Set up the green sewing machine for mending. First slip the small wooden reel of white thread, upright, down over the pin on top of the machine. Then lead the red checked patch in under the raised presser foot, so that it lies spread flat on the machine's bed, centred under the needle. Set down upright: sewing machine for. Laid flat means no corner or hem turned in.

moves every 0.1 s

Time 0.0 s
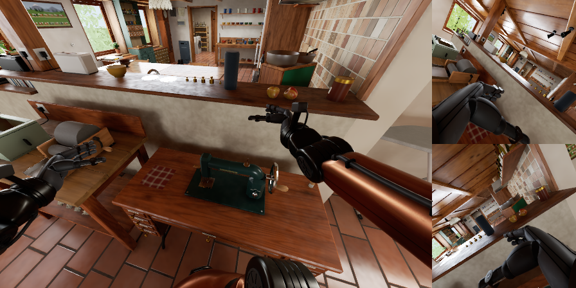C539 R533550353427511568568503573081t513490603i518589604m503590605r489590602e554532228 L422564324567511573574493433081t513510603i518411604m503411605r489410602e431526209

hold
R500502500 L500502500
R500509500e500509500 L500509500e500509500
R500518500e500518500 L500518500e500518500
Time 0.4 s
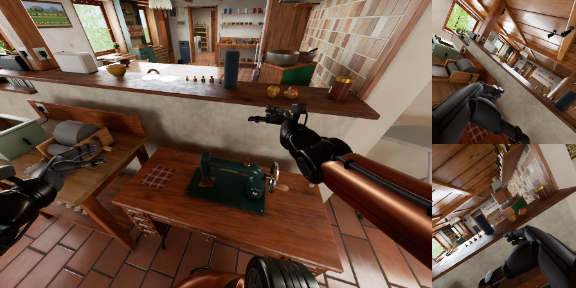C539 R533551353427511568568503573081t513490603i518589604m503590605r489590602e553531228 L422565324567511573574493433081t513510603i518411604m503411605r489410602e431525209

R500524500e499522500 L500524500e500523501
R500525500e498521501 L500525500e499522502
R500524500e499521501 L500524500e499522501
R500519500e501522499 L500518500e501521499
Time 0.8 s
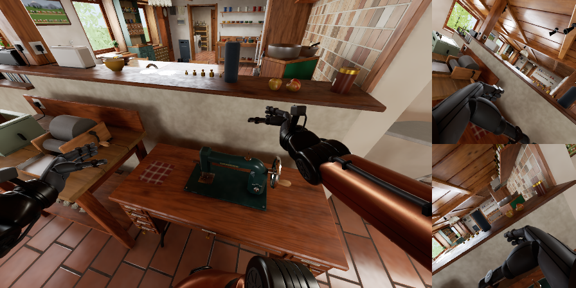C539 R533552353427511568568503573081t513490603i518589604m503590605r489590602e553530228 L423566324568511573574493433081t513510603i518411604m503411605r489410602e431525210

R500510500e503519498 L500510500e502517497
Re502509498
hold
hold
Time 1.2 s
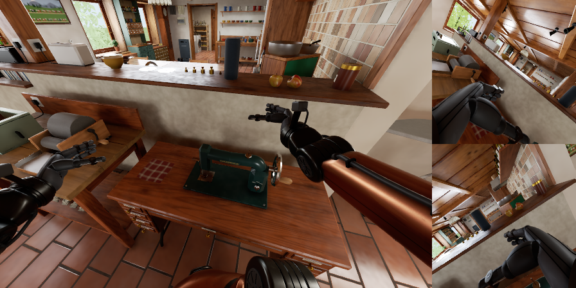C539 R533550353427511568568503573081t513490603i518589604m503590605r489590602e554532228 L422564324567511573574493433081t513510603i518411604m503411605r489410602e431526209

hold
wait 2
Ri501500500r500491501
Rm501500500r500464495
Ri502500500m502500500r502447473
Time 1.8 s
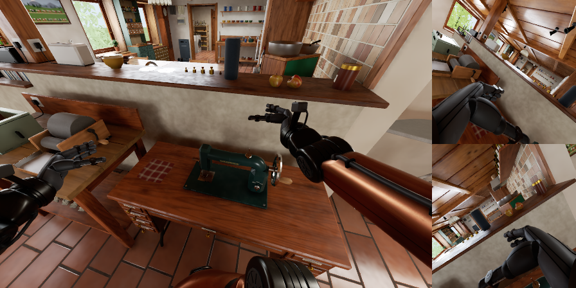C539 R533550353427511568568503573081t513490603i518589604m504590605r489576603e554532228 L422564324567511573574493433081t513510603i518411604m503411605r489410602e431526209

Rr502458456
hold
Rr501496482
Rr500499494
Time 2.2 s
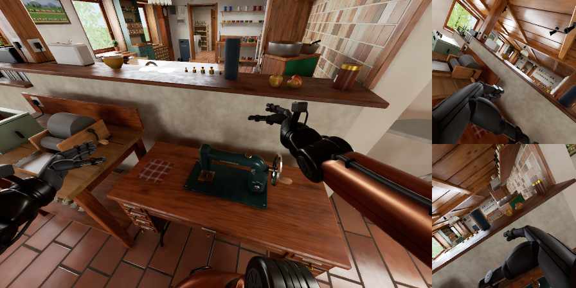C539 R533550353427511568568503573081t513489603i520589604m505590605r491533560e554532228 L422564324567511573574493433081t513510603i518411604m503411605r489410602e431526209

Rt500501500m500499500r500500496
R506504501499501500500
R515512503497503499500i500499501m500498500r500501498
R525521506495506498500t500501500
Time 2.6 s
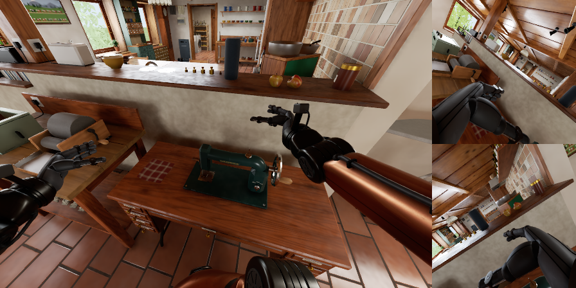C539 R536553353429513569570504572081t513491603i520589604m505589605r491534556e554532229 L422564324567511573574493433081t513510603i518411604m503411605r489410602e431526209

R532527509493508497500t500502501i500498501m500498500
R536531510491509497500i500499500
R539532510491510497500t500502501
R540532510491510496500i500499500m500498500
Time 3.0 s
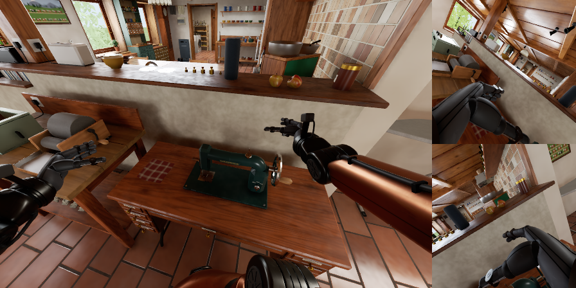C539 R551566358438524575578509561081t513492604i520586605m505587605r491534556e553528236 L422564324567511573574493433081t513510603i518411604m503411605r489410602e431526209

R539532510491510496500t500502500i500498500m500499500e491488531
R538533510491510497500t500503501i500498501m500499500e491488535
R538532511491510497500t500509502i500495501m500496500r500500498
R539532511491510496500t500503500i500498500m500498500r500499500
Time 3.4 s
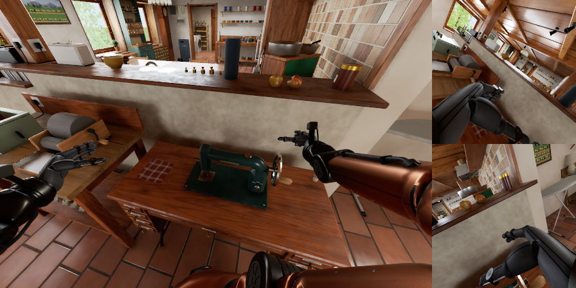C539 R568580363451537579587512548075t513496605i520583606m505585605r491534555e550524250 L422565324567511573574493433081t513510603i518411604m503411605r489410602e431526209

R539532510491510496500t500509501i500495500m500495500r500500499
R539532510491511496500t500499500i500501500m500497500r500500501
R539532511491511496500t500509501i500496501m500492500r500501499
R539532511491510496500t500498499i500500499m500499500r500500501
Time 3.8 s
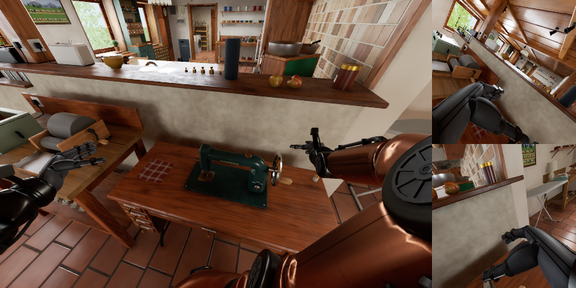C539 R585595367465550579594512533066t513502606i520581606m505579605r491534555e552523267 L422565324567511573574493433081t513510603i518411604m503411605r489410602e431526209

R539532511491510496500t500508500i500495500m500496500r500500499
R539532511491510496500t500495498i500500499m500501500r500500501
R539532510491510496500t500501500i500499500m500495500r500500499
R539532510491511496500t500496499m500501500r500500501
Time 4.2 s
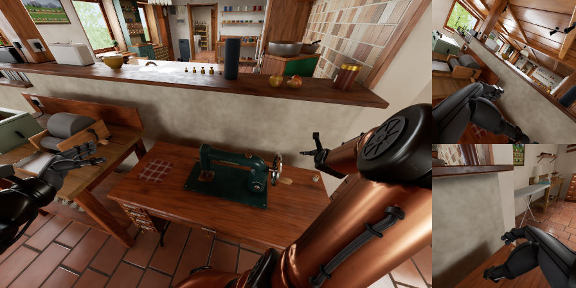C539 R603609372479562576598511518061t513503605i520578606m505577605r491534555e560528282 L422565324567511573574493433081t513510603i518411604m503411605r489410602e431526209

R539532511490511497500t500502500i500498500m500496500r500499500
R539533511490510497500t500499499m500501500r500500501
R538533511491510496500t500504500i500498500m500495500r500500499
R538533511491510496500t500498500i500501500m501500500r500500501
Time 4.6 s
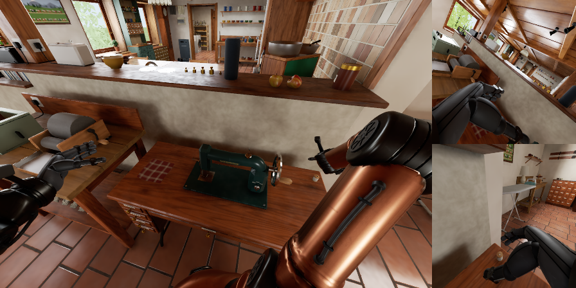C539 R622626378495574568600507500057t513505605i520576606m505573605r491534555e571540299 L422564324567511573574493433081t513510603i518411604m503411605r489410602e431526209

R538532511491509496500t500506500i500497500m500496500r500500499
R535535509492509496500t500498500i500501500m500501500r500500501
R531540505493508496500t500505500i500498500m500497500r500500499
R523544500495506497500t500497500i500502500m500501500r500500501e515534523
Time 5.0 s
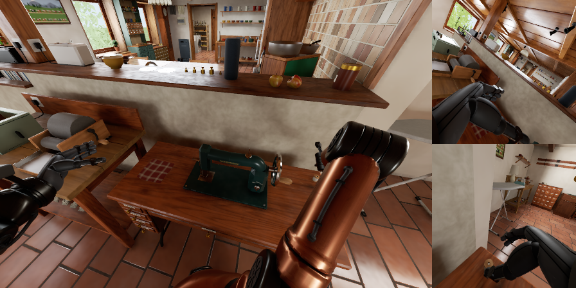C539 R635640381505580560599502488056t513506605i520575606m505572605r491534555e574551310 L422565324567511573574493433081t513510603i518411604m503411605r489410602e431526209

R515545496497504498500t500504500i500498500m500498500r500500499e517532515
R508539493t500509499i500496500m500496499r500500498e515526509
R503529494499501500500t501515499i500493500m500493499e511518505
R500517496t500496499i500500499m500503500r500500501
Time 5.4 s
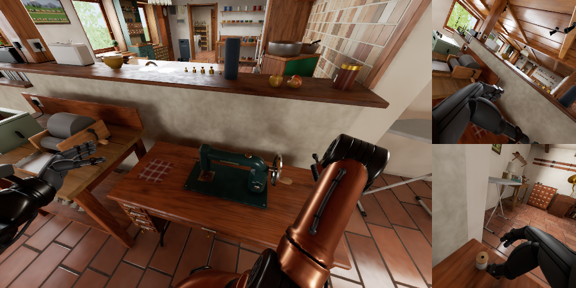C539 R639657379509582557599500484043t513514605i520571606m505568605r492534553e580562315 L422564324567511573574493433081t513510603i518411604m503411605r489410602e431526209

R499507498
Ri500503500
hold
hold
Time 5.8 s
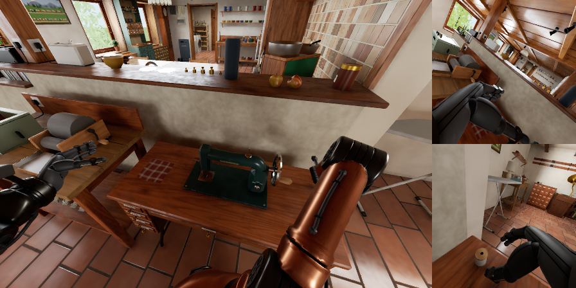C539 R639659378509582556599500484055t513506604i520573606m505573605r491534555e581563315 L422565324567511573574493433081t513510603i518411604m503411605r489410602e431526209

hold
R500501501t500503500m500499500
R502507506t500504500
R503514513t500507500i500498500m500497500r500500498
R503518515t500504500i500496500m500495500r500500501
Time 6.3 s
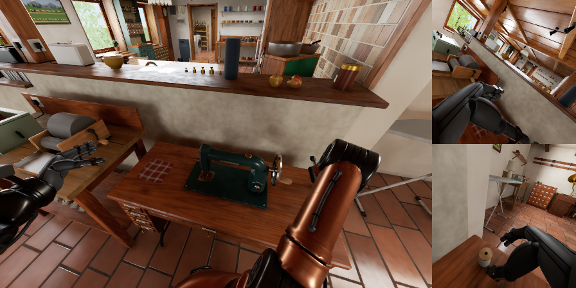C539 R640663382509582556599500484049t513511604i520572606m505571605r491534554e581567317 L422565324567511573574493433081t513510603i518411604m503411605r489410602e431526209

R502517515t500504500m500495500r500500501
R502514512i500496500m500495500
R501512509i500496500m500497500
R501507505t500503500i500499500r500500499
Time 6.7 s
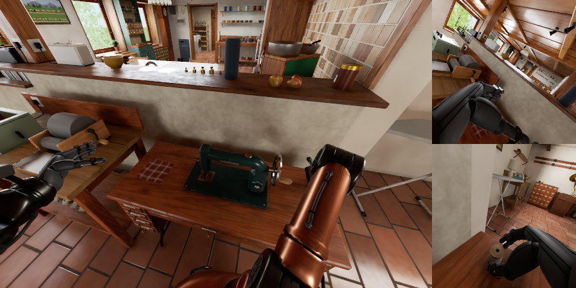C539 R641669386509582556599501484040t513514604i520567606m505566605r491534555e581575322 L422565324567511573574493433081t513510603i518411604m503411605r489410602e431526209

Rt500500501i500498500r501500500
Rt500499500r501500500
Rt500504500i500495500m500495500r500500501
Ri500495500r499500500
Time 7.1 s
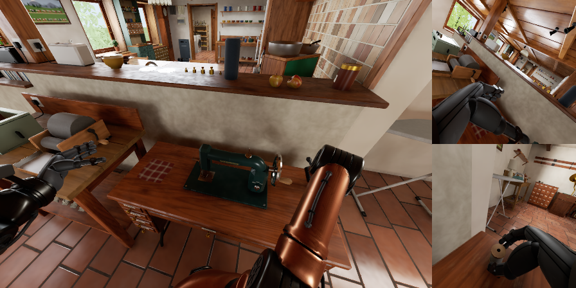C539 R641669386509582556599501484036t513515604i520564606m505563605r492534556e581575322 L422564324567511573574493433081t513510603i518411604m503411605r489410602e431526209

Ri500495500m500495500
Rt500504500i500494500m500495500
Ri500494500m500495500
Rt500504500i500494500m500495500
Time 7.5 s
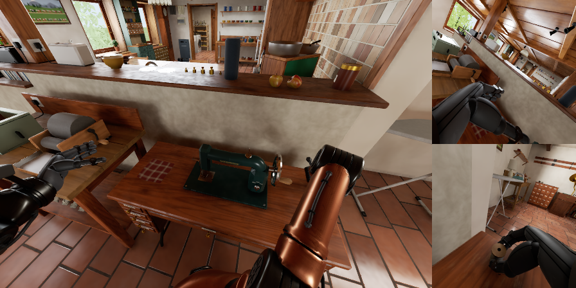C539 R641669386509582556599501484025t513519604i520557606m505557605r491534555e581575322 L422565324567511573574493433081t513510603i518411604m503411605r489410602e431526209

Rt500504500i500494500m500495500
Rt499500500i500498500m500499500
Rt500505499i500497499m500499499r500500499
Rt500507499m500499499r500500497
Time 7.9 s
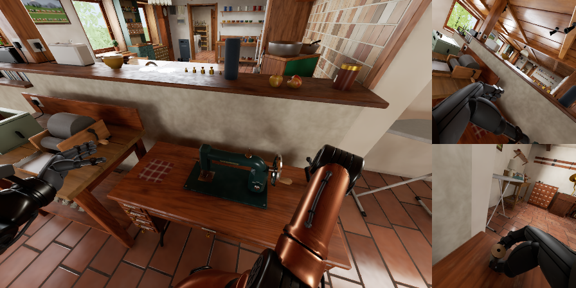C539 R641669386509582556599501484024t513519605i520556606m505556605r491534555e581575322 L422565324567511573574493433081t513510603i518411604m503411605r489410602e431526209

Rt501508499i500496499m500497499
hold
Rr500500498
Ri499495499r500500498
hold
R500498500
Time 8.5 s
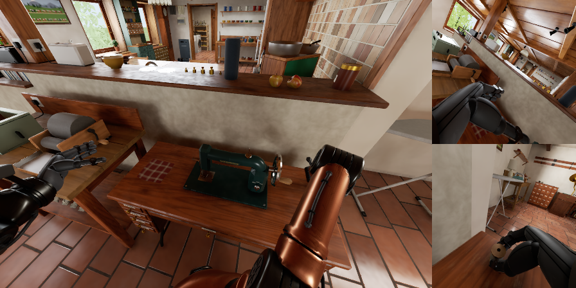C539 R641669386509582556599501484023t513520605i520556606m505555605r491534551e581575322 L422565324567511573574493433081t513510603i518411604m503411605r489410602e431526209

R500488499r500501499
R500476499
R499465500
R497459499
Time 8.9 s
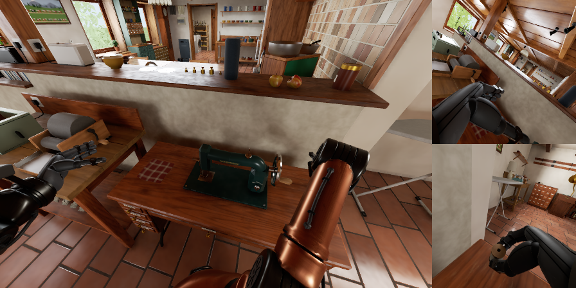C539 R641658386509582557599500484023t513520605i520555606m505555605r491535550e579568320 L422564324567511573574493433081t513510603i518411604m503411605r489410602e431526209

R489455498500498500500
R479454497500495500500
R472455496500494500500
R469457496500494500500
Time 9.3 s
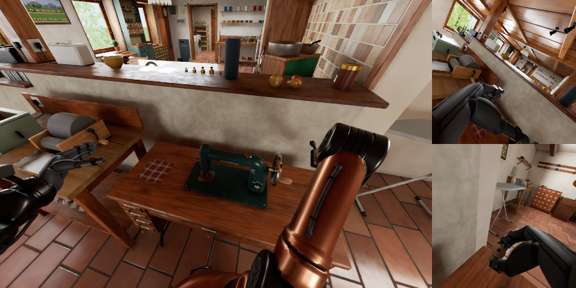C539 R631639385505582557600500491023t513520605i520555606m505555605r491535550e572553313 L422565324567511573574493433081t513510603i518411604m503411605r489410602e431526209

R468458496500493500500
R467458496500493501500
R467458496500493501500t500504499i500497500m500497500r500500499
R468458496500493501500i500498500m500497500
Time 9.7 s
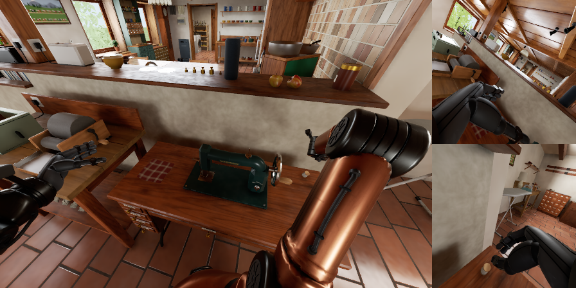C539 R617620384499582558600500502011t514527604i520550605m505552605r491535550e565539302 L422565324567511573574493433081t513510603i518411604m503411605r489410602e431526209

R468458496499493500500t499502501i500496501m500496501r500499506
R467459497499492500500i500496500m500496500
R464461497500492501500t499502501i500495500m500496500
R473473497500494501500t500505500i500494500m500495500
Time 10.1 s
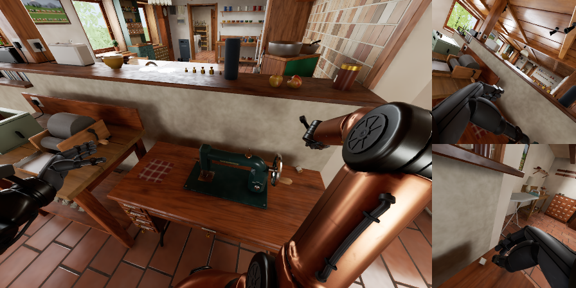C539 R602603382493582557599500512005t513529605i520546606m505547605r491534556e560530288 L422565324567511573574493433081t513510603i518411604m503411605r489410602e431526209

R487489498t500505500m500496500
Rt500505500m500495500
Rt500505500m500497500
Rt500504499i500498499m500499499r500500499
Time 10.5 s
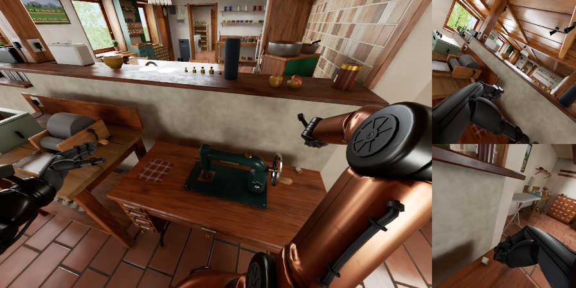C539 R601602382492582557599501514000t513534605i520542606m505542605r491534556e560529285 L422565324567511573574493433081t513510603i518411604m503411605r489410602e431526209

R500500500t500506498i499497499m500498499r500500498
R504509504496500499500t500498499i501504500m500505500r500500499
R509520510492499499500t500483501i502518502m501516502
R515531516487499498500t500474500i501528500m501525501r500500501
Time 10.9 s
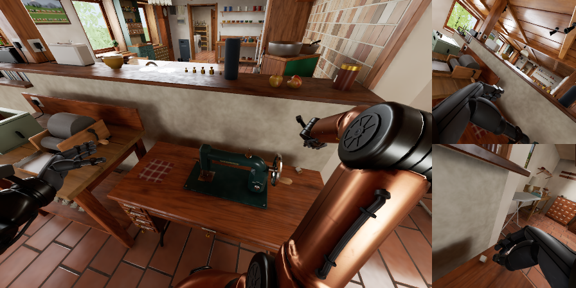C539 R603608384492586550599501515014t513526605i521552607m506553606r491534554e561531290 L422565324567511573574493433081t513510603i518411604m503411605r489410602e431526209

R519537520484499497500t500474500i500523500m500525500
R520541522482499497500i498516498
R520542522482498497500m499508499
R520543522482498496500
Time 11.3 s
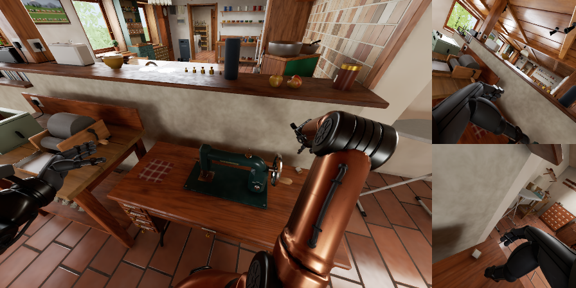C539 R612626393496597525599500517055t513505605i520573605m506573605r491534555e564543309 L422565324567511573574493433081t513510603i518411604m503411605r489410602e431526209

R520542523482499496500
R519542524482499496500
R519543523483498497500
R516544521486498497500
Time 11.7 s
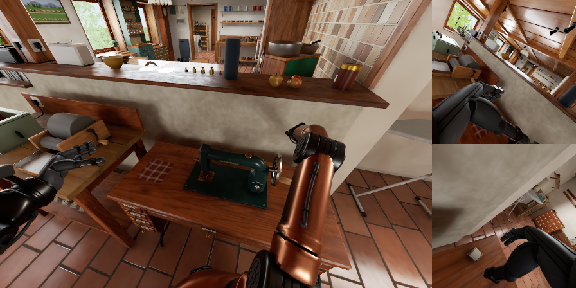C539 R620645401500600499598501518056t513505605i520574605m505574605r491534555e569567327 L422565324567511573574493433081t513510603i518411604m503411605r489410602e431526209

R513543519489499497500
R508534513494499498500
R503524508
R501511504
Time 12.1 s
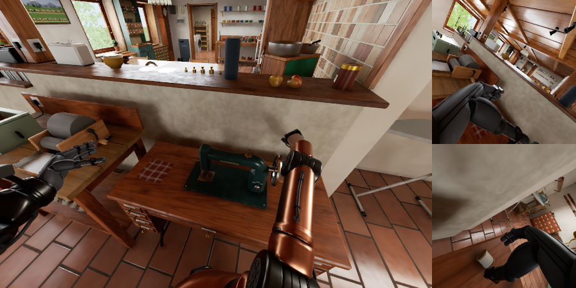C539 R623659406501600491598500519056t513505605i520574605m505574605r491534555e569591335 L422564324567511573574493433081t513510603i518411604m503411605r489410602e431526209

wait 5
R500499500
hold
R500499500
hold
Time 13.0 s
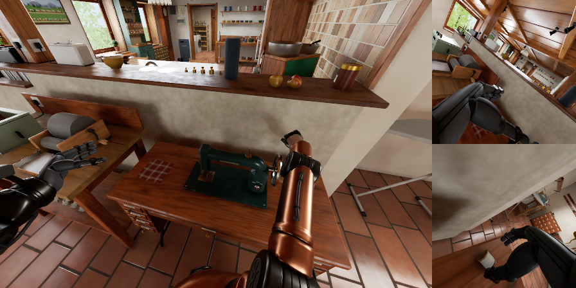C539 R623659406502600492598500519056t513505605i520574605m505574605r491534555e569592335 L422565324567511573574493433081t513510603i518411604m503411605r489410602e431526209

hold
R501500498503500501500
R502501495508499502500
R504500492512499503500
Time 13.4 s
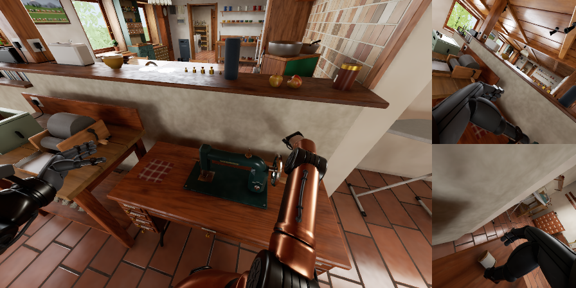C539 R624659405500600499598500520056t513505605i520574605m505574605r491534555e570587333 L422565324567511573574493433081t513510603i518411604m503411605r489410602e431526209

R503500491515498504500
R502501491517498504500
R503502491517498504500
R503502491517498504500
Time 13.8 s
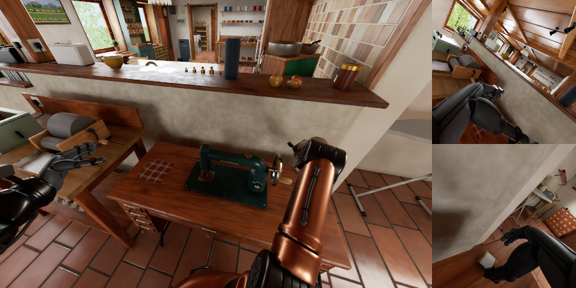C539 R625660403494597524597500523056t513505605i520574605m505574605r491534555e573574327 L422565324567511573574493433081t513510603i518411604m503411605r489410602e431526209

R503501492517498504500e493485498
R502501494514498504500e486491504
R501503494510499504500e481499510
R500505494509500503500e471507518
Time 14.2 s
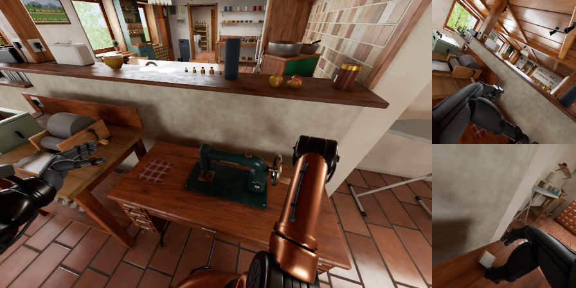C539 R625661400488590541597501525056t513505605i520574605m505574605r491534555e568570328 L422564324567511573574493433081t513510603i518411604m503411605r489410602e431526209

R501500495511499503500e463512522
R501497496513498503500e469516520
R503497495516498503500e483517513
R504500493516498503500e495515507
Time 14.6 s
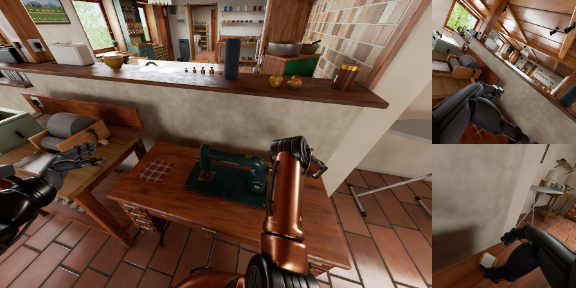C539 R625661398482580558596501528056t513505605i520574605m505574605r491534555e557576336 L422565324567511573574493433081t513510603i518411604m503411605r489410602e431526209

R504501493514498503500
R502500495510499502500
R501501497506499501500
hold
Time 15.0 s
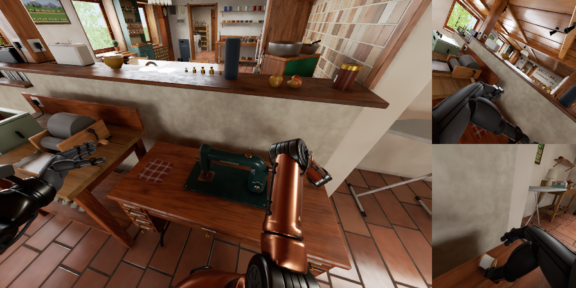C539 R626661397479571567596500530056t513505605i520574605m505574605r491534555e558580337 L422565324567511573574493433081t513510603i518411604m503411605r489410602e431526209

R500500500501500500500
hold
hold
hold
hold
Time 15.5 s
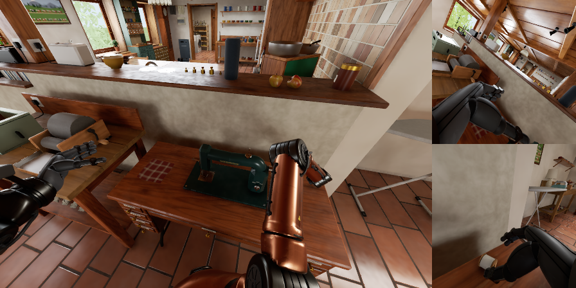C539 R626661397479571568596500529056t513505605i520574605m505574605r491534555e558580337 L422565324567511573574493433081t513510603i518411604m503411605r489410602e431526209

R498508503t500504500i500497500m500497500
R497516507m500498500
R497519509t500505500i500495500m500496500
R497517508t500502500i500498500m500499500
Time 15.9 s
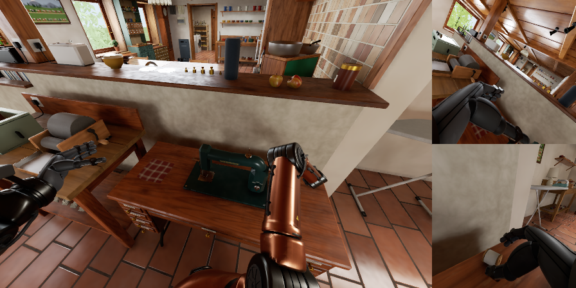C539 R625667400479571567596500529049t513509605i520570605m505571605r491534555e557585338 L422565324567511573574493433081t513510603i518411604m503411605r489410602e431526209

R498514507t500506500i500497500m500497500r500500498
R499511506t500501500i500499500m500499500r501500500
R499507503t500505499i500497500m500497499r500500499
Rt500501500m500496500r500500501
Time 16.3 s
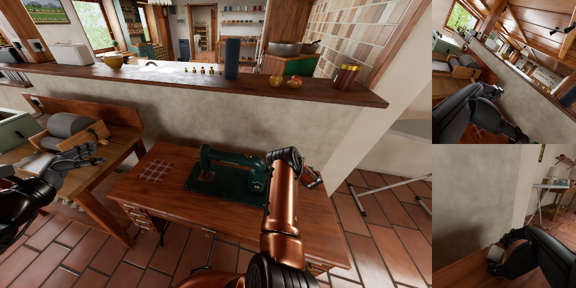C539 R624672402479571568596500529042t513513604i519567605m505568605r492534554e557590339 L422565324567511573574493433081t513510603i518411604m503411605r489410602e431526209

Rt500504500m500498500
Rt500503500i500496500m500496500
Rt500504500i500495500m500495500
Rt500504500
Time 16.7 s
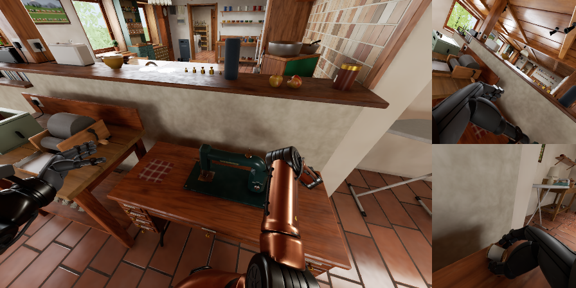C539 R624672402479571568596500529034t513516604i519563605m505563605r491534555e557590339 L422565324567511573574493433081t513510603i518411604m503411605r489410602e431526209

Rt500504500i500496500m500495500
Ri500496500m500495500
Rt500504500i500496500m500495500
Ri500496500m500495500
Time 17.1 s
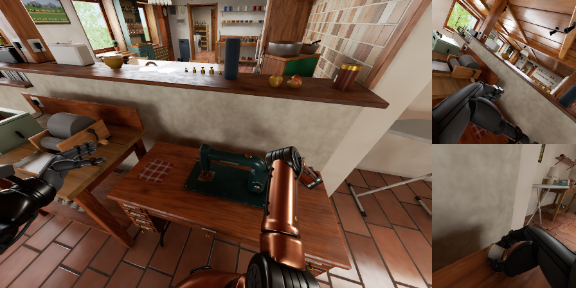C539 R624671402479571568596500529025t513520604i520558605m505558605r491534555e557590339 L422565324567511573574493433081t513510603i518411604m503411605r489410602e431526209

Rt499501500i500496500m500495500
Rt500502500i500499500m500499500
Rt500506499i500499500m500499499r500500498
hold
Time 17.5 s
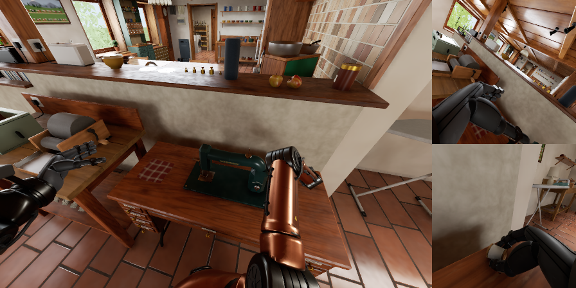C539 R624671402479571568596500529024t513520605i520558606m505557605r491534554e557590339 L422565324567511573574493433081t513510603i518411604m503411605r489410602e431526209

Rt500508498i500497499m500497499r500500497
Rm500496499
Rt500506499r500500498
Rr500501498
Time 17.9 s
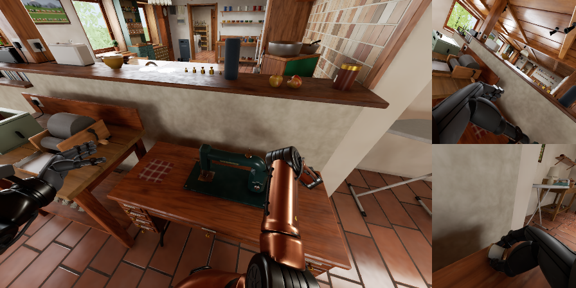C539 R624671402479571568596500529023t513521604i520557605m505557605r492534551e557590339 L422565324567511573574493433081t513510603i518411604m503411605r489410602e431526209

R500497499
R501488498
R503479495498499499500
R507479487493496497500
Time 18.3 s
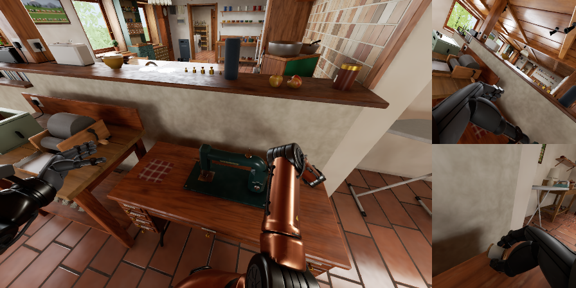C539 R625666400479573566595499530023t513521605i520557605m505557605r491535550e557586338 L422565324567511573574493433081t513510603i518411604m503411605r489410602e431526209

R510484479489494495500
R513487475487492494500
R513489473486491494500
R513489472486491494500
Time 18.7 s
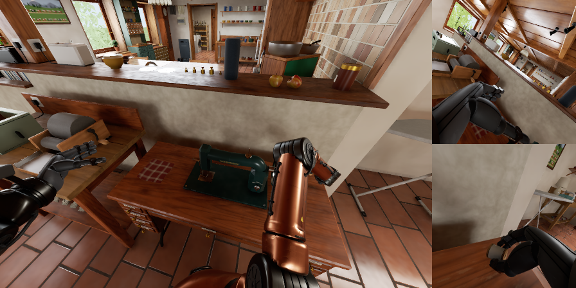C539 R630661389480585548591498542023t513521605i520557605m505557605r491535550e560578335 L422565324567511573574493433081t513510603i518411604m503411605r489410602e431526209

R511490472486492493500t502506499r500500499
R509491473486492492500
R506493474486492492500
R504495473486493492500
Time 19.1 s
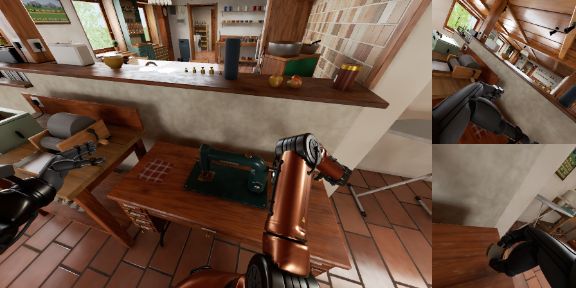C539 R634658377486595527585497553023t514521605i520557605m505556605r491535549e560572333 L422565324567511573574493433081t513510603i518411604m503411605r489410602e431526209

R501496473486493491500
R498497473486494490500
R495499474486494490500
R493501474486495490500t499507499
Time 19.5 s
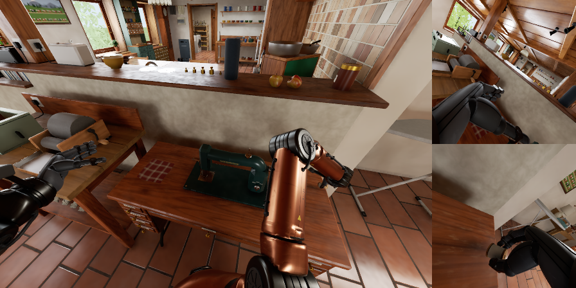C539 R633658365499600507579497562023t514521605i520557605m505556605r491535549e555569334 L422565324567511573574493433081t513510603i518411604m503411605r489410602e431526209

R491502475487495489500
R489502475487495488500
R489503476487495488500
R489503476487496489500
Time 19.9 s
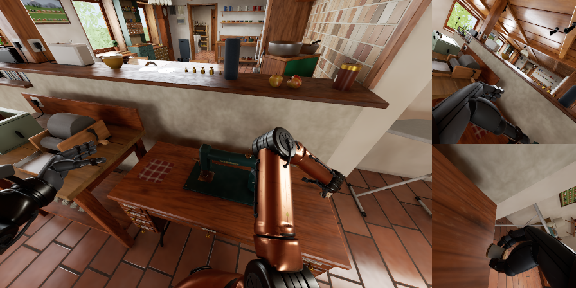C539 R630659353517598488573496568023t513521605i520557605m505556605r491535549e543571337 L422565324567511573574493433081t513510603i518411604m503411605r489410602e431526209

R488503476487496489500
R488503476488496488500
R488504476488495488500
R489504476487495488500
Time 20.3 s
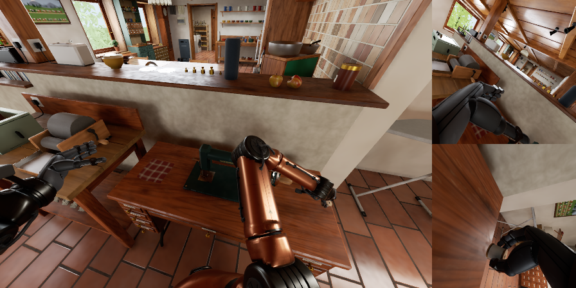C539 R625660342535590473568496574023t513521605i520557605m505556605r491535549e528582341 L422565324567511573574493433081t513510603i518411604m503411605r489410602e431526209

R489504475487496488500
R488504475488496488500
R489504477488496489500
R491507480490496491500
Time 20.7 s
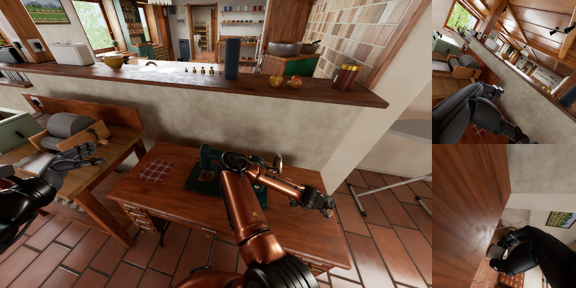C539 R621662331551576460563499578023t513521605i520557605m505556605r491535549e514600342 L422565324567511573574493433081t513510603i518411604m503411605r489410602e431526209

R493510484493497493500
R496512491495498495500
R498513496e496515497
R499509499e499506499
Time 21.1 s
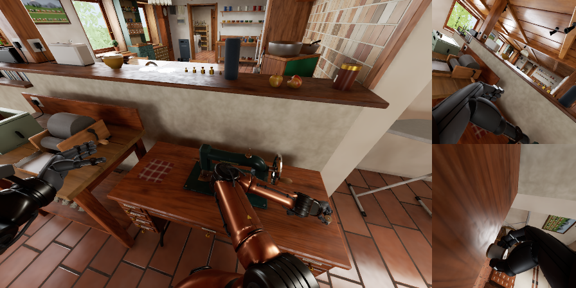C539 R620667327556571457561500580023t513521605i520557605m505556605r491535549e508612339 L422565324567511573574493433081t513510603i518411604m503411605r489410602e431526209

hold
R500500500
hold
hold
R500503500
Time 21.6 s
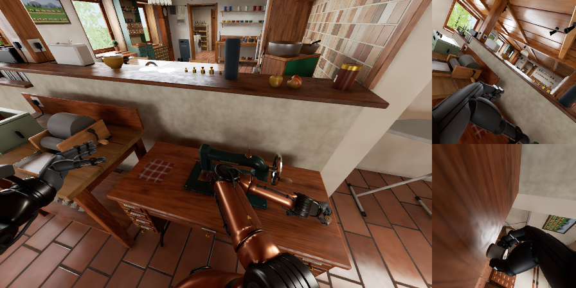C539 R620667327556571457561500580023t513521605i520557605m505556605r491535549e508613339 L422565324567511573574493433081t513510603i518411604m503411605r489410602e431526209

R500507500e497511498
R500508500t501507499e498517496
R500506500e498515496
R500503500e499507498
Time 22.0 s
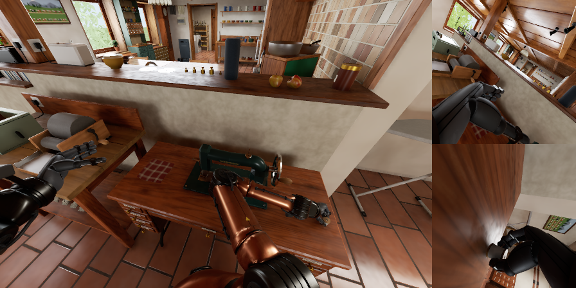C539 R620671327556571457561500579023t514521605i520557605m505556605r491535549e507618338 L422565324567511573574493433081t513510603i518411604m503411605r489410602e431526209

Re500501500
hold
hold
hold
R500500500t500503499i500499500m500498499
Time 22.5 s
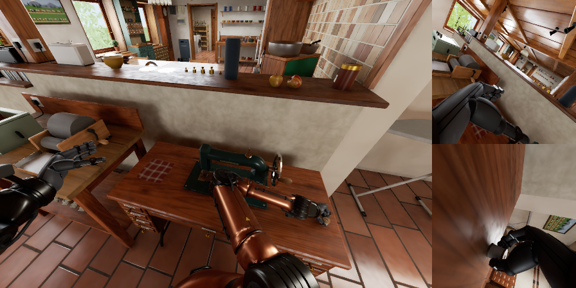C539 R620670327556571457561500579023t514521605i520557605m505556605r491535549e507619338 L422564324567511573574493433081t513510603i518411604m503411605r489410602e431526209

Rt500500499i500499500m500499500
Rt500498500i500502500m500502500
Rt500496500i500504500m500505500
Rt500490500i500511500m500511500r500500502
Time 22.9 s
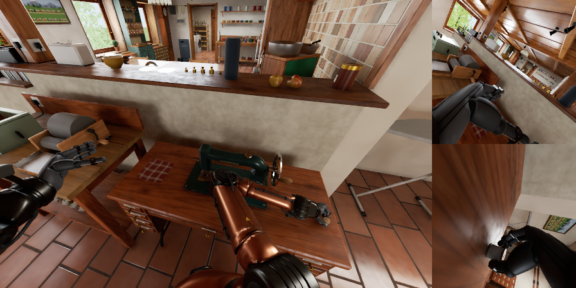C539 R620671327556571457561500579030t514518605i520560605m505560605r491535549e507619338 L422564324567511573574493433081t513510603i518411604m503411605r489410602e431526209

Rt500488500i500511500m500513500r500499504
Rt499492500m500509500r500499504
Ri500504500r500499503
Rr500500502
Rr500500502
hold
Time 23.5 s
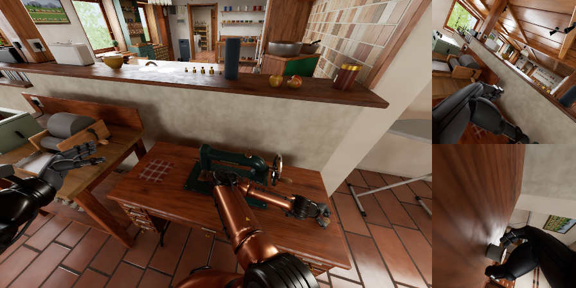C539 R620671327556571457561500579050t513508605i520570605m505571605r492534555e507619338 L422564324567511573574493433081t513510603i518411604m503411605r489410602e431526209

hold
R499495501502501503500
R498489501505501506500
R498484501508502510500
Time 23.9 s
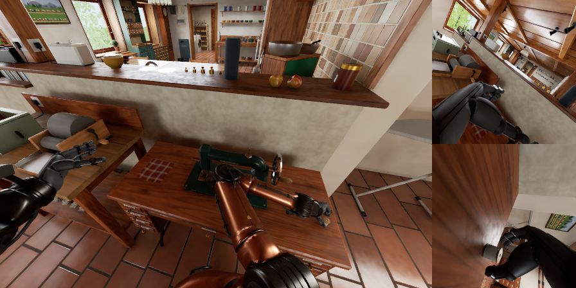C539 R619668328551576460562500579050t513508605i520571605m505571605r492534555e509614339 L422564324567511573574493433081t513510603i518411604m503411605r489410602e431526209

R498483501510503512500
R500486498512503513500
R502491496512503513500i500501500
R504495495512503512500
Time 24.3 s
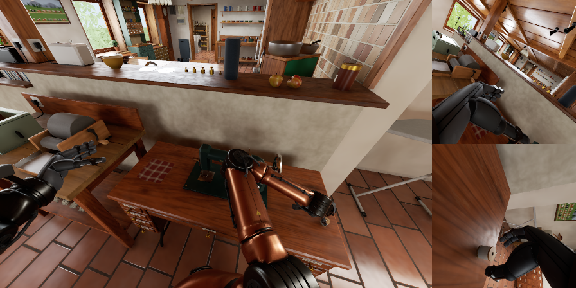C539 R619663328534590473565499576051t513508605i520571605m505571605r492534555e519598343 L422564324567511573574493433081t513510603i518411604m503411605r489410602e431526209

R505497494513503512500t500499500m500501500
R505498493513504512500
R506498493513504512500
R506498494513503512500
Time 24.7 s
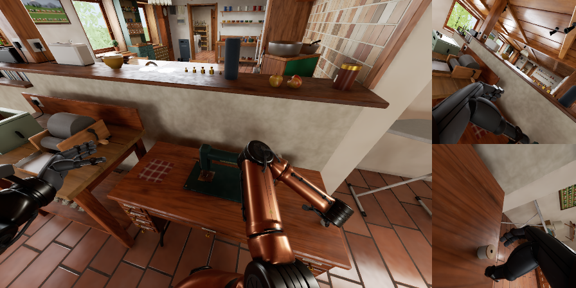C539 R620662326516598490570496571052t513507605i520571605m505572605r492534555e533589343 L422564324567511573574493433081t513510603i518411604m503411605r489410602e431526209

R505498494513503512500i500501500m500501500
R505498494512503512500
R505498494512503512500t500499500
R505498493513503512500
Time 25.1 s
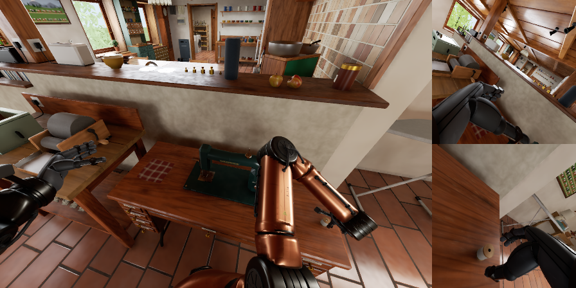C539 R622661324498600508574496567053t513507605i520572605m505572605r492534555e549582340 L422564324567511573574493433081t513510603i518411604m503411605r489410602e431526209

R505498493513503512500i500501500
R505499494513503512500
R505499494513504512500t500499500m500501500
R505499494513504512500
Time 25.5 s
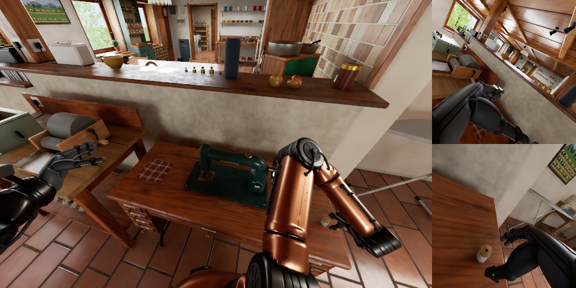C539 R623660322482595527578497563054t513506605i520573605m505573605r492534555e564578334 L422564324567511573574493433081t513510603i518411604m503411605r489410602e431526209

R505499494512503512500
R505499494512503511500
R504499494511503510500
R503499495509502508500
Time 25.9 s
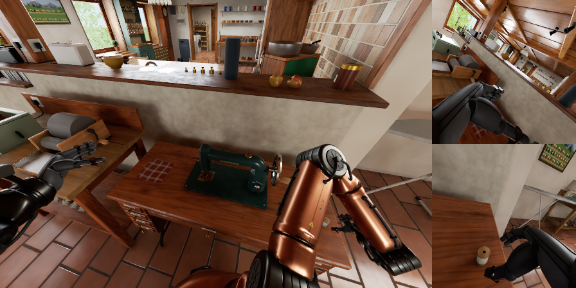C539 R625660321469585543581499559055t513506605i520573605m505573605r492534555e576579328 L422564324567511573574493433081t513510603i518411604m503411605r489410602e431526209

R502499497506501505500
hold
R500500500501500501500
R500500500
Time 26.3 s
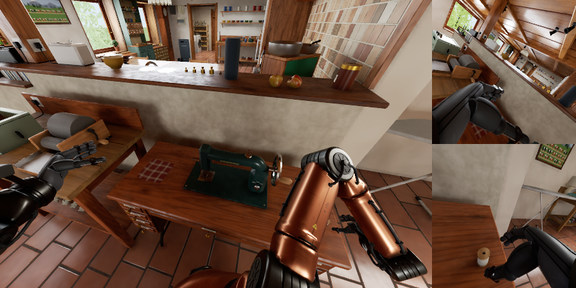C539 R625659320466582547581500558055t513506605i520573605m505573605r492534555e579579325 L422564324567511573574493433081t513510603i518411604m503411605r489410602e431526209

hold
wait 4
R500501499
hold
R500500500
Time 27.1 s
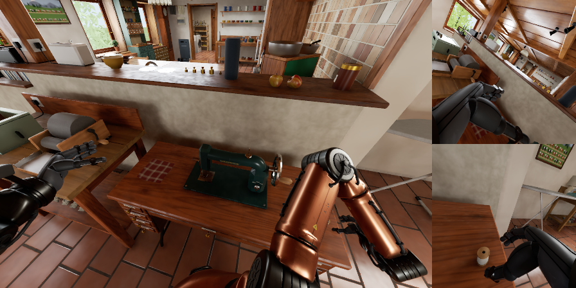C539 R625660320466582547581500558055t513506605i520573605m505573605r492534555e579580325 L422564324567511573574493433081t513510603i518411604m503411605r489410602e431526209

hold
hold
R497507506t500501500i500499500m500499500
R494514511t500504500i499497500m500497500r500500498
R493516513t500503500i500495500m500495500r500501500
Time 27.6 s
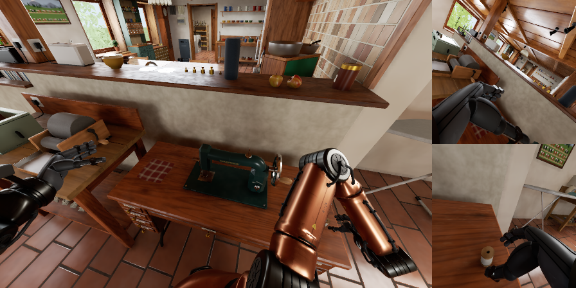C539 R624664323466582547581500558051t513508605i520571605m505571605r492534555e578581326 L422564324567511573574493433081t513510603i518411604m503411605r489410602e431526209

R493515511t500503500i500495500m500495500r500500501
R494513509t500503500i500496500m500495500r500500501e494509507
R495511507i500497500e495509506
R497507504t500503500
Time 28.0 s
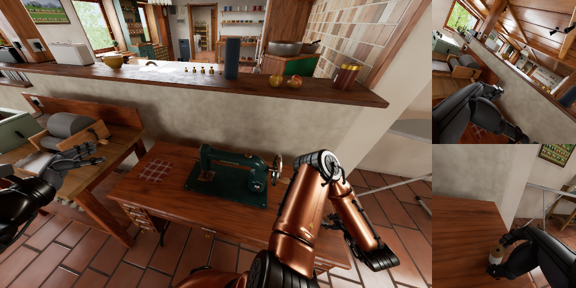C539 R621669327466582547581500558043t513511605i520566605m505566605r492534556e576585329 L422564324567511573574493433081t513510603i518411604m503411605r489410602e431526209

Rt500503500i500497500m500497500r500500499
Ri500499500m500500499r500499500
Rt500504499i500497499m500497499r500500499
Rt500504500i500495500m500495500r500500501
Rt500505500m500496501
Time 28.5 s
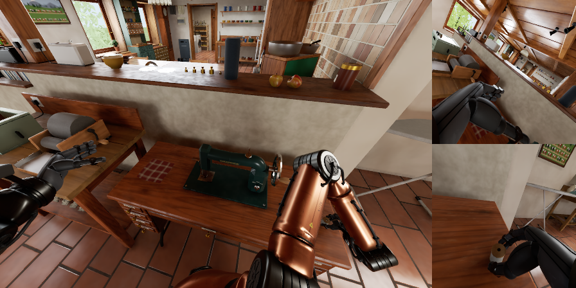C539 R621669327466582547581500558033t513516605i520561605m505561605r492534555e576585329 L422564324567511573574493433081t513510603i518411604m503411605r489410602e431526209

Rt500504500i500496500m500496500
Rt500505500i500495500m500495500
Rt500505500i500495500m500495500
Rt500504500i500496500m500495500
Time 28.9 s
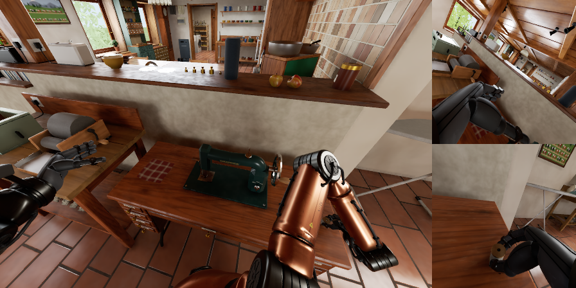C539 R621669327466582547581500558024t513520605i520557606m505556605r492534556e576585329 L422564324567511573574493433081t513510603i518411604m503411605r489410602e431526209

Rt500499500i500501500m500497500
Rt500505499i499498499m500498499r500500499
Rt500508498i499497499r500500497
Ri500496499m500498499
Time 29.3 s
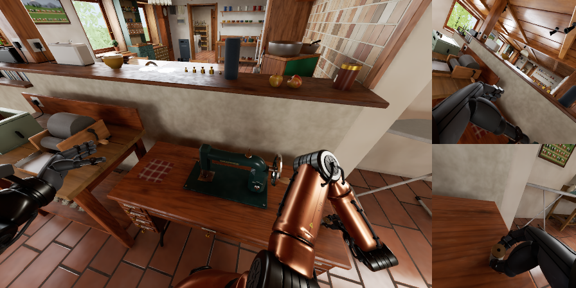C539 R621669327466582547581500558023t513521605i520557605m505556605r492534554e576585329 L422564324567511573574493433081t513510603i518411604m503411605r489410602e431526209

Rr500500497
Rm500497499r500500498
Rr500500498
hold
R500498500
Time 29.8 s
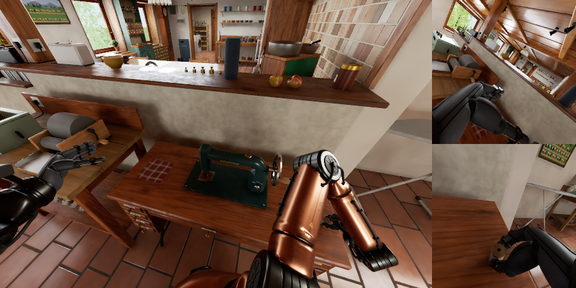C539 R621669327466582547581500558023t513521604i520557605m506556605r492534551e576585329 L422564324567511573574493433081t513510603i518411604m503411605r489410602e431526209

R500489500r500501499
R500477500
R499467500
R498461500
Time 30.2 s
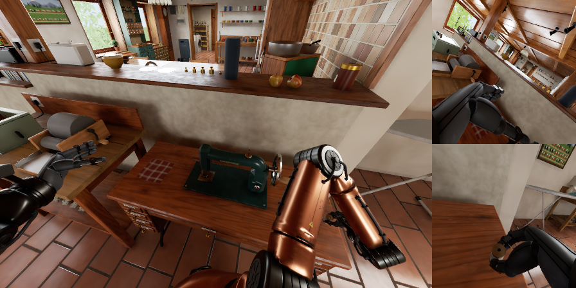C539 R621661327467582547581500558023t513521604i520557605m506556605r492535550e574578328 L422564324567511573574493433081t513510603i518411604m503411605r489410602e431526209

R491457504500501500500e478463497
R484455509e468459497
R478455513500501500500e461457494
R475457515e457459491
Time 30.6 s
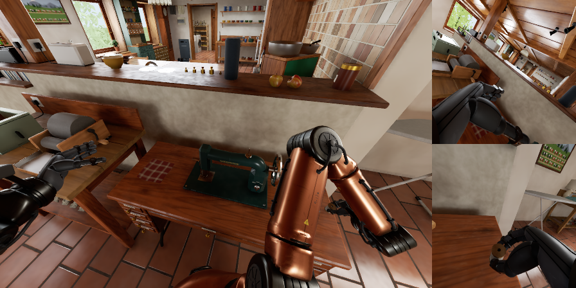C539 R615642330467582547582500557023t513521604i520557605m506556605r492535550e561560326 L422565324567511573574493433081t513510603i518411604m503411605r489410602e431526209

R474458515501501501500e453463491
R474458515t502506499r500500499
R473458516500501500500
R473457516500501500500
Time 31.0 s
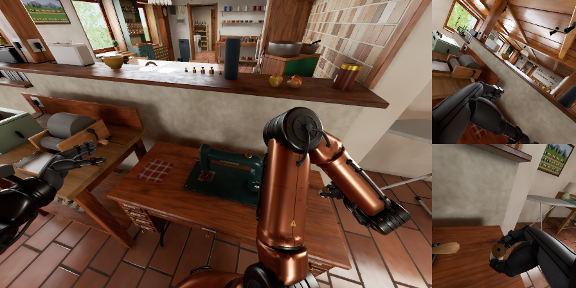C539 R604624337468582547583500556023t513521604i520557605m506556605r492535550e540547322 L422564324567511573574493433081t513510603i518411604m503411605r489410602e431526209

R473457516501501500500
R474457516501501500500
R472459517
R470462519500501501500
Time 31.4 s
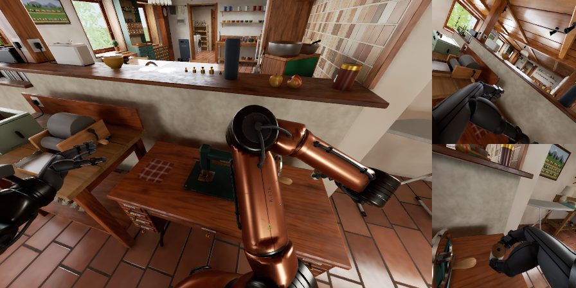C539 R592606344469582548584500555023t514521605i520557605m506556605r492535549e516546319 L422564324567511573574493433081t513510603i518411604m503411605r489410602e431526209

R466466521501501501500
R463471522501501500500e450517491
R460478524501502500500
R458485526
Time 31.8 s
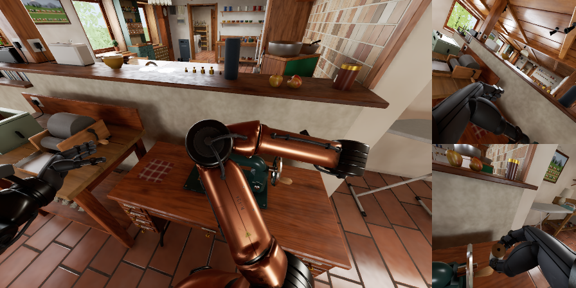C539 R577593353470582549585500552023t514521605i520557605m506556605r492535549e495553315 L422564324567511573574493433081t513510603i518411604m503411605r489410602e431526209

R456491526500502500500
R456495526t499506499
R455497527500501501500e464528485
R456499527501501501500e468529486
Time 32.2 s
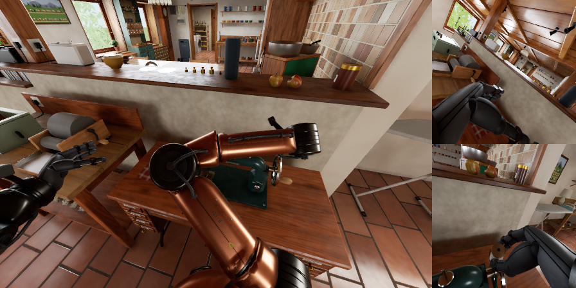C539 R558591364471582549586500550023t513520605i520556605m506556605r492535549e477564308 L422564324567511573574493433081t513510603i518411604m503411605r489410602e431526209

R459503525e473524484
R463505522500501500500e480510478
R473505516e486504482
R482503510
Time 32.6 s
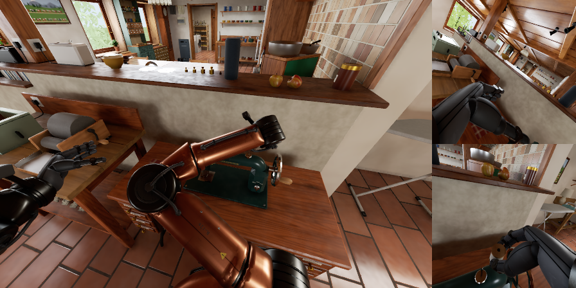C539 R542593374472582550587500549023t513520605i520556605m506556605r492535549e468570301 L422565324567511573574493433081t513510603i518411604m503411605r489410602e431526209

R492502505
Rt501507499
hold
hold
hold
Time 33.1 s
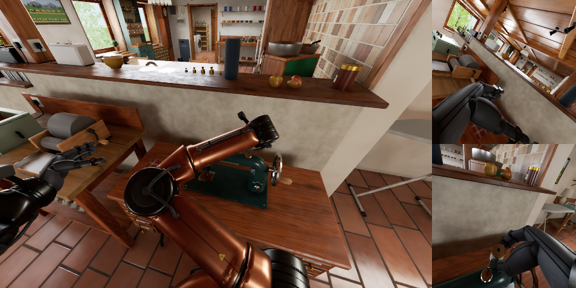C539 R540594375472582550587500549023t513521605i520556605m506556605r492535549e467572300 L422565324567511573574493433081t513510603i518411604m503411605r489410602e431526209

R497506501
R495512502
R494514503
R495512503
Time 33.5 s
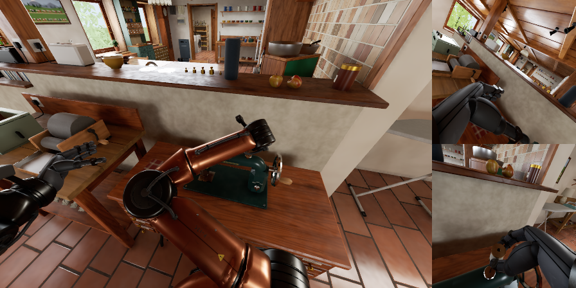C539 R538598376472582550587500549023t513521605i520556605m506556605r492535549e466574299 L422565324567511573574493433081t513510603i518411604m503411605r489410602e431526209

R498510502
R500507501
R501504501
R501503501
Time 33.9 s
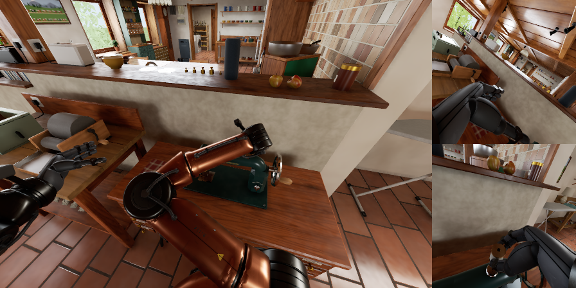C539 R538601376472582550587500549023t513521605i520556605m506556605r492535549e465576300 L422565324567511573574493433081t513510603i518411604m503411605r489410602e431526209

R501503501
R501503501
R501504501
R501504500
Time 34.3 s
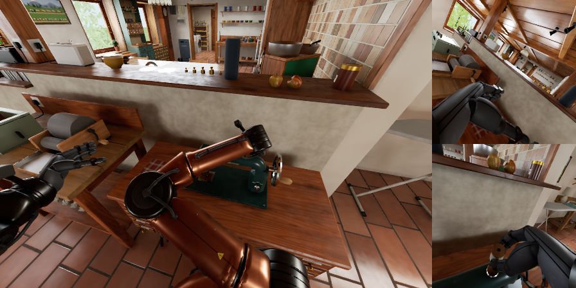C539 R538603377472582550587500549023t513521605i520556605m506556605r492535549e465576300 L422565324567511573574493433081t513510603i518411604m503411605r489410602e431526209

R500503499
hold
hold
Rt502507499i499497500
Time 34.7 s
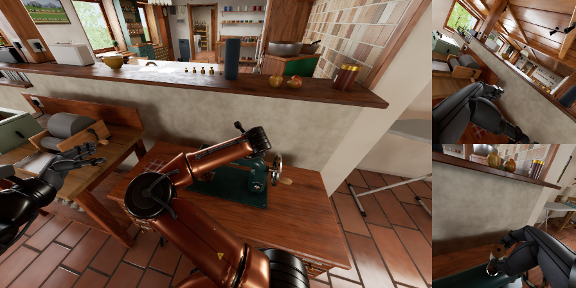C539 R538604377472582550587500549023t513521605i520556605m506556605r492535549e465577300 L422565324567511573574493433081t513510603i518411604m503411605r489410602e431526209

hold
hold
R500508500e499507502
R500517500e497513503
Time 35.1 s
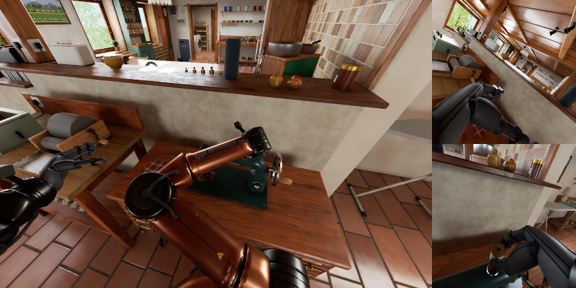C539 R538606377472582550587500549023t514521605i520557606m506556605r492535549e465579301 L422565324567511573574493433081t513510603i518411604m503411605r489410602e431526209

R500521500
R500518500
R500511500
hold
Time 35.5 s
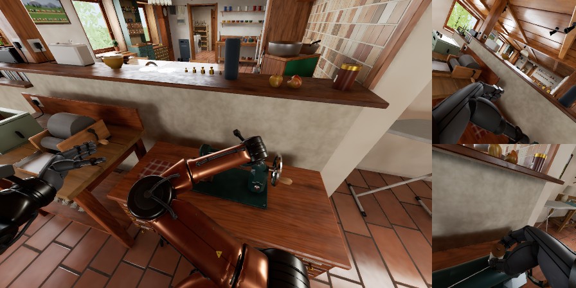C539 R538612377472582550587500549023t514521605i520557606m506556605r492535549e464582301 L422565324567511573574493433081t513510603i518411604m503411605r489410602e431526209

Rt499506498i499496499
hold
hold
Li499500500m500506500r500501500
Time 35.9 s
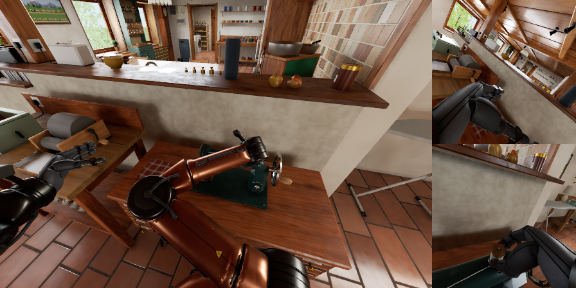C539 R538612377472582550587500549023t513521604i519557606m506556605r492535549e464582301 L422565324567511573574493433081t513510603i518411604m503411605r489410602e431526209

Li498500500m500528495r500517501
Li496500500m501547477r501544490
Li496500500m502542464r502553464
Lm502523467r502536457
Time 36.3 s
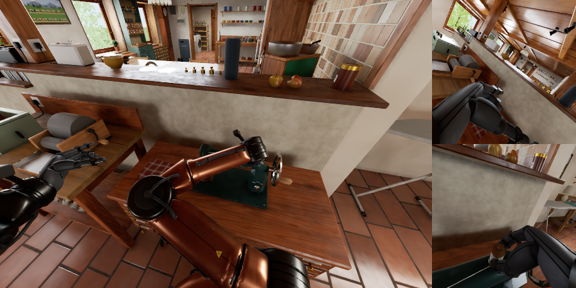C539 R538612377472582550587500549023t513521604i519557606m506556605r492535549e464582301 L422565324567511573574493433062t513510603i514411604m505460577r491463580e431526209

Lm501507482
Lm500502493
Lm500500495r500500495
Rt500505499i500497499m500498499 Lr500499496
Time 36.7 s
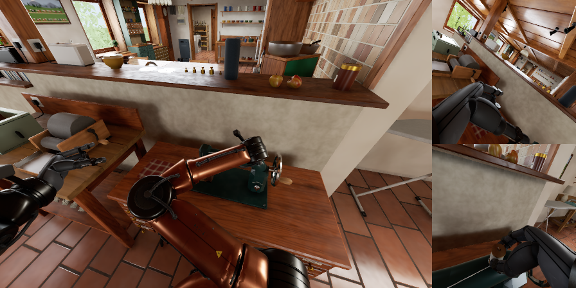C539 R538612377472582550587500549023t513521604i519557606m506556605r492535549e464582301 L422565324567511573574493433060t513511603i513412604m505463565r492467559e431526209

Rt500502500i500499500m500499500 Lm500500498
Rt500499500i500501500m500501500
Rt500497500i500504500m500503500
Rt500495500i500505500m500505500
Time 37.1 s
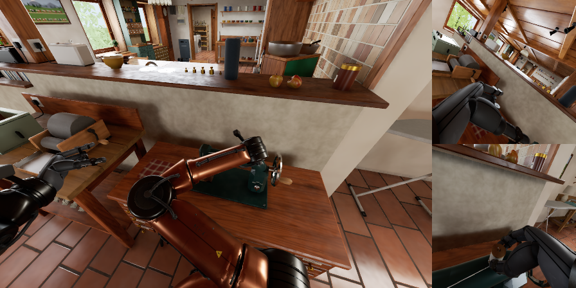C539 R538612377472582550587500549026t513519604i520558606m506557605r492535549e464582301 L422565324567511573574493433060t513511603i513412604m505463563r492466556e431526209

Rt500491500i500509500m500510500r500499503
Rt500494500m500508500r500499504
Rt500497500i500504500r500499504
Rr500500503
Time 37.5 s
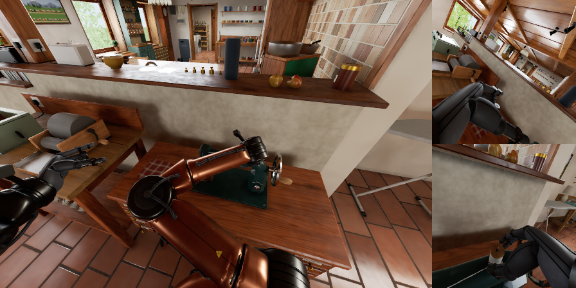C539 R538612377472582550587500549042t512512604i520567606m506567605r492533554e464582301 L422565324567511573574493433060t513511603i513412604m505463563r492466556e431526209

hold
hold
Rr500500501
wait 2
R504491493t500497500i500503500m500503500 L499506506499502504500t500499500i500499500
R508481486t500495500i500505500m500505500 L497514513498504508500i500501500
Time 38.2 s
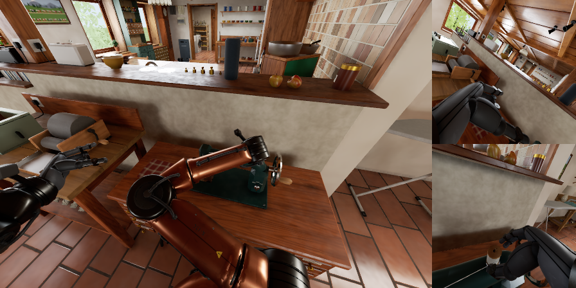C539 R539610375472582550587500549045t513511605i520568606m506568605r492534555e464581301 L422567326568515571573495431060t513510603i513412604m505463563r492466556e431526211

R511474480 L495520519497506512500t500493502i500507502m500500499r500500499
R515472476500501500500t500497500i500503500m500503500e506480496 L495524523496508514500t500496501i500503501m501500500
R524477473500504500500e508483501 L495525524495509515500m501500500
R534484473501509500500t500498500i500502500m500502500e511485507 L495525524495509516500t500499500i499500500m500500501
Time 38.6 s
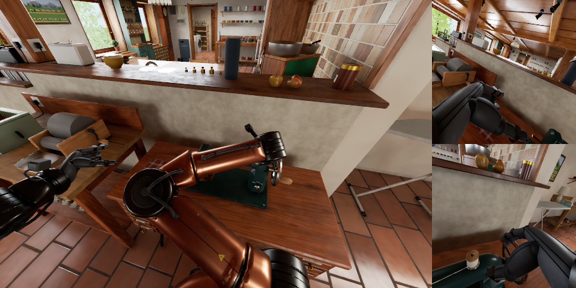C539 R547599365474582552589500545052t512507605i520572606m506572605r492534555e467572300 L420577336571533562564505423054t513505604i513416605m506463562r492466555e425528223

R541493475501513501500e513489514 L495524524496508517500t500495501i500505501m499500499
R545500478501516501500t500498500i500502500m500502500e516494520 L495524523496508516500t500497500i500503500m499500500
R547503479502517500500e518497523 L496524523496509516500t500491501i500507501m500500499
R547503479502517500500t500498500i500502500m500502500e520497524 L496523523496509516500t500498499i500500499m500500501
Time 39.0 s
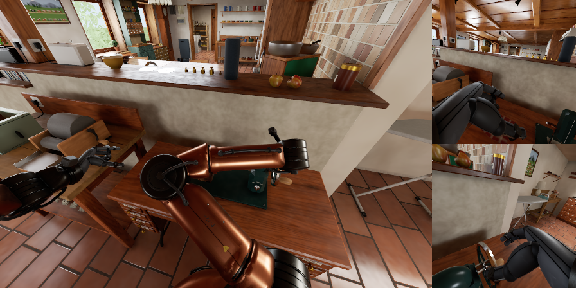C539 R567599355486580558597500524056t512505605i520574606m506574605r492534555e473569307 L418589345568554550551514415044t513499605i513422606m505463562r492466555e419532236

R546503480502517500500 L497522522496508516500t500496500i500504500m501500500
R544503481501517500500t500498500 L497522521496508516500t500488500i500512500m500500498r500500498
R536502484501514500500 L496522521495508516500t500498500i500501500m500500499r500500501
R526501489501510500500 L496522522495508516500t500492500i500506500m500500499r500500499
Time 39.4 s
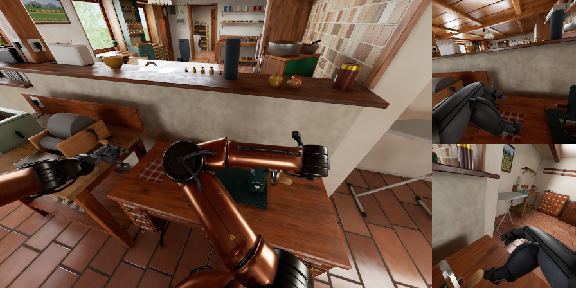C539 R584600348499579562600500502059t512503605i520575606m506575605r492534555e483567316 L416599354558572537536518408035t513493605i513427606m505463561r492466555e418537248

R514501494 L497522522496509516500t500505499i500495499m500500502r500500501
R504500498500502500500 L497523521496509516500t500503499i500499499
L497523521496508516500m500500501
L497523522496508516500t499500500
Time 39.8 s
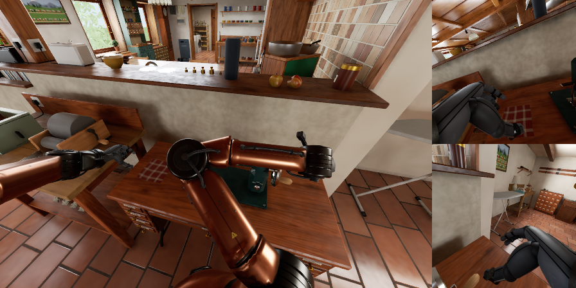C539 R587600347501579562600500499059t512503605i520575606m506575605r492534555e485567318 L414609363544586526519519404038t513495604i513426605m505463563r492466555e419543260

L497523522496508516500t500499500i500501500
L497523522496508516500t500498500
L498523522496508516500t500493500i500506500
L498524522496509516500t500496500i500505500
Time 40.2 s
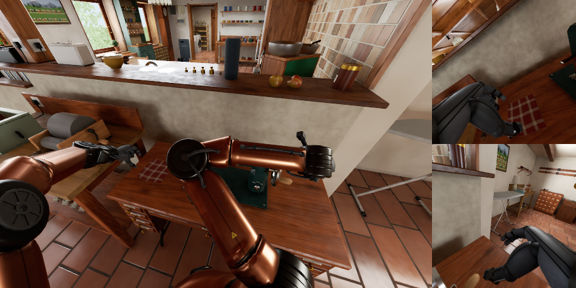C539 R587600347501579562600500499059t512503605i520575606m506575605r492534555e485567318 L412620373525596515502515401032t513491604i513430605m505463562r492466555e424551273

L497525523495509516500t500491500i500510500m500500499
L497527523495508516500t500498500i500503500m499500500
L499530524496508516500t500494500i500507500m500500499
L500535524497509516500t500499500i500499500m500500501
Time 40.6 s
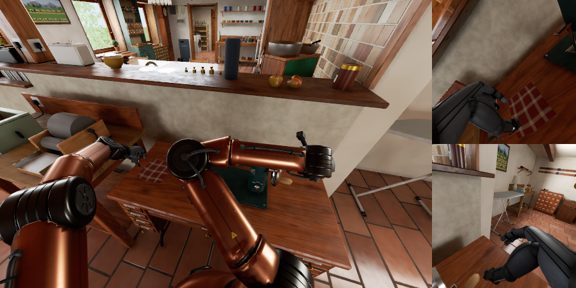C539 R587600347501579562600500499059t512503605i520575606m506575605r492534555e485567318 L410632383503600507487507401023t513486604i513437605m505463562r492466555e429564286

L503542523497508515500i500499500
L507548521497506512500i500498500m500500501
L512549516498504508500
L514547509499502505500
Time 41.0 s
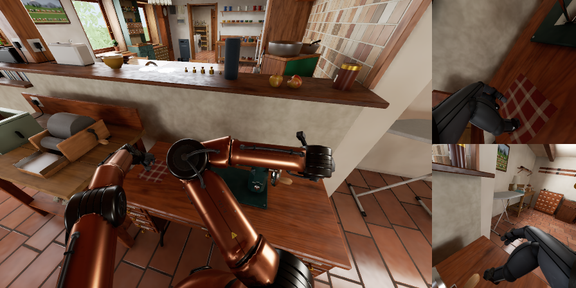C539 R587600347501579562600500499059t512503605i520575606m506575605r492534555e485567318 L414653390488599503478500402024t513486604i513435605m505463563r492466555e434583295

L512538505
L509527502
L505513501
hold
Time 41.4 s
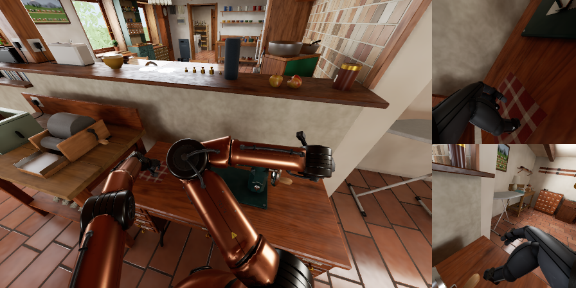C539 R587600347501579562600500499059t512503605i520575606m506575605r492534555e485567318 L417662391486599503478500403024t513486604i513435605m505463563r492466555e436591297

hold
hold
L507508499
L514515499
R501500500 L515518500
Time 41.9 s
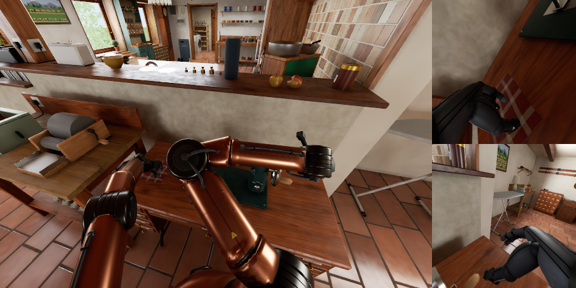C539 R587600347501579562600500499059t512503605i520575606m506575605r492534555e485567318 L420666391486599503478500402024t513486604i513435605m505463563r492466555e437591298

L511516500
L506514500
L503512499
L501507500
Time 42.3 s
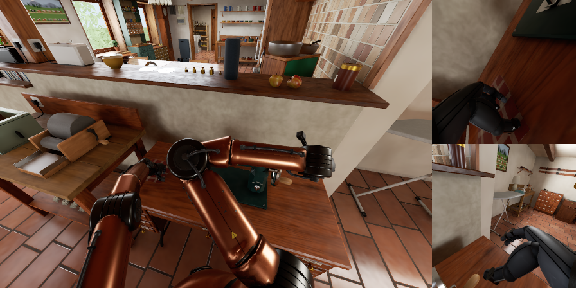C539 R587600348501579562600500499059t512503605i520575606m506575605r492534555e485567318 L423671392486599503478500402024t513486604i513436605m505463563r492466555e438595299

hold
L500506499
hold
L500505498
L500504498
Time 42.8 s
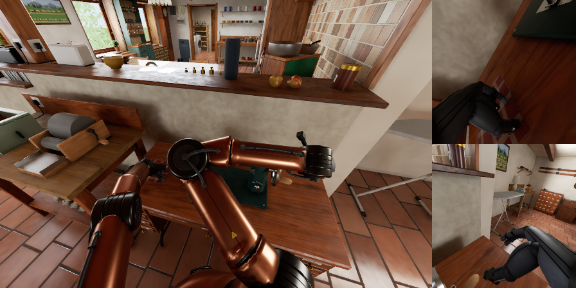C539 R587600348501579562600500499059t512503605i520575606m506575605r492534555e485567318 L423671392486599504478500402024t512486604i512436605m505463563r492466555e438595299

L500503499t500495500i500504500
hold
Li500505500
Lt501496500i501505500
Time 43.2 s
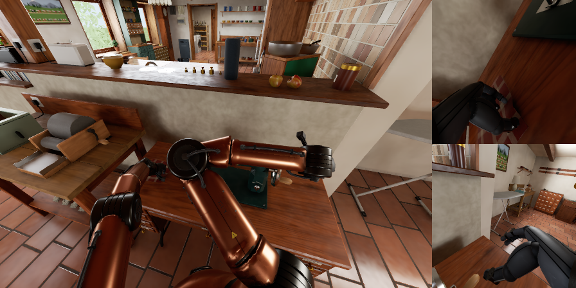C539 R587600348501579562600500499059t512503605i520575606m506575605r492534555e485567318 L423671392486599504478500402020t512483604i512438605m505463563r492466555e439595299

Lt501496500
Lt501496500i501505500
Lt501496500i500505500
Lt501496500i500505500
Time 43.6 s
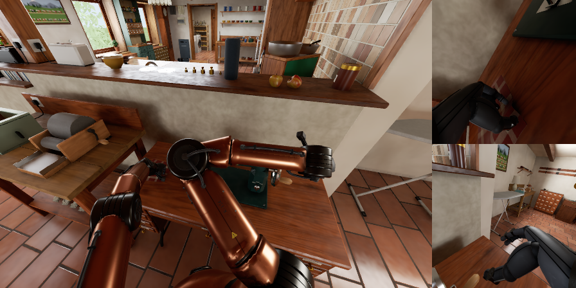C539 R587600348501579562600500499059t512503605i520575606m506575605r492534555e485567318 L423671392486599504478501402015t512480604i513441605m505464563r492466555e439595299

Lt500496500i500505500
Lt500496500i500506500
Lt500496500i500506500
Lt500496500i501507500
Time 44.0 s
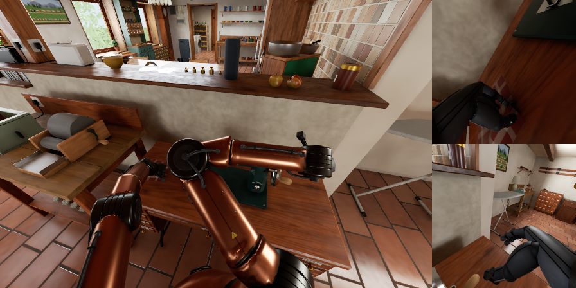C539 R587600348501579562600500499059t512503605i520575606m506575605r492534555e485567318 L423671392486599504478501402009t512476605i512445606m505463563r492466555e438595299

Lt500496500i501508500
Lt500496500i501508499
Lt500495500i501509499
Lt500495500i501508499
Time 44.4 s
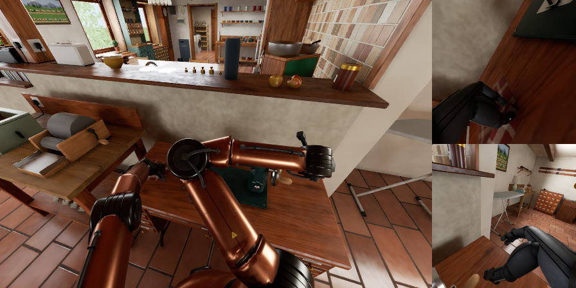C539 R587600348501579562600500499059t512503605i520575606m506575605r492534555e485567318 L423671392486599504478501402001t512471605i513452606m505463563r492466555e438595299

Lt500495500i501507499
Lt500495500i501507498
Lt501494500i501503499
Lt501493498i501508498m500500499
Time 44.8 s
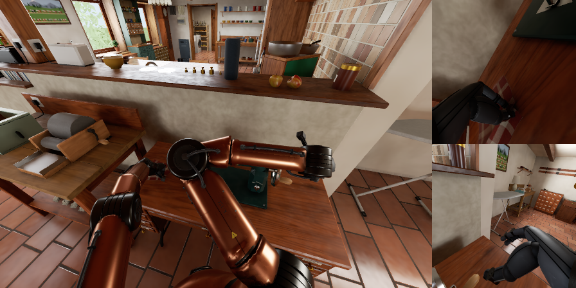C539 R587600348501579562600500499059t512503605i520575606m506575605r492534555e485567318 L423671392486599504478500402000t512468605i514455606m505463563r492466555e439595299

Lt502488496i503514495m500500497r500500498
Lt502483493i503519492
Lm500500497r500500498
Lm500500497r500500498
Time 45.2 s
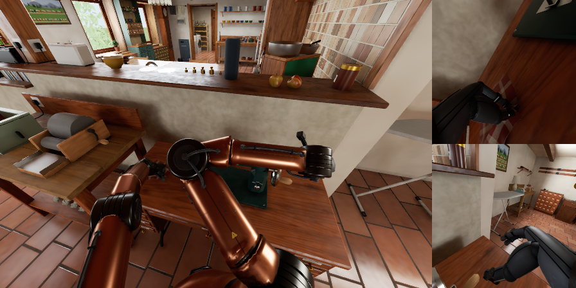C539 R587600348501579562600500499059t512503605i520575606m506575605r492534555e485567318 L423671392486599503478500402000t513467605i516457606m505463560r492466553e439595299

Lr500500498
Lm500500497r500500498
Lt502484494r500500498
R501500500 L500502498500499500500m500500497r500500498
R510501500500501500500 L505494497500498499500r500500498e507487500
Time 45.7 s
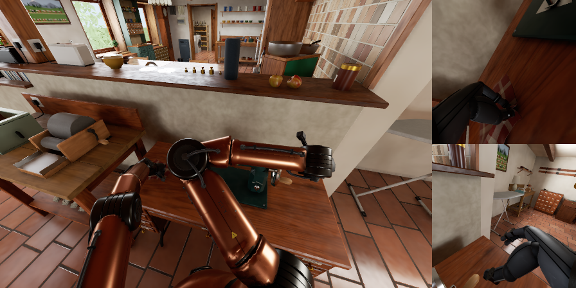C539 R587600347501579562600500499059t512503605i520575606m506575605r492534555e485567318 L423671392486599504478501402000t512467605i515457606m505463555r492466550e439594299

R522503500500503500500e520498514 L510486495500497498500i502518492m500500498r500499498
R535504499500505500500e530498520 L512484495501494495500m500499498r500499498
R543505499500506500500e537497522 L511489495502489491500
R546505499500507500500e541497521 L509494495503487489500r500499499
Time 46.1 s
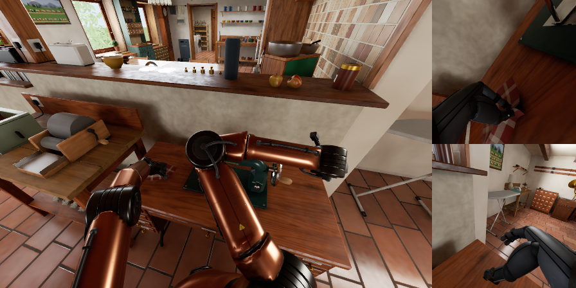C539 R600601347505579561600500492059t512503605i520575606m506575605r492534555e497565326 L428666389494600504488503401000t512468605i514457606m505462553r492465548e441585298

R548506499500507500500e542499519 L508498496503486489500
R548506499500507499500 L506499496503486489500
R548506499500507499500 L507499496503487489500
R548505499500508500500 L507499495503486489500
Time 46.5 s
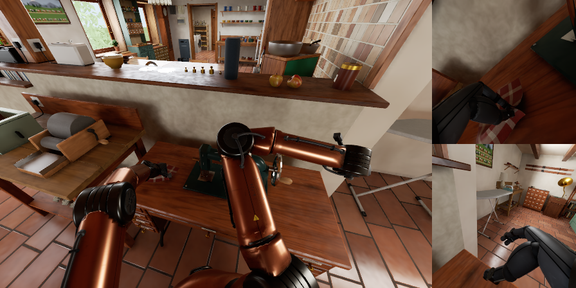C539 R621604347511579561598500482059t512503605i520575606m506575605r492534555e516565333 L431665388509599509509508401000t512468605i514457606m505462553r492464547e439580296

R548505499500508500500e542506510 L508499495503486489500
R546505499500507499500e540509509 L507499496503486488500
R543505499500506499500e538509506 L507500496503487488500
R536504499500505500500 L507499496503487489500
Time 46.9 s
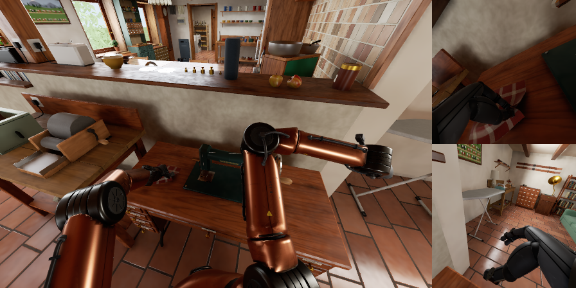C539 R641607347517579559596500472059t512503605i520575606m506575605r492534555e533567336 L435665386523596517531509405000t512468605i514457606m505462553r492464547e434578294

R527503499500504500500 L507499495503486489500
R514501499 L507499495503486489500
L507500496503487488500
L508500496503487488500
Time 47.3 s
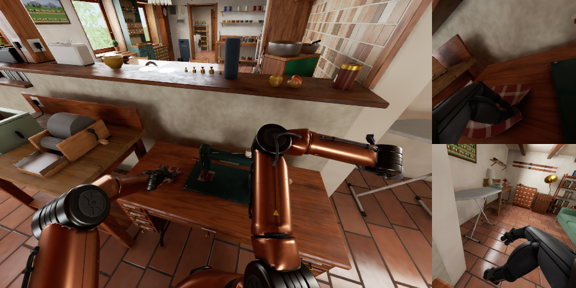C539 R649608347519579558595500469059t512503605i520575606m506575605r492534555e540568336 L439665385534590527551506414000t512468605i514457605m505462553r492464547e425579291

L509499495503486489500
L512497494503486490500
L516494493502486491500
L519491491501487495500
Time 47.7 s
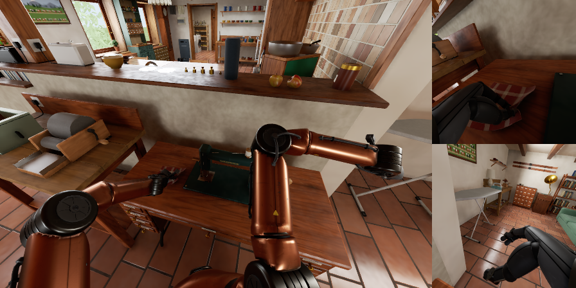C539 R649608347519579558595500469059t512503605i520575606m506575605r492534555e540568336 L444663383541583538568500427000t512468605i514457605m505462553r492464547e419581288

L519489491501489498500
L513493494
L505498498500498500500
hold
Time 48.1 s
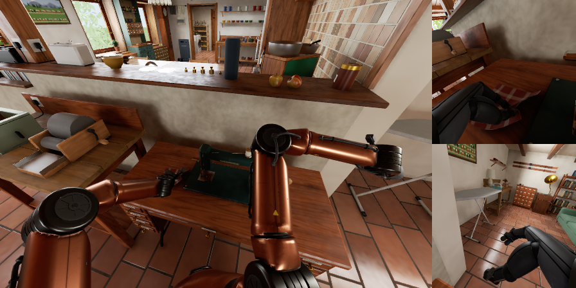C539 R648608347519579558595500469059t512503605i520575606m506575605r492534555e539568336 L449661381538582543575500434000t512468605i514457605m505462553r492464547e421578289

hold
hold
L510500499e503501502
L520500497499500501500e509501505
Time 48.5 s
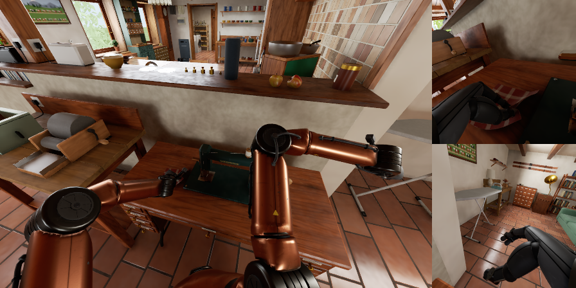C539 R649608347519579558595500469059t512503605i520575606m506575605r492534555e540569336 L452661380538582543575500434000t512468605i514457605m505462553r492464547e422578289

R501500500 L529500496498500502500e515499507
L530501495497500502500
L524505497495501505500
L515510498492503508500
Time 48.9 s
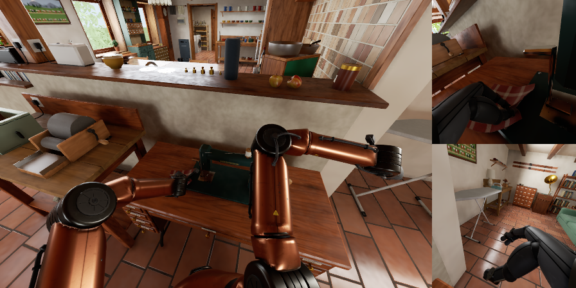C539 R649608347519579558595500469059t512503605i520575606m506575605r492534555e540569337 L463663379533587537574500433000t512468605i514457605m505462553r492464547e429578292

L508512500491504509500
L504511500491504508500
L501508500493503506500
L501506500495502504500
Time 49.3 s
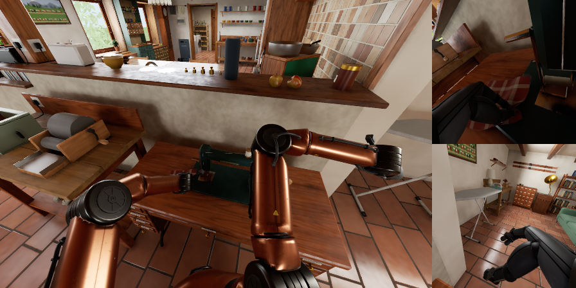C539 R649608347519579558595500469059t512503605i520575606m506575605r492534555e540569336 L464667379526593525571500429000t512468605i514457605m505462553r492464547e437579295

hold
L500501500
hold
hold
L509500498
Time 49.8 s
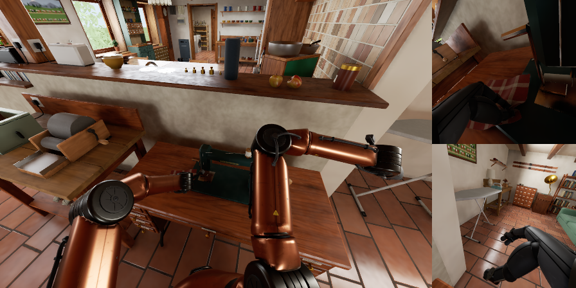C539 R649608347519579558595500469059t512503605i520575606m506575605r492534555e540569336 L464668379525594524571500429000t512468605i514457605m505462553r492464547e437580296

L518501496
L523501494
L523500494
L524500494501501499500
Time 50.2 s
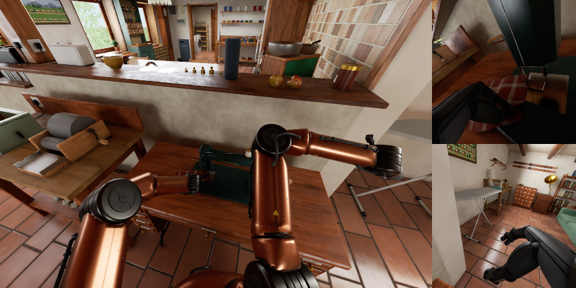C539 R649608347519579558595500469059t512503605i520575606m506575605r492534555e540569336 L474668376525594524570500429000t512468605i514457605m505462553r492464547e442579296

L525501494502502498500
L526501494503504497500
L526501494504505495500
L527501494505506494500
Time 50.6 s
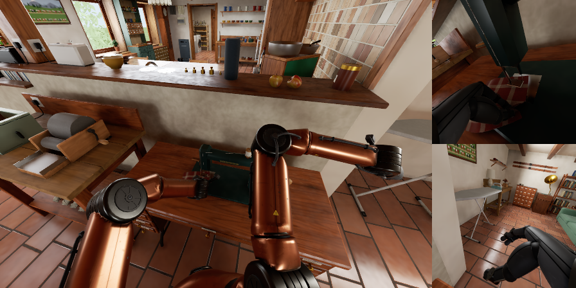C539 R649608347519579558595500469059t512503605i520575606m506575605r492534555e540569337 L486668374533590528565500424000t512468605i514457605m505462553r492464547e446580297

L528500495505507494500
L529500496505509494500
L529501497505510493500
L527501497504510493500e495511502
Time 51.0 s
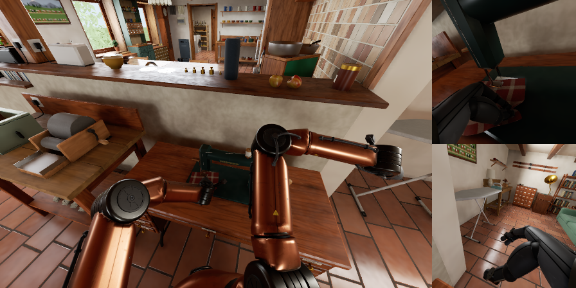C539 R649608347519579558595500469059t512503605i520575606m506575605r492534555e540569336 L498668372543586528555499417000t512468605i514457605m505462553r492464547e446581298

L524501497504509494500
L517502498503507496500
L510504499502504497500
L504503500
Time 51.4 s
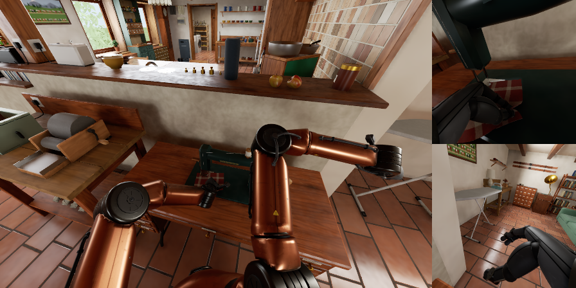C539 R649608347519579558595500469059t512503605i520575606m506575605r492534555e540569337 L504668372550582528548500412000t512468605i514457605m505462553r492464547e445585299

L501503500
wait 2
Lt501487495i502513494m500500501
Lt501502499i500497500m500501504r500501503
Lt500519500i497479501m500501507r500502506
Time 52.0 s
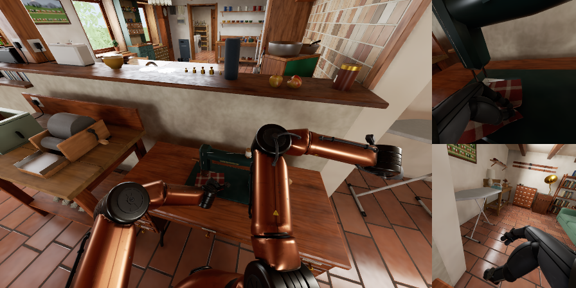C539 R649608347519579558595500469059t512503605i520575606m506575605r492534555e540569337 L505669371551582528548500412000t514468605i518456606m505463554r492464548e445586299

Lt499524500i495474500m500499506r500501505
Lt499526500i497476499m500500505r500500505
Lt498519498i497481497m500500504r500500503
Lt499513498i498487498
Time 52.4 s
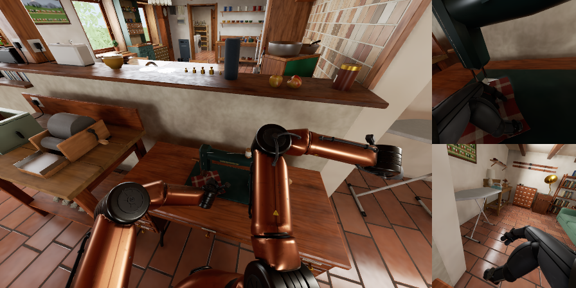C539 R649608347519579558595500469059t512503605i520575606m506575605r492534555e540569337 L505669371551582528548500412034t513493604i513431605m505463561r492466554e445586299

Li498491498
Lt499502500i499500500
Lt500491501i501511501m500500499
Lt500484501i501517501m500500497r500500497
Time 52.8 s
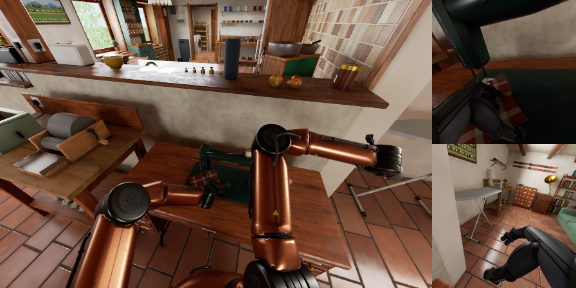C539 R649608347519579558595500469059t512503605i520575606m506575605r492534555e540569337 L505669371551582528548500412041t513498604i512426604m505463562r492466555e445586299

Lt500481500i501519499
Li501513499m500500497
Lt499498500i500501500m500500497r500500498
Lt498504500i499495501r500500498
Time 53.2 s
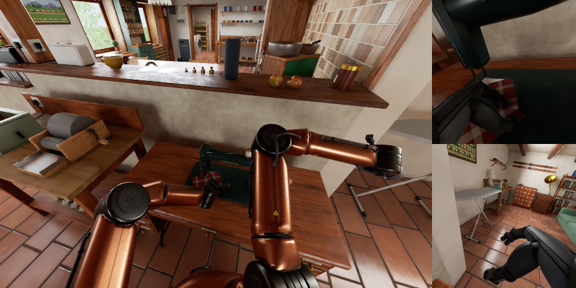C539 R649608347519579558595500469059t512503605i520575606m506575605r492534555e540569337 L505669371551582527548500412017t514482604i514443604m505463558r492466552e445586299

Lt498503500i499496501m500500499r500500499
Lm500500502r500500502
hold
L497498499m500500503r500500503
L495491495500498501500
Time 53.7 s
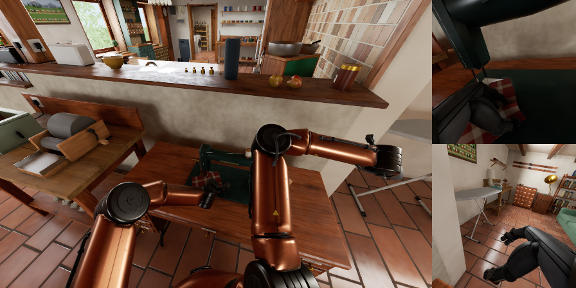C539 R649608347519579558595500469059t512503605i520575606m506575605r492534555e540569336 L505669371551582527548500412021t513485604i513440605m505463560r492466553e444585298

L493486493500495501500t500502501i500498501
L494488493500490500500t500509502i500490502m500500501r500500501
L494495494500486500500t500520501i500481501m500500501
L494498496500483500500t500522498i500475498m500500502r500500501
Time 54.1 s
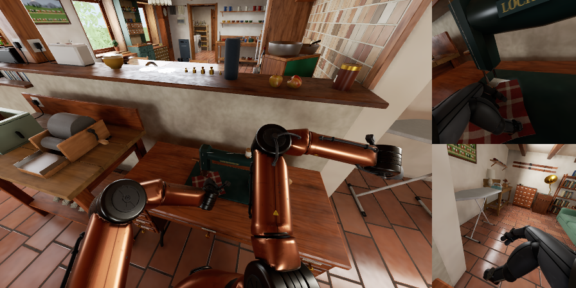C539 R649608347519579558595500469059t512503605i520575606m506575605r492534555e540569336 L502664369546582534559500420036t513495606i513429607m505463561r492466555e445581297

L494499496500482500500
L494499496500481500500t500508498
L494499496500481500500
L495500496500482500500
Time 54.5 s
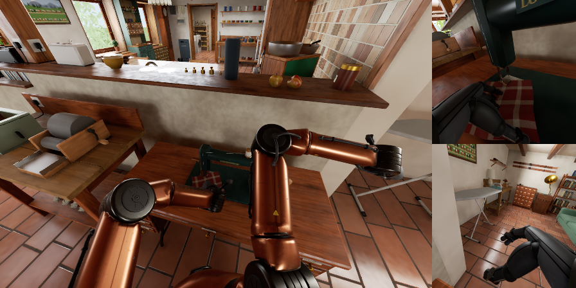C539 R649608347519579558595500469059t512503605i520575606m506575605r492534555e540569336 L499664367536582545579500439060t513510603i513411604m505463563r492466555e450581298

L495500497500482501500
L494500498500481501500e513508502
L495500497500482500500
L494500496499483500500
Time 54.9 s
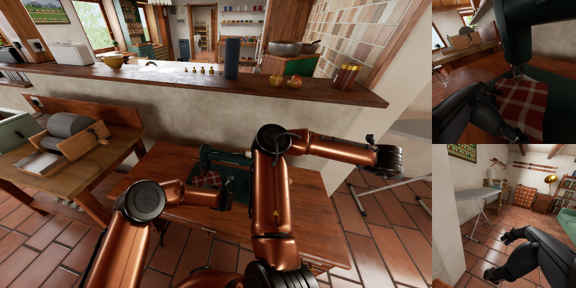C539 R649608347519579558595500469059t512503605i520575606m506575605r492534555e540568336 L496664366522582553593500462061t513510603i513411604m505463563r492466555e456584299

L495499497500484500500
L497499498500488500500
L498499499500492500500
hold
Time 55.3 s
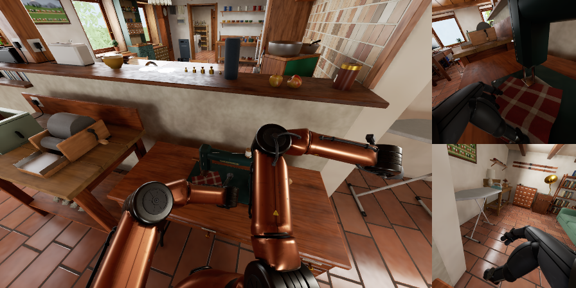C539 R649608347519579558595500469059t512503605i520575606m506575605r492534555e539568336 L494664366512582556598499480061t513510603i513411604m505463563r492466555e460586299

L500500499
hold
hold
hold
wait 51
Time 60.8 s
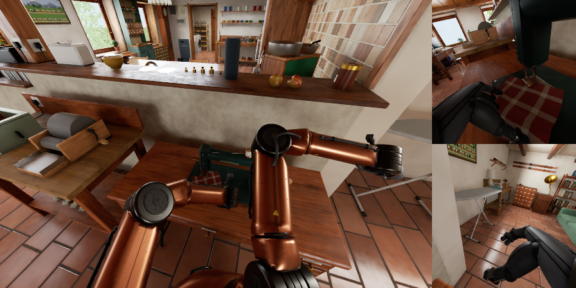C539 R649608347519579558595500469059t512503605i520575606m506575605r492534555e540568336 L494664365512582556598500480061t513510603i513411604m505463563r492466555e460586299

L502502500501496500500
L504504501503493500500
L506506501503491500500
L506508500503491500500
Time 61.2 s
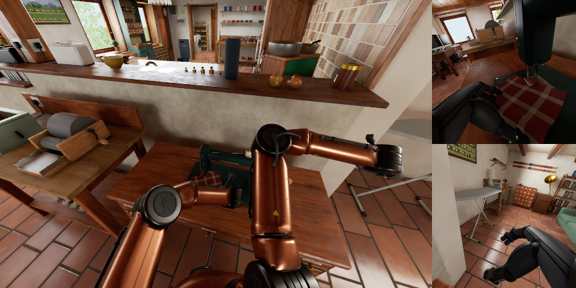C539 R649608347519579558595500469059t512503605i520575606m506575605r492534555e540568336 L496666366506580560600500491061t513510603i513411604m505463563r492466555e464589300

L504509500502494500500
L501510500
L499507504501502500500
L496502508501507500500
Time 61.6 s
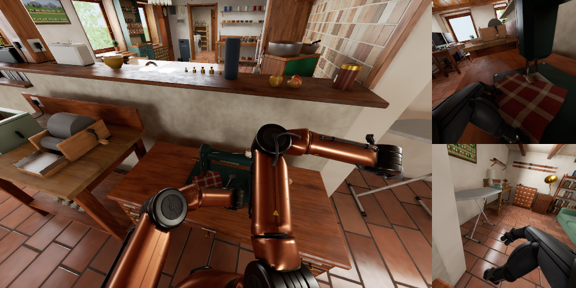C539 R649608347519579558595500469059t512503605i520575606m506575605r492534555e539568337 L496669367505579562600500492062t514511603i513411604m505463563r492466555e467593300

L493501512500512500500
L492501516500515500500
L492501517500516500500
L492500517500516500500t498499500
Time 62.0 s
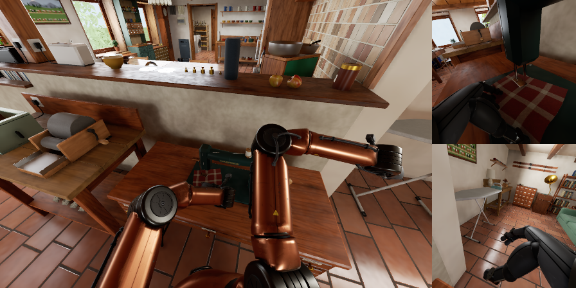C539 R649608347519579558595500469059t512503605i520575606m506575605r492534555e540568336 L493669374518579559596500471062t514511603i513411604m505463563r492466555e461591300

L492500517500515500500
L492500516500514500500
L494501511500511500500t498498500
L497501507500507499500
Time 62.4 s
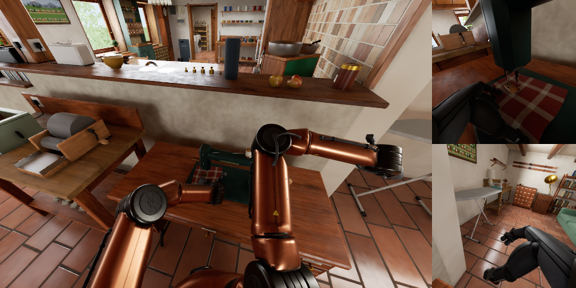C539 R649608347519579558595500469059t512503605i520575606m506575605r492534555e540568336 L491669379528579555589500454061t513511603i513411604m505463563r492466555e455590300

L499500503
L499501501500501500500i499501500
L500501500
Lt499498500
Lt498497500
Lt498496501
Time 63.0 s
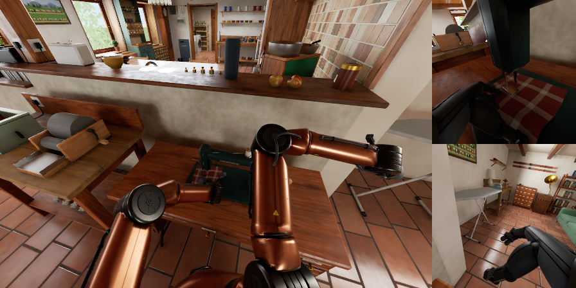C539 R649608347519579558595500469059t512503605i520575606m506575605r492534555e540568337 L491669380530579554588500452059t513509603i513411603m505463563r492466555e454589300

Lt498496501
hold
Li499502500
Li499503500
Li499504501
Li500504501
Li500505502
Li500506502
Li500506502
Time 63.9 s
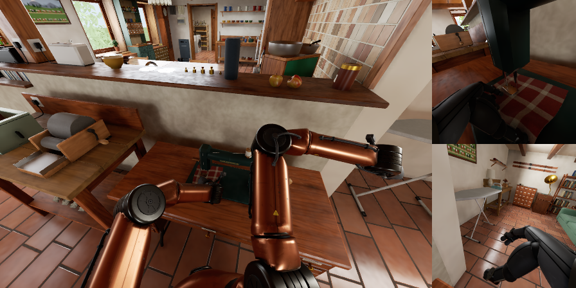C539 R649608347519579558595500469059t512503605i520575606m506575605r492534555e540568337 L491669380530579554588500452056t513507603i513415605m505463563r492466555e453589300

Li500506501
Li500506501
Lt498499500
hold
hold
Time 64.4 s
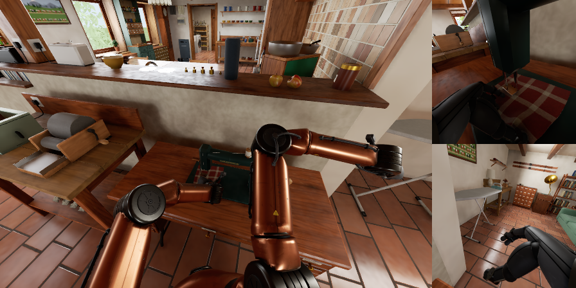C539 R649608347519579558595500469059t512503605i520575606m506575605r492534555e540568337 L491669380529579554588500452052t513506604i514420606m505463563r492466555e454589300

Li499502500
Lt499499500
hold
Li498502501
Li498503501
hold
Lt499500500
Li498501500
hold
Li499500499
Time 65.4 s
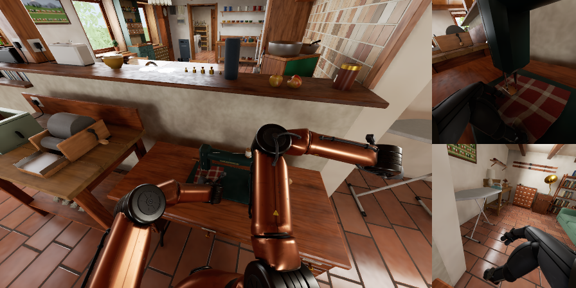C539 R649608347519579558595500469059t512503605i520575606m506575605r492534555e540568337 L491668380529579555588501452052t513506604i513421606m505463563r492466555e454589300

Li499499499
Lt500500499i499498499
L500502499
Lt500499500
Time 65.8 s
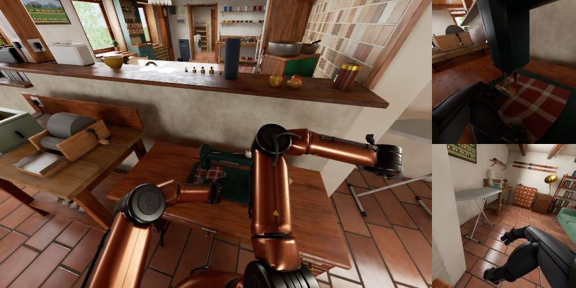C539 R649608347519579558595500469059t512503605i520575606m506575605r492534555e539568337 L491669380529579554588500452052t513506603i513419605m505463563r492466555e454589300

Li499500500
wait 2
Li499501500
hold
Lt499500500
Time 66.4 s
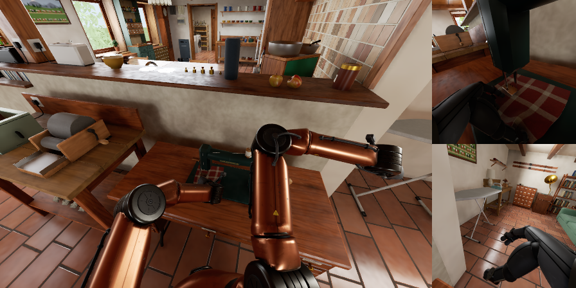C539 R649608347519579558595500469059t512503605i520575606m506575605r492534555e540568336 L491669380529579554588501452052t514505603i513419606m505463563r492466555e454589300

Li498501500
Li498502501
hold
Lt500500499i499502500
Lt501500500
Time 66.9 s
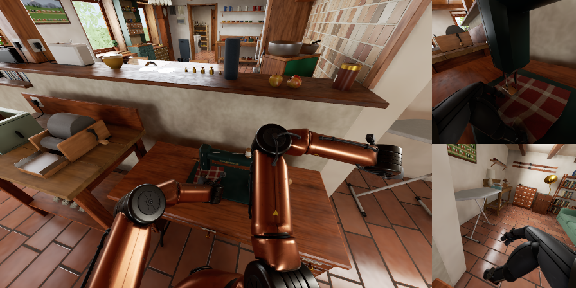C539 R649608347519579558595500469059t512503605i520575606m506575605r492534555e540568337 L491669380529579555588501452051t513505603i513420606m505463563r492466555e454589300

Lt500503500i499500499
Lt500504501
Lt499503500
L500502498t499503499
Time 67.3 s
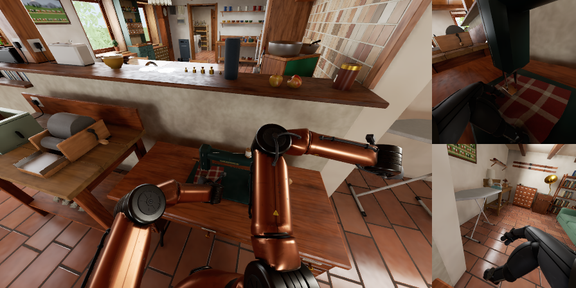C539 R649608347519579558595500469059t512503605i520575606m506575605r492534555e540568336 L491669380529579554588501452056t514510604i513420605m505463563r492466555e454589300

L501501496
L501498495i499502501
L501494495t499501500
L499489494
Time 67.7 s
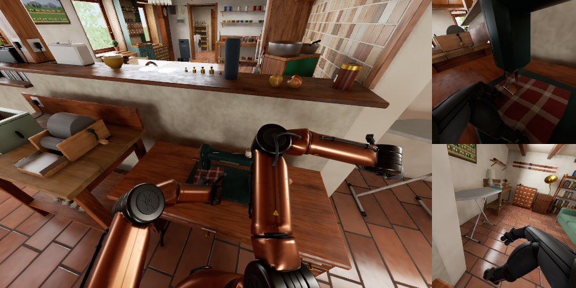C539 R649608347519579558595500469059t512503605i520575606m506575605r492534555e540568336 L491668378529579554588500452057t513511603i512421606m505463563r492466555e453588300

L497486491t500499501i500493499
L495486488i500491498e488486496
L494488486i500492498e488487496
L496492490e492491497
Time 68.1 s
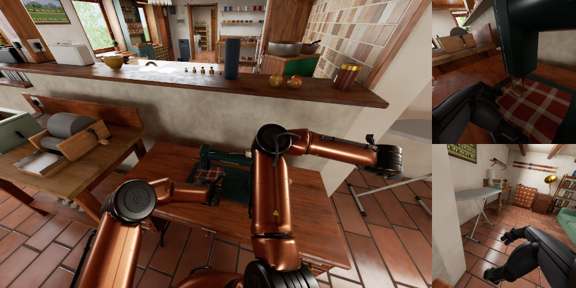C539 R649608347519579558595500469059t512503605i520575606m506575605r492534555e540569336 L489663373529579554588500452060t513510603i512413604m505463563r492466555e449582298

hold
Li501499500
hold
L499500499
L494494493
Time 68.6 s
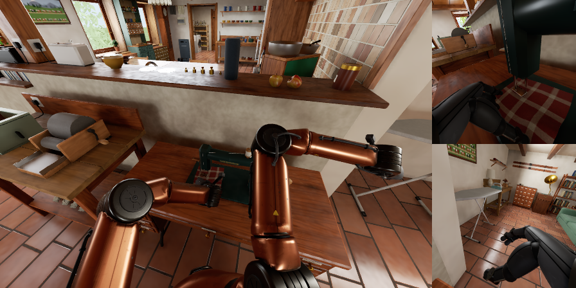C539 R649608347519579558595500469059t512503605i520575606m506575605r492534555e540569336 L489662372529579554588500452061t513510603i513411604m505463563r492466555e448581298

L486486485
L475477481
L465472482
L458469486
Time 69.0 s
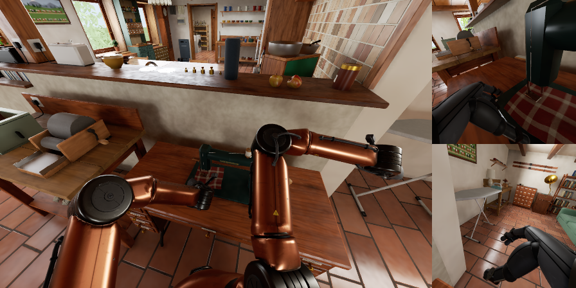C539 R649608347519579558595500469059t512503605i520575606m506575605r492534555e540569336 L479653366529579554588500452061t513510603i513411604m505463563r492466555e439571293

L455468489
L455468490e466472471
L456469491
L462474492
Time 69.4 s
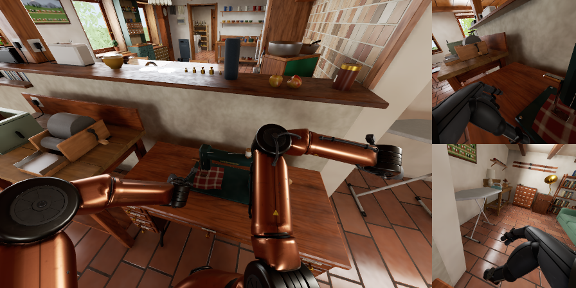C539 R649608347519579558595500469059t512503605i520575606m506575605r492534555e540569336 L460640361529579554588500452061t513510603i513411604m505463563r492466555e425559281

L471480494
L483488497
hold
hold
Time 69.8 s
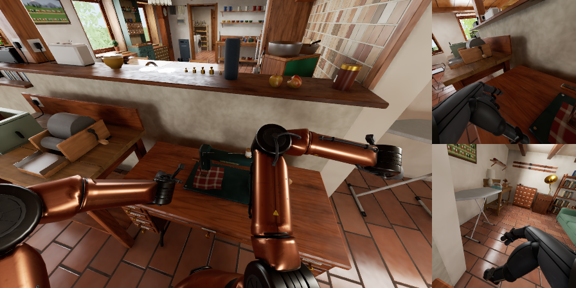C539 R649608347519579558595500469059t512503605i520575606m506575605r492534555e540569336 L451634359529579554588500452061t513510603i513411604m505463563r492466555e421554274

hold
L510506502500499500500t500495501i500503501
L520513505500498500500t500494501i500504501
L530520508500498500500i500504501
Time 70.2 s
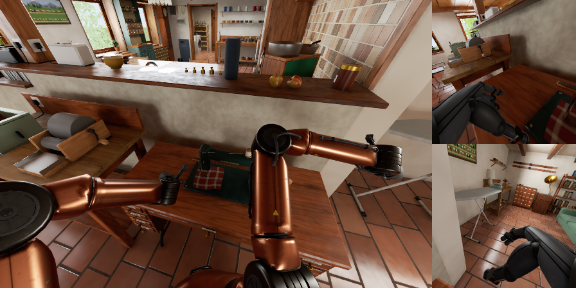C539 R649608347519579558595500469059t512503605i520575606m506575605r492534555e540569337 L456637361529579554589500454055t513506604i513414605m505463563r492466555e423556278

L537524509500497500500i500503501
L540526509500497500500
L541527510500497500500e530529527
L541527511500497500500e532531525
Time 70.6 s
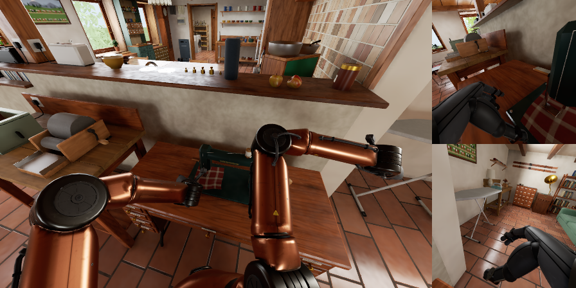C539 R649608347519579558595500469059t512503605i520575606m506575605r492534555e539569336 L472648365527579555590500457052t513504604i513416606m505463563r492466555e435567290

L540527511500497500500e535531522
L535525513
L528524515500499500500
L521521518
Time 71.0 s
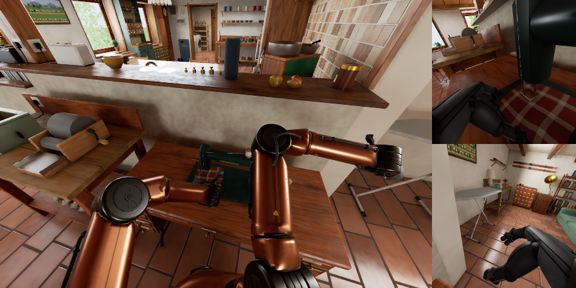C539 R649608347519579558595500469059t512503605i520575606m506575605r492534555e539569336 L487659371525579556592500460052t513504604i513417606m505463563r492466555e449579297

L516519519
L511516514501500500500
L506514508
L502511505
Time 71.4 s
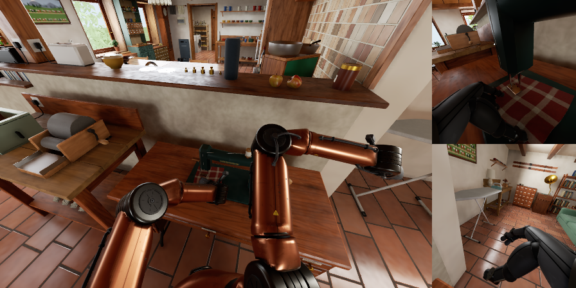C539 R649608347519579558595500469059t512503605i520575606m506575605r492534555e539569336 L492667377525579556592500460052t513504604i513417606m505463563r492466555e456588300

L500510503t500504500i500497499
L499506501500501500500
L499503500500503500500t499506499i499494498
L498502500500504500500i499494498
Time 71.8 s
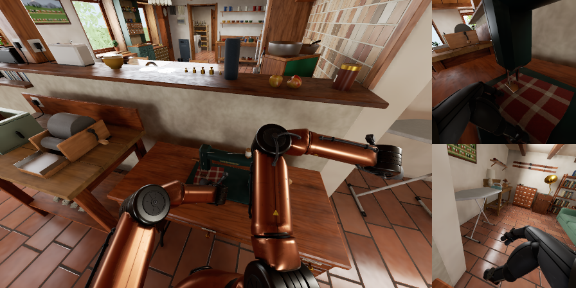C539 R649608347519579558595500469059t512503605i520575606m506575605r492534555e540569337 L492669378526579556591500459057t514508604i514415605m505463563r492466555e456590300

L498502500499503500500t498504499i499494498
L499502499499502500500t497503499
L500501499i499497499
Lt496501499
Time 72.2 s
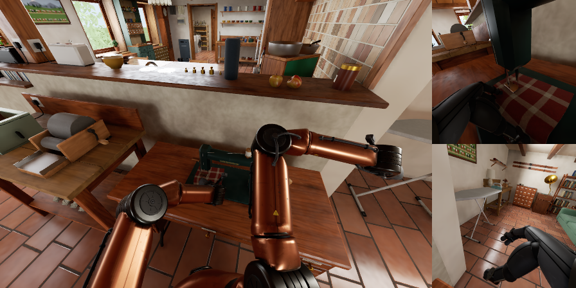C539 R649608347519579558595500469059t512503605i520575606m506575605r492534555e540569337 L492669378527579555590500456063t515511603i513410603m505463563r492466555e455589300

hold
L500501499i499499500
Lt496500500
hold
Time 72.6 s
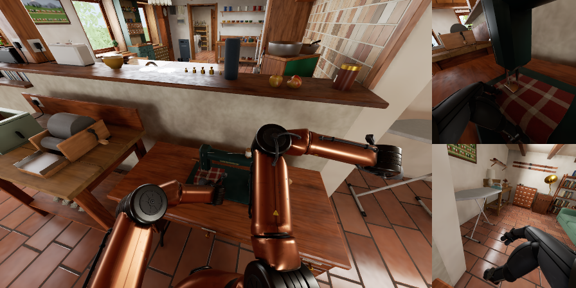C539 R649608347519579558595500469059t512503605i520575606m506575605r492534555e540569337 L491669378527579555590500456063t514512603i513409603m505463563r492466555e455589300

Li500501500
Lt496499500
L500500499
L500496499t496498500
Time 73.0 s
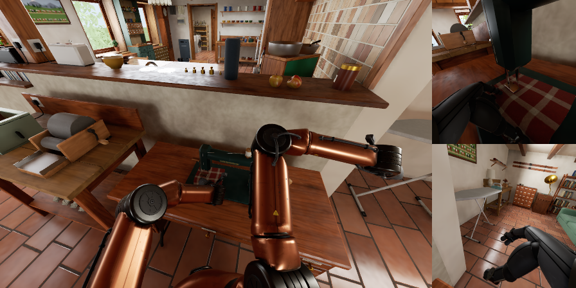C539 R649608347519579558595500469059t512503605i520575606m506575605r492534555e540569336 L491669378528579555590499456063t512512603i513410603m505463563r492466555e455589300

L499491496
L496485490i500500501
L491481481t502500501
L484478473
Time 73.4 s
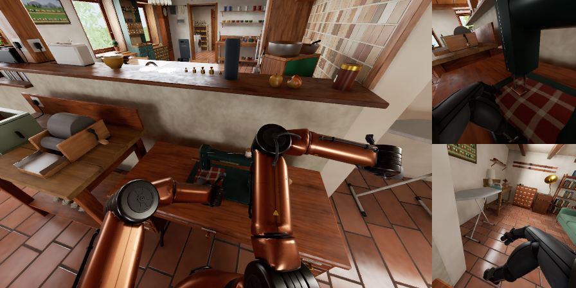C539 R649608347519579558595500469059t512503605i520575606m506575605r492534555e540569336 L489662372527579555590500456061t511510603i513410603m505463563r492466555e451583299

L476475471t503500500e471471488
L468471478
L461469486
L458468490
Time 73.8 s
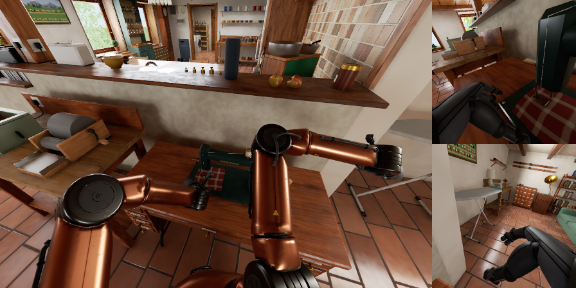C539 R649608347519579558595500469059t512503605i520575606m506575605r492534555e540569336 L475650363527579555590500456061t513510603i513411604m505463563r492466555e438570292

L457468492
L458469493
L461472494
L468477495
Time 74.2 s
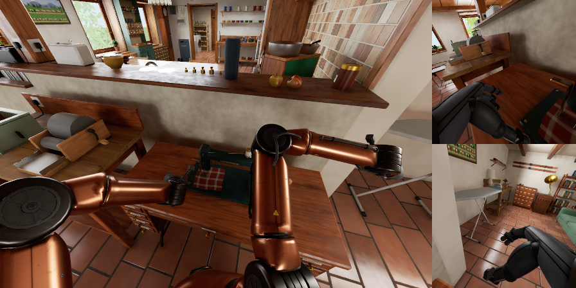C539 R649608347519579558595500469059t512503605i520575606m506575605r492534555e540569336 L457638361527579555590500456061t513510603i513411604m505463563r492466555e426558280

L477483496
L489491498
hold
hold
hold
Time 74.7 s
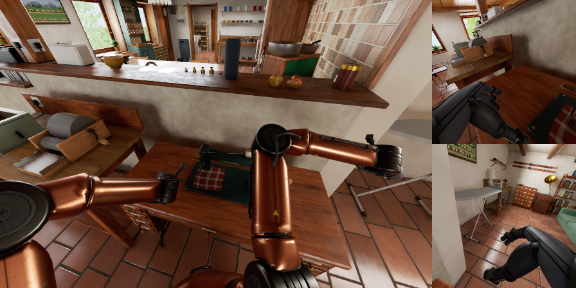C539 R649608347519579558595500469059t512503605i520575606m506575605r492534555e540569336 L453634360527579555590500456061t513510603i513411604m505463563r492466555e423554276

hold
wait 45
L510507503
L521516507e510516518
L532525510500499500500e517525527
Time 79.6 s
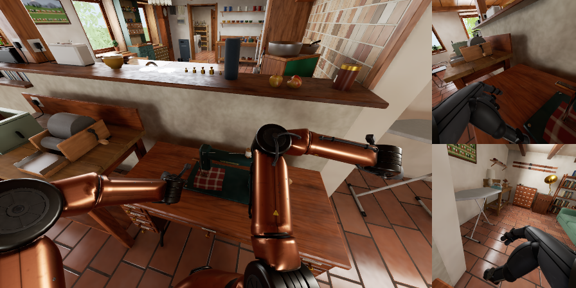C539 R649608347519579558595500469059t512503605i520575606m506575605r492534555e540569337 L457638361527579555590500456061t513510603i513411604m505463563r492466555e425557280

L539529512
L542532513
L542532513
L539531515501499500500
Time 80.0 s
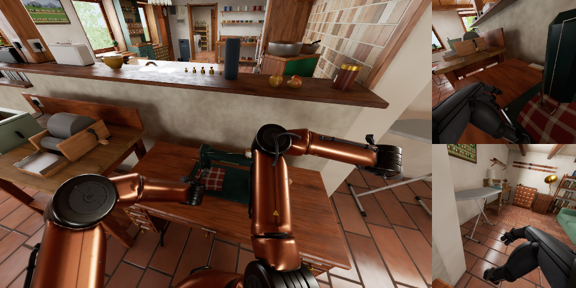C539 R649608347519579558595500469059t512503605i520575606m506575605r492534555e539569336 L474651367527579555590499456061t513510603i513411604m505463563r492466555e437570292

L534529517
L527526519
L521523520500500500500
L514519517
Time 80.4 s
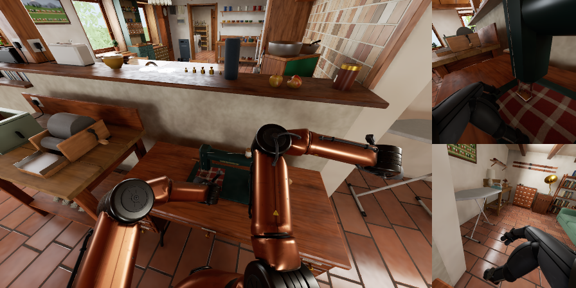C539 R649608347519579558595500469059t512503605i520575606m506575605r492534555e540569336 L487663375526579556590500457061t513510603i513411604m505463563r492466555e450583298

L508516511
L503513506
L501511503
L498506503
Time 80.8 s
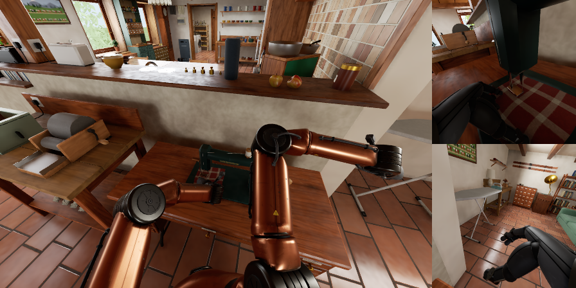C539 R649608347519579558595500469059t512503605i520575606m506575605r492534555e540569336 L489669379526579555590500457061t513510603i513411604m505463563r492466555e454589300

L496502503
L494501504
L494501504t498500500
L494501504i500501500
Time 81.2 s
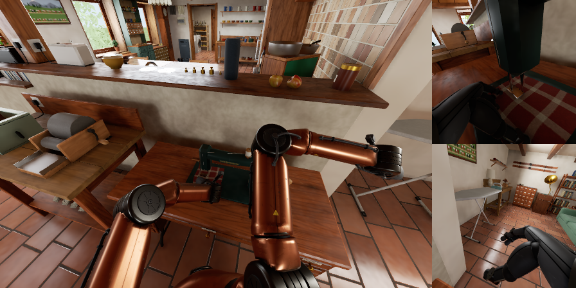C539 R649608347519579558595500469059t512503605i520575606m506575605r492534555e540569336 L487669380527579556590500457062t514511603i513411604m505463563r492466555e453590300

L494501503
hold
hold
Lt497498500
Lt497497500i499500500
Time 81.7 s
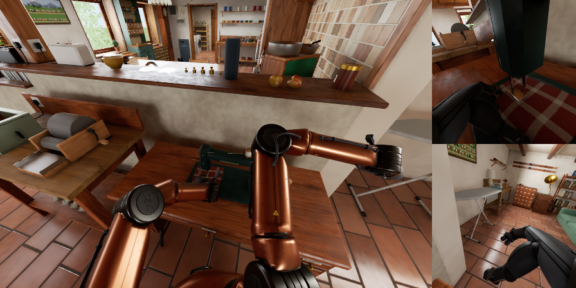C539 R649608347519579558595500469059t512503605i520575606m506575605r492534555e539569337 L486669381527579556590500457062t514512603i513412604m505463563r492466555e452590300

hold
Lt497497500
Lt497497500i499502500
Lt498496501i499503501
Li499504501
Li499505501
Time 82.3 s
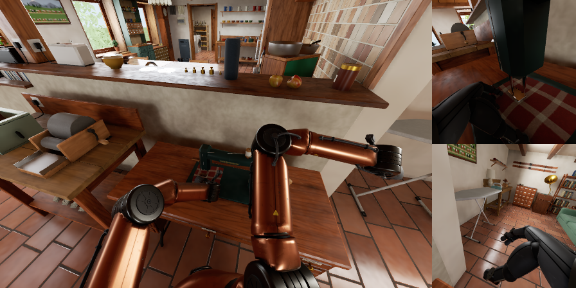C539 R649608347519579558595500469059t512503605i520575606m506575605r492534555e540569337 L486669381527579556590500457058t513508603i513413604m505463563r492466555e452590300

hold
Li500505501
hold
L500500499i500505501
L500497499i499505501
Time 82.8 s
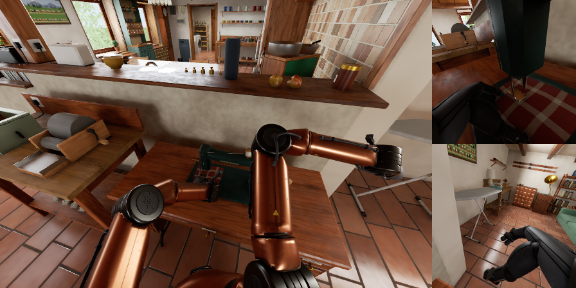C539 R649608347519579558595500469059t512503605i520575606m506575605r492534555e540569337 L486669381527579556590500457054t513507603i513418605m505463563r492466555e452589300

L499492497i499505501
L496485490t499501500i500500501e490487497
L491481481t501504500i500492499e482480494
L484477473i500490498
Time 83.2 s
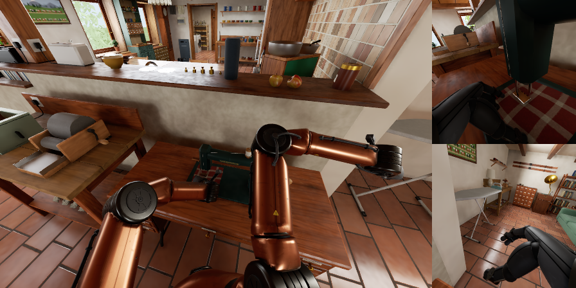C539 R649608347519579558595500469059t512503605i520575606m506575605r492534555e539568336 L484663377526579556590500457055t511508604i512418606m505463563r492466555e448584299

L476474471
L467471477t501501500
L461470485
L458469491
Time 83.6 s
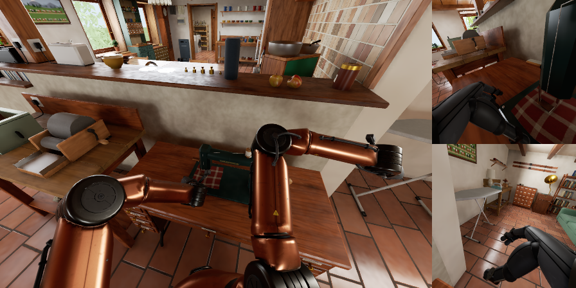C539 R649608347519579558595500469059t512503605i520575606m506575605r492534555e540568336 L471652367527579556590500457061t513511603i512412604m505463563r492466555e436570291

L457468493
L457468493
L460471493e475478473
L468477495
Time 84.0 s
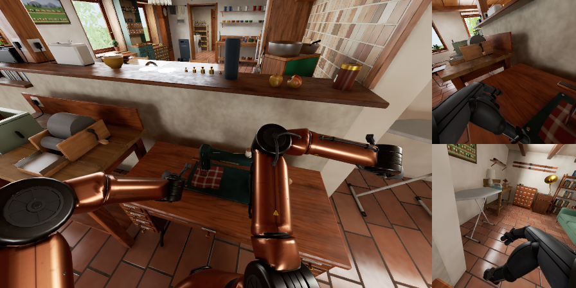C539 R649608347519579558595500469059t512503605i520575606m506575605r492534555e540568336 L453638364526579556590500457061t513511603i512412604m505463563r492466555e424558280

L478484497
L489491498
hold
hold
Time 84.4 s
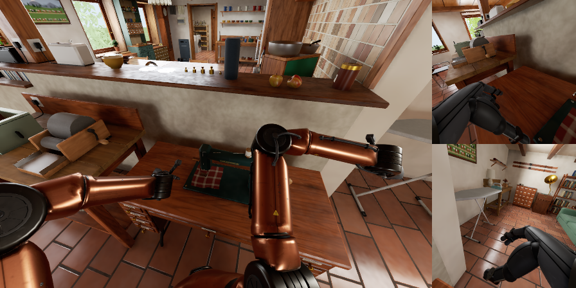C539 R649608347519579558595500469059t512503605i520575606m506575605r492534555e540568336 L447634363526579556590500457061t513511603i512412604m505463563r492466555e421555275

hold
hold
hold
hold
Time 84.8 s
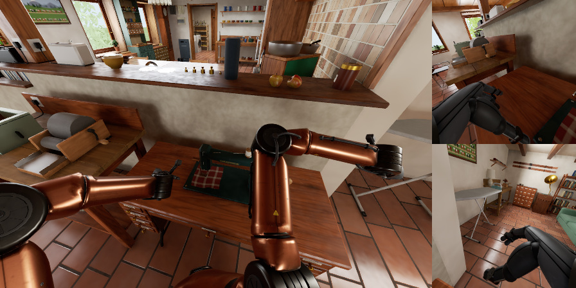C539 R649608347519579558595500469059t512503605i520575606m506575605r492534555e540568336 L447634363526579556590500457061t513511603i512412604m505463563r492466555e421555275

hold
hold
hold
hold
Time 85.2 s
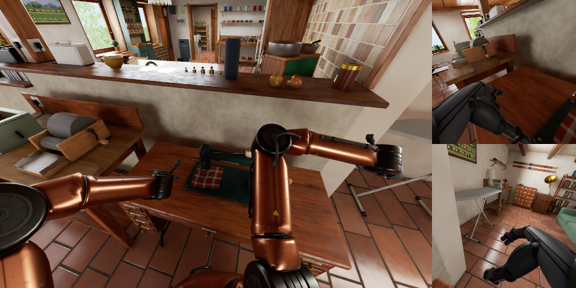C539 R649608347519579558595500469059t512503605i520575606m506575605r492534555e540568336 L447634363526579556590500457061t513511603i512412604m505463563r492466555e421555275

done
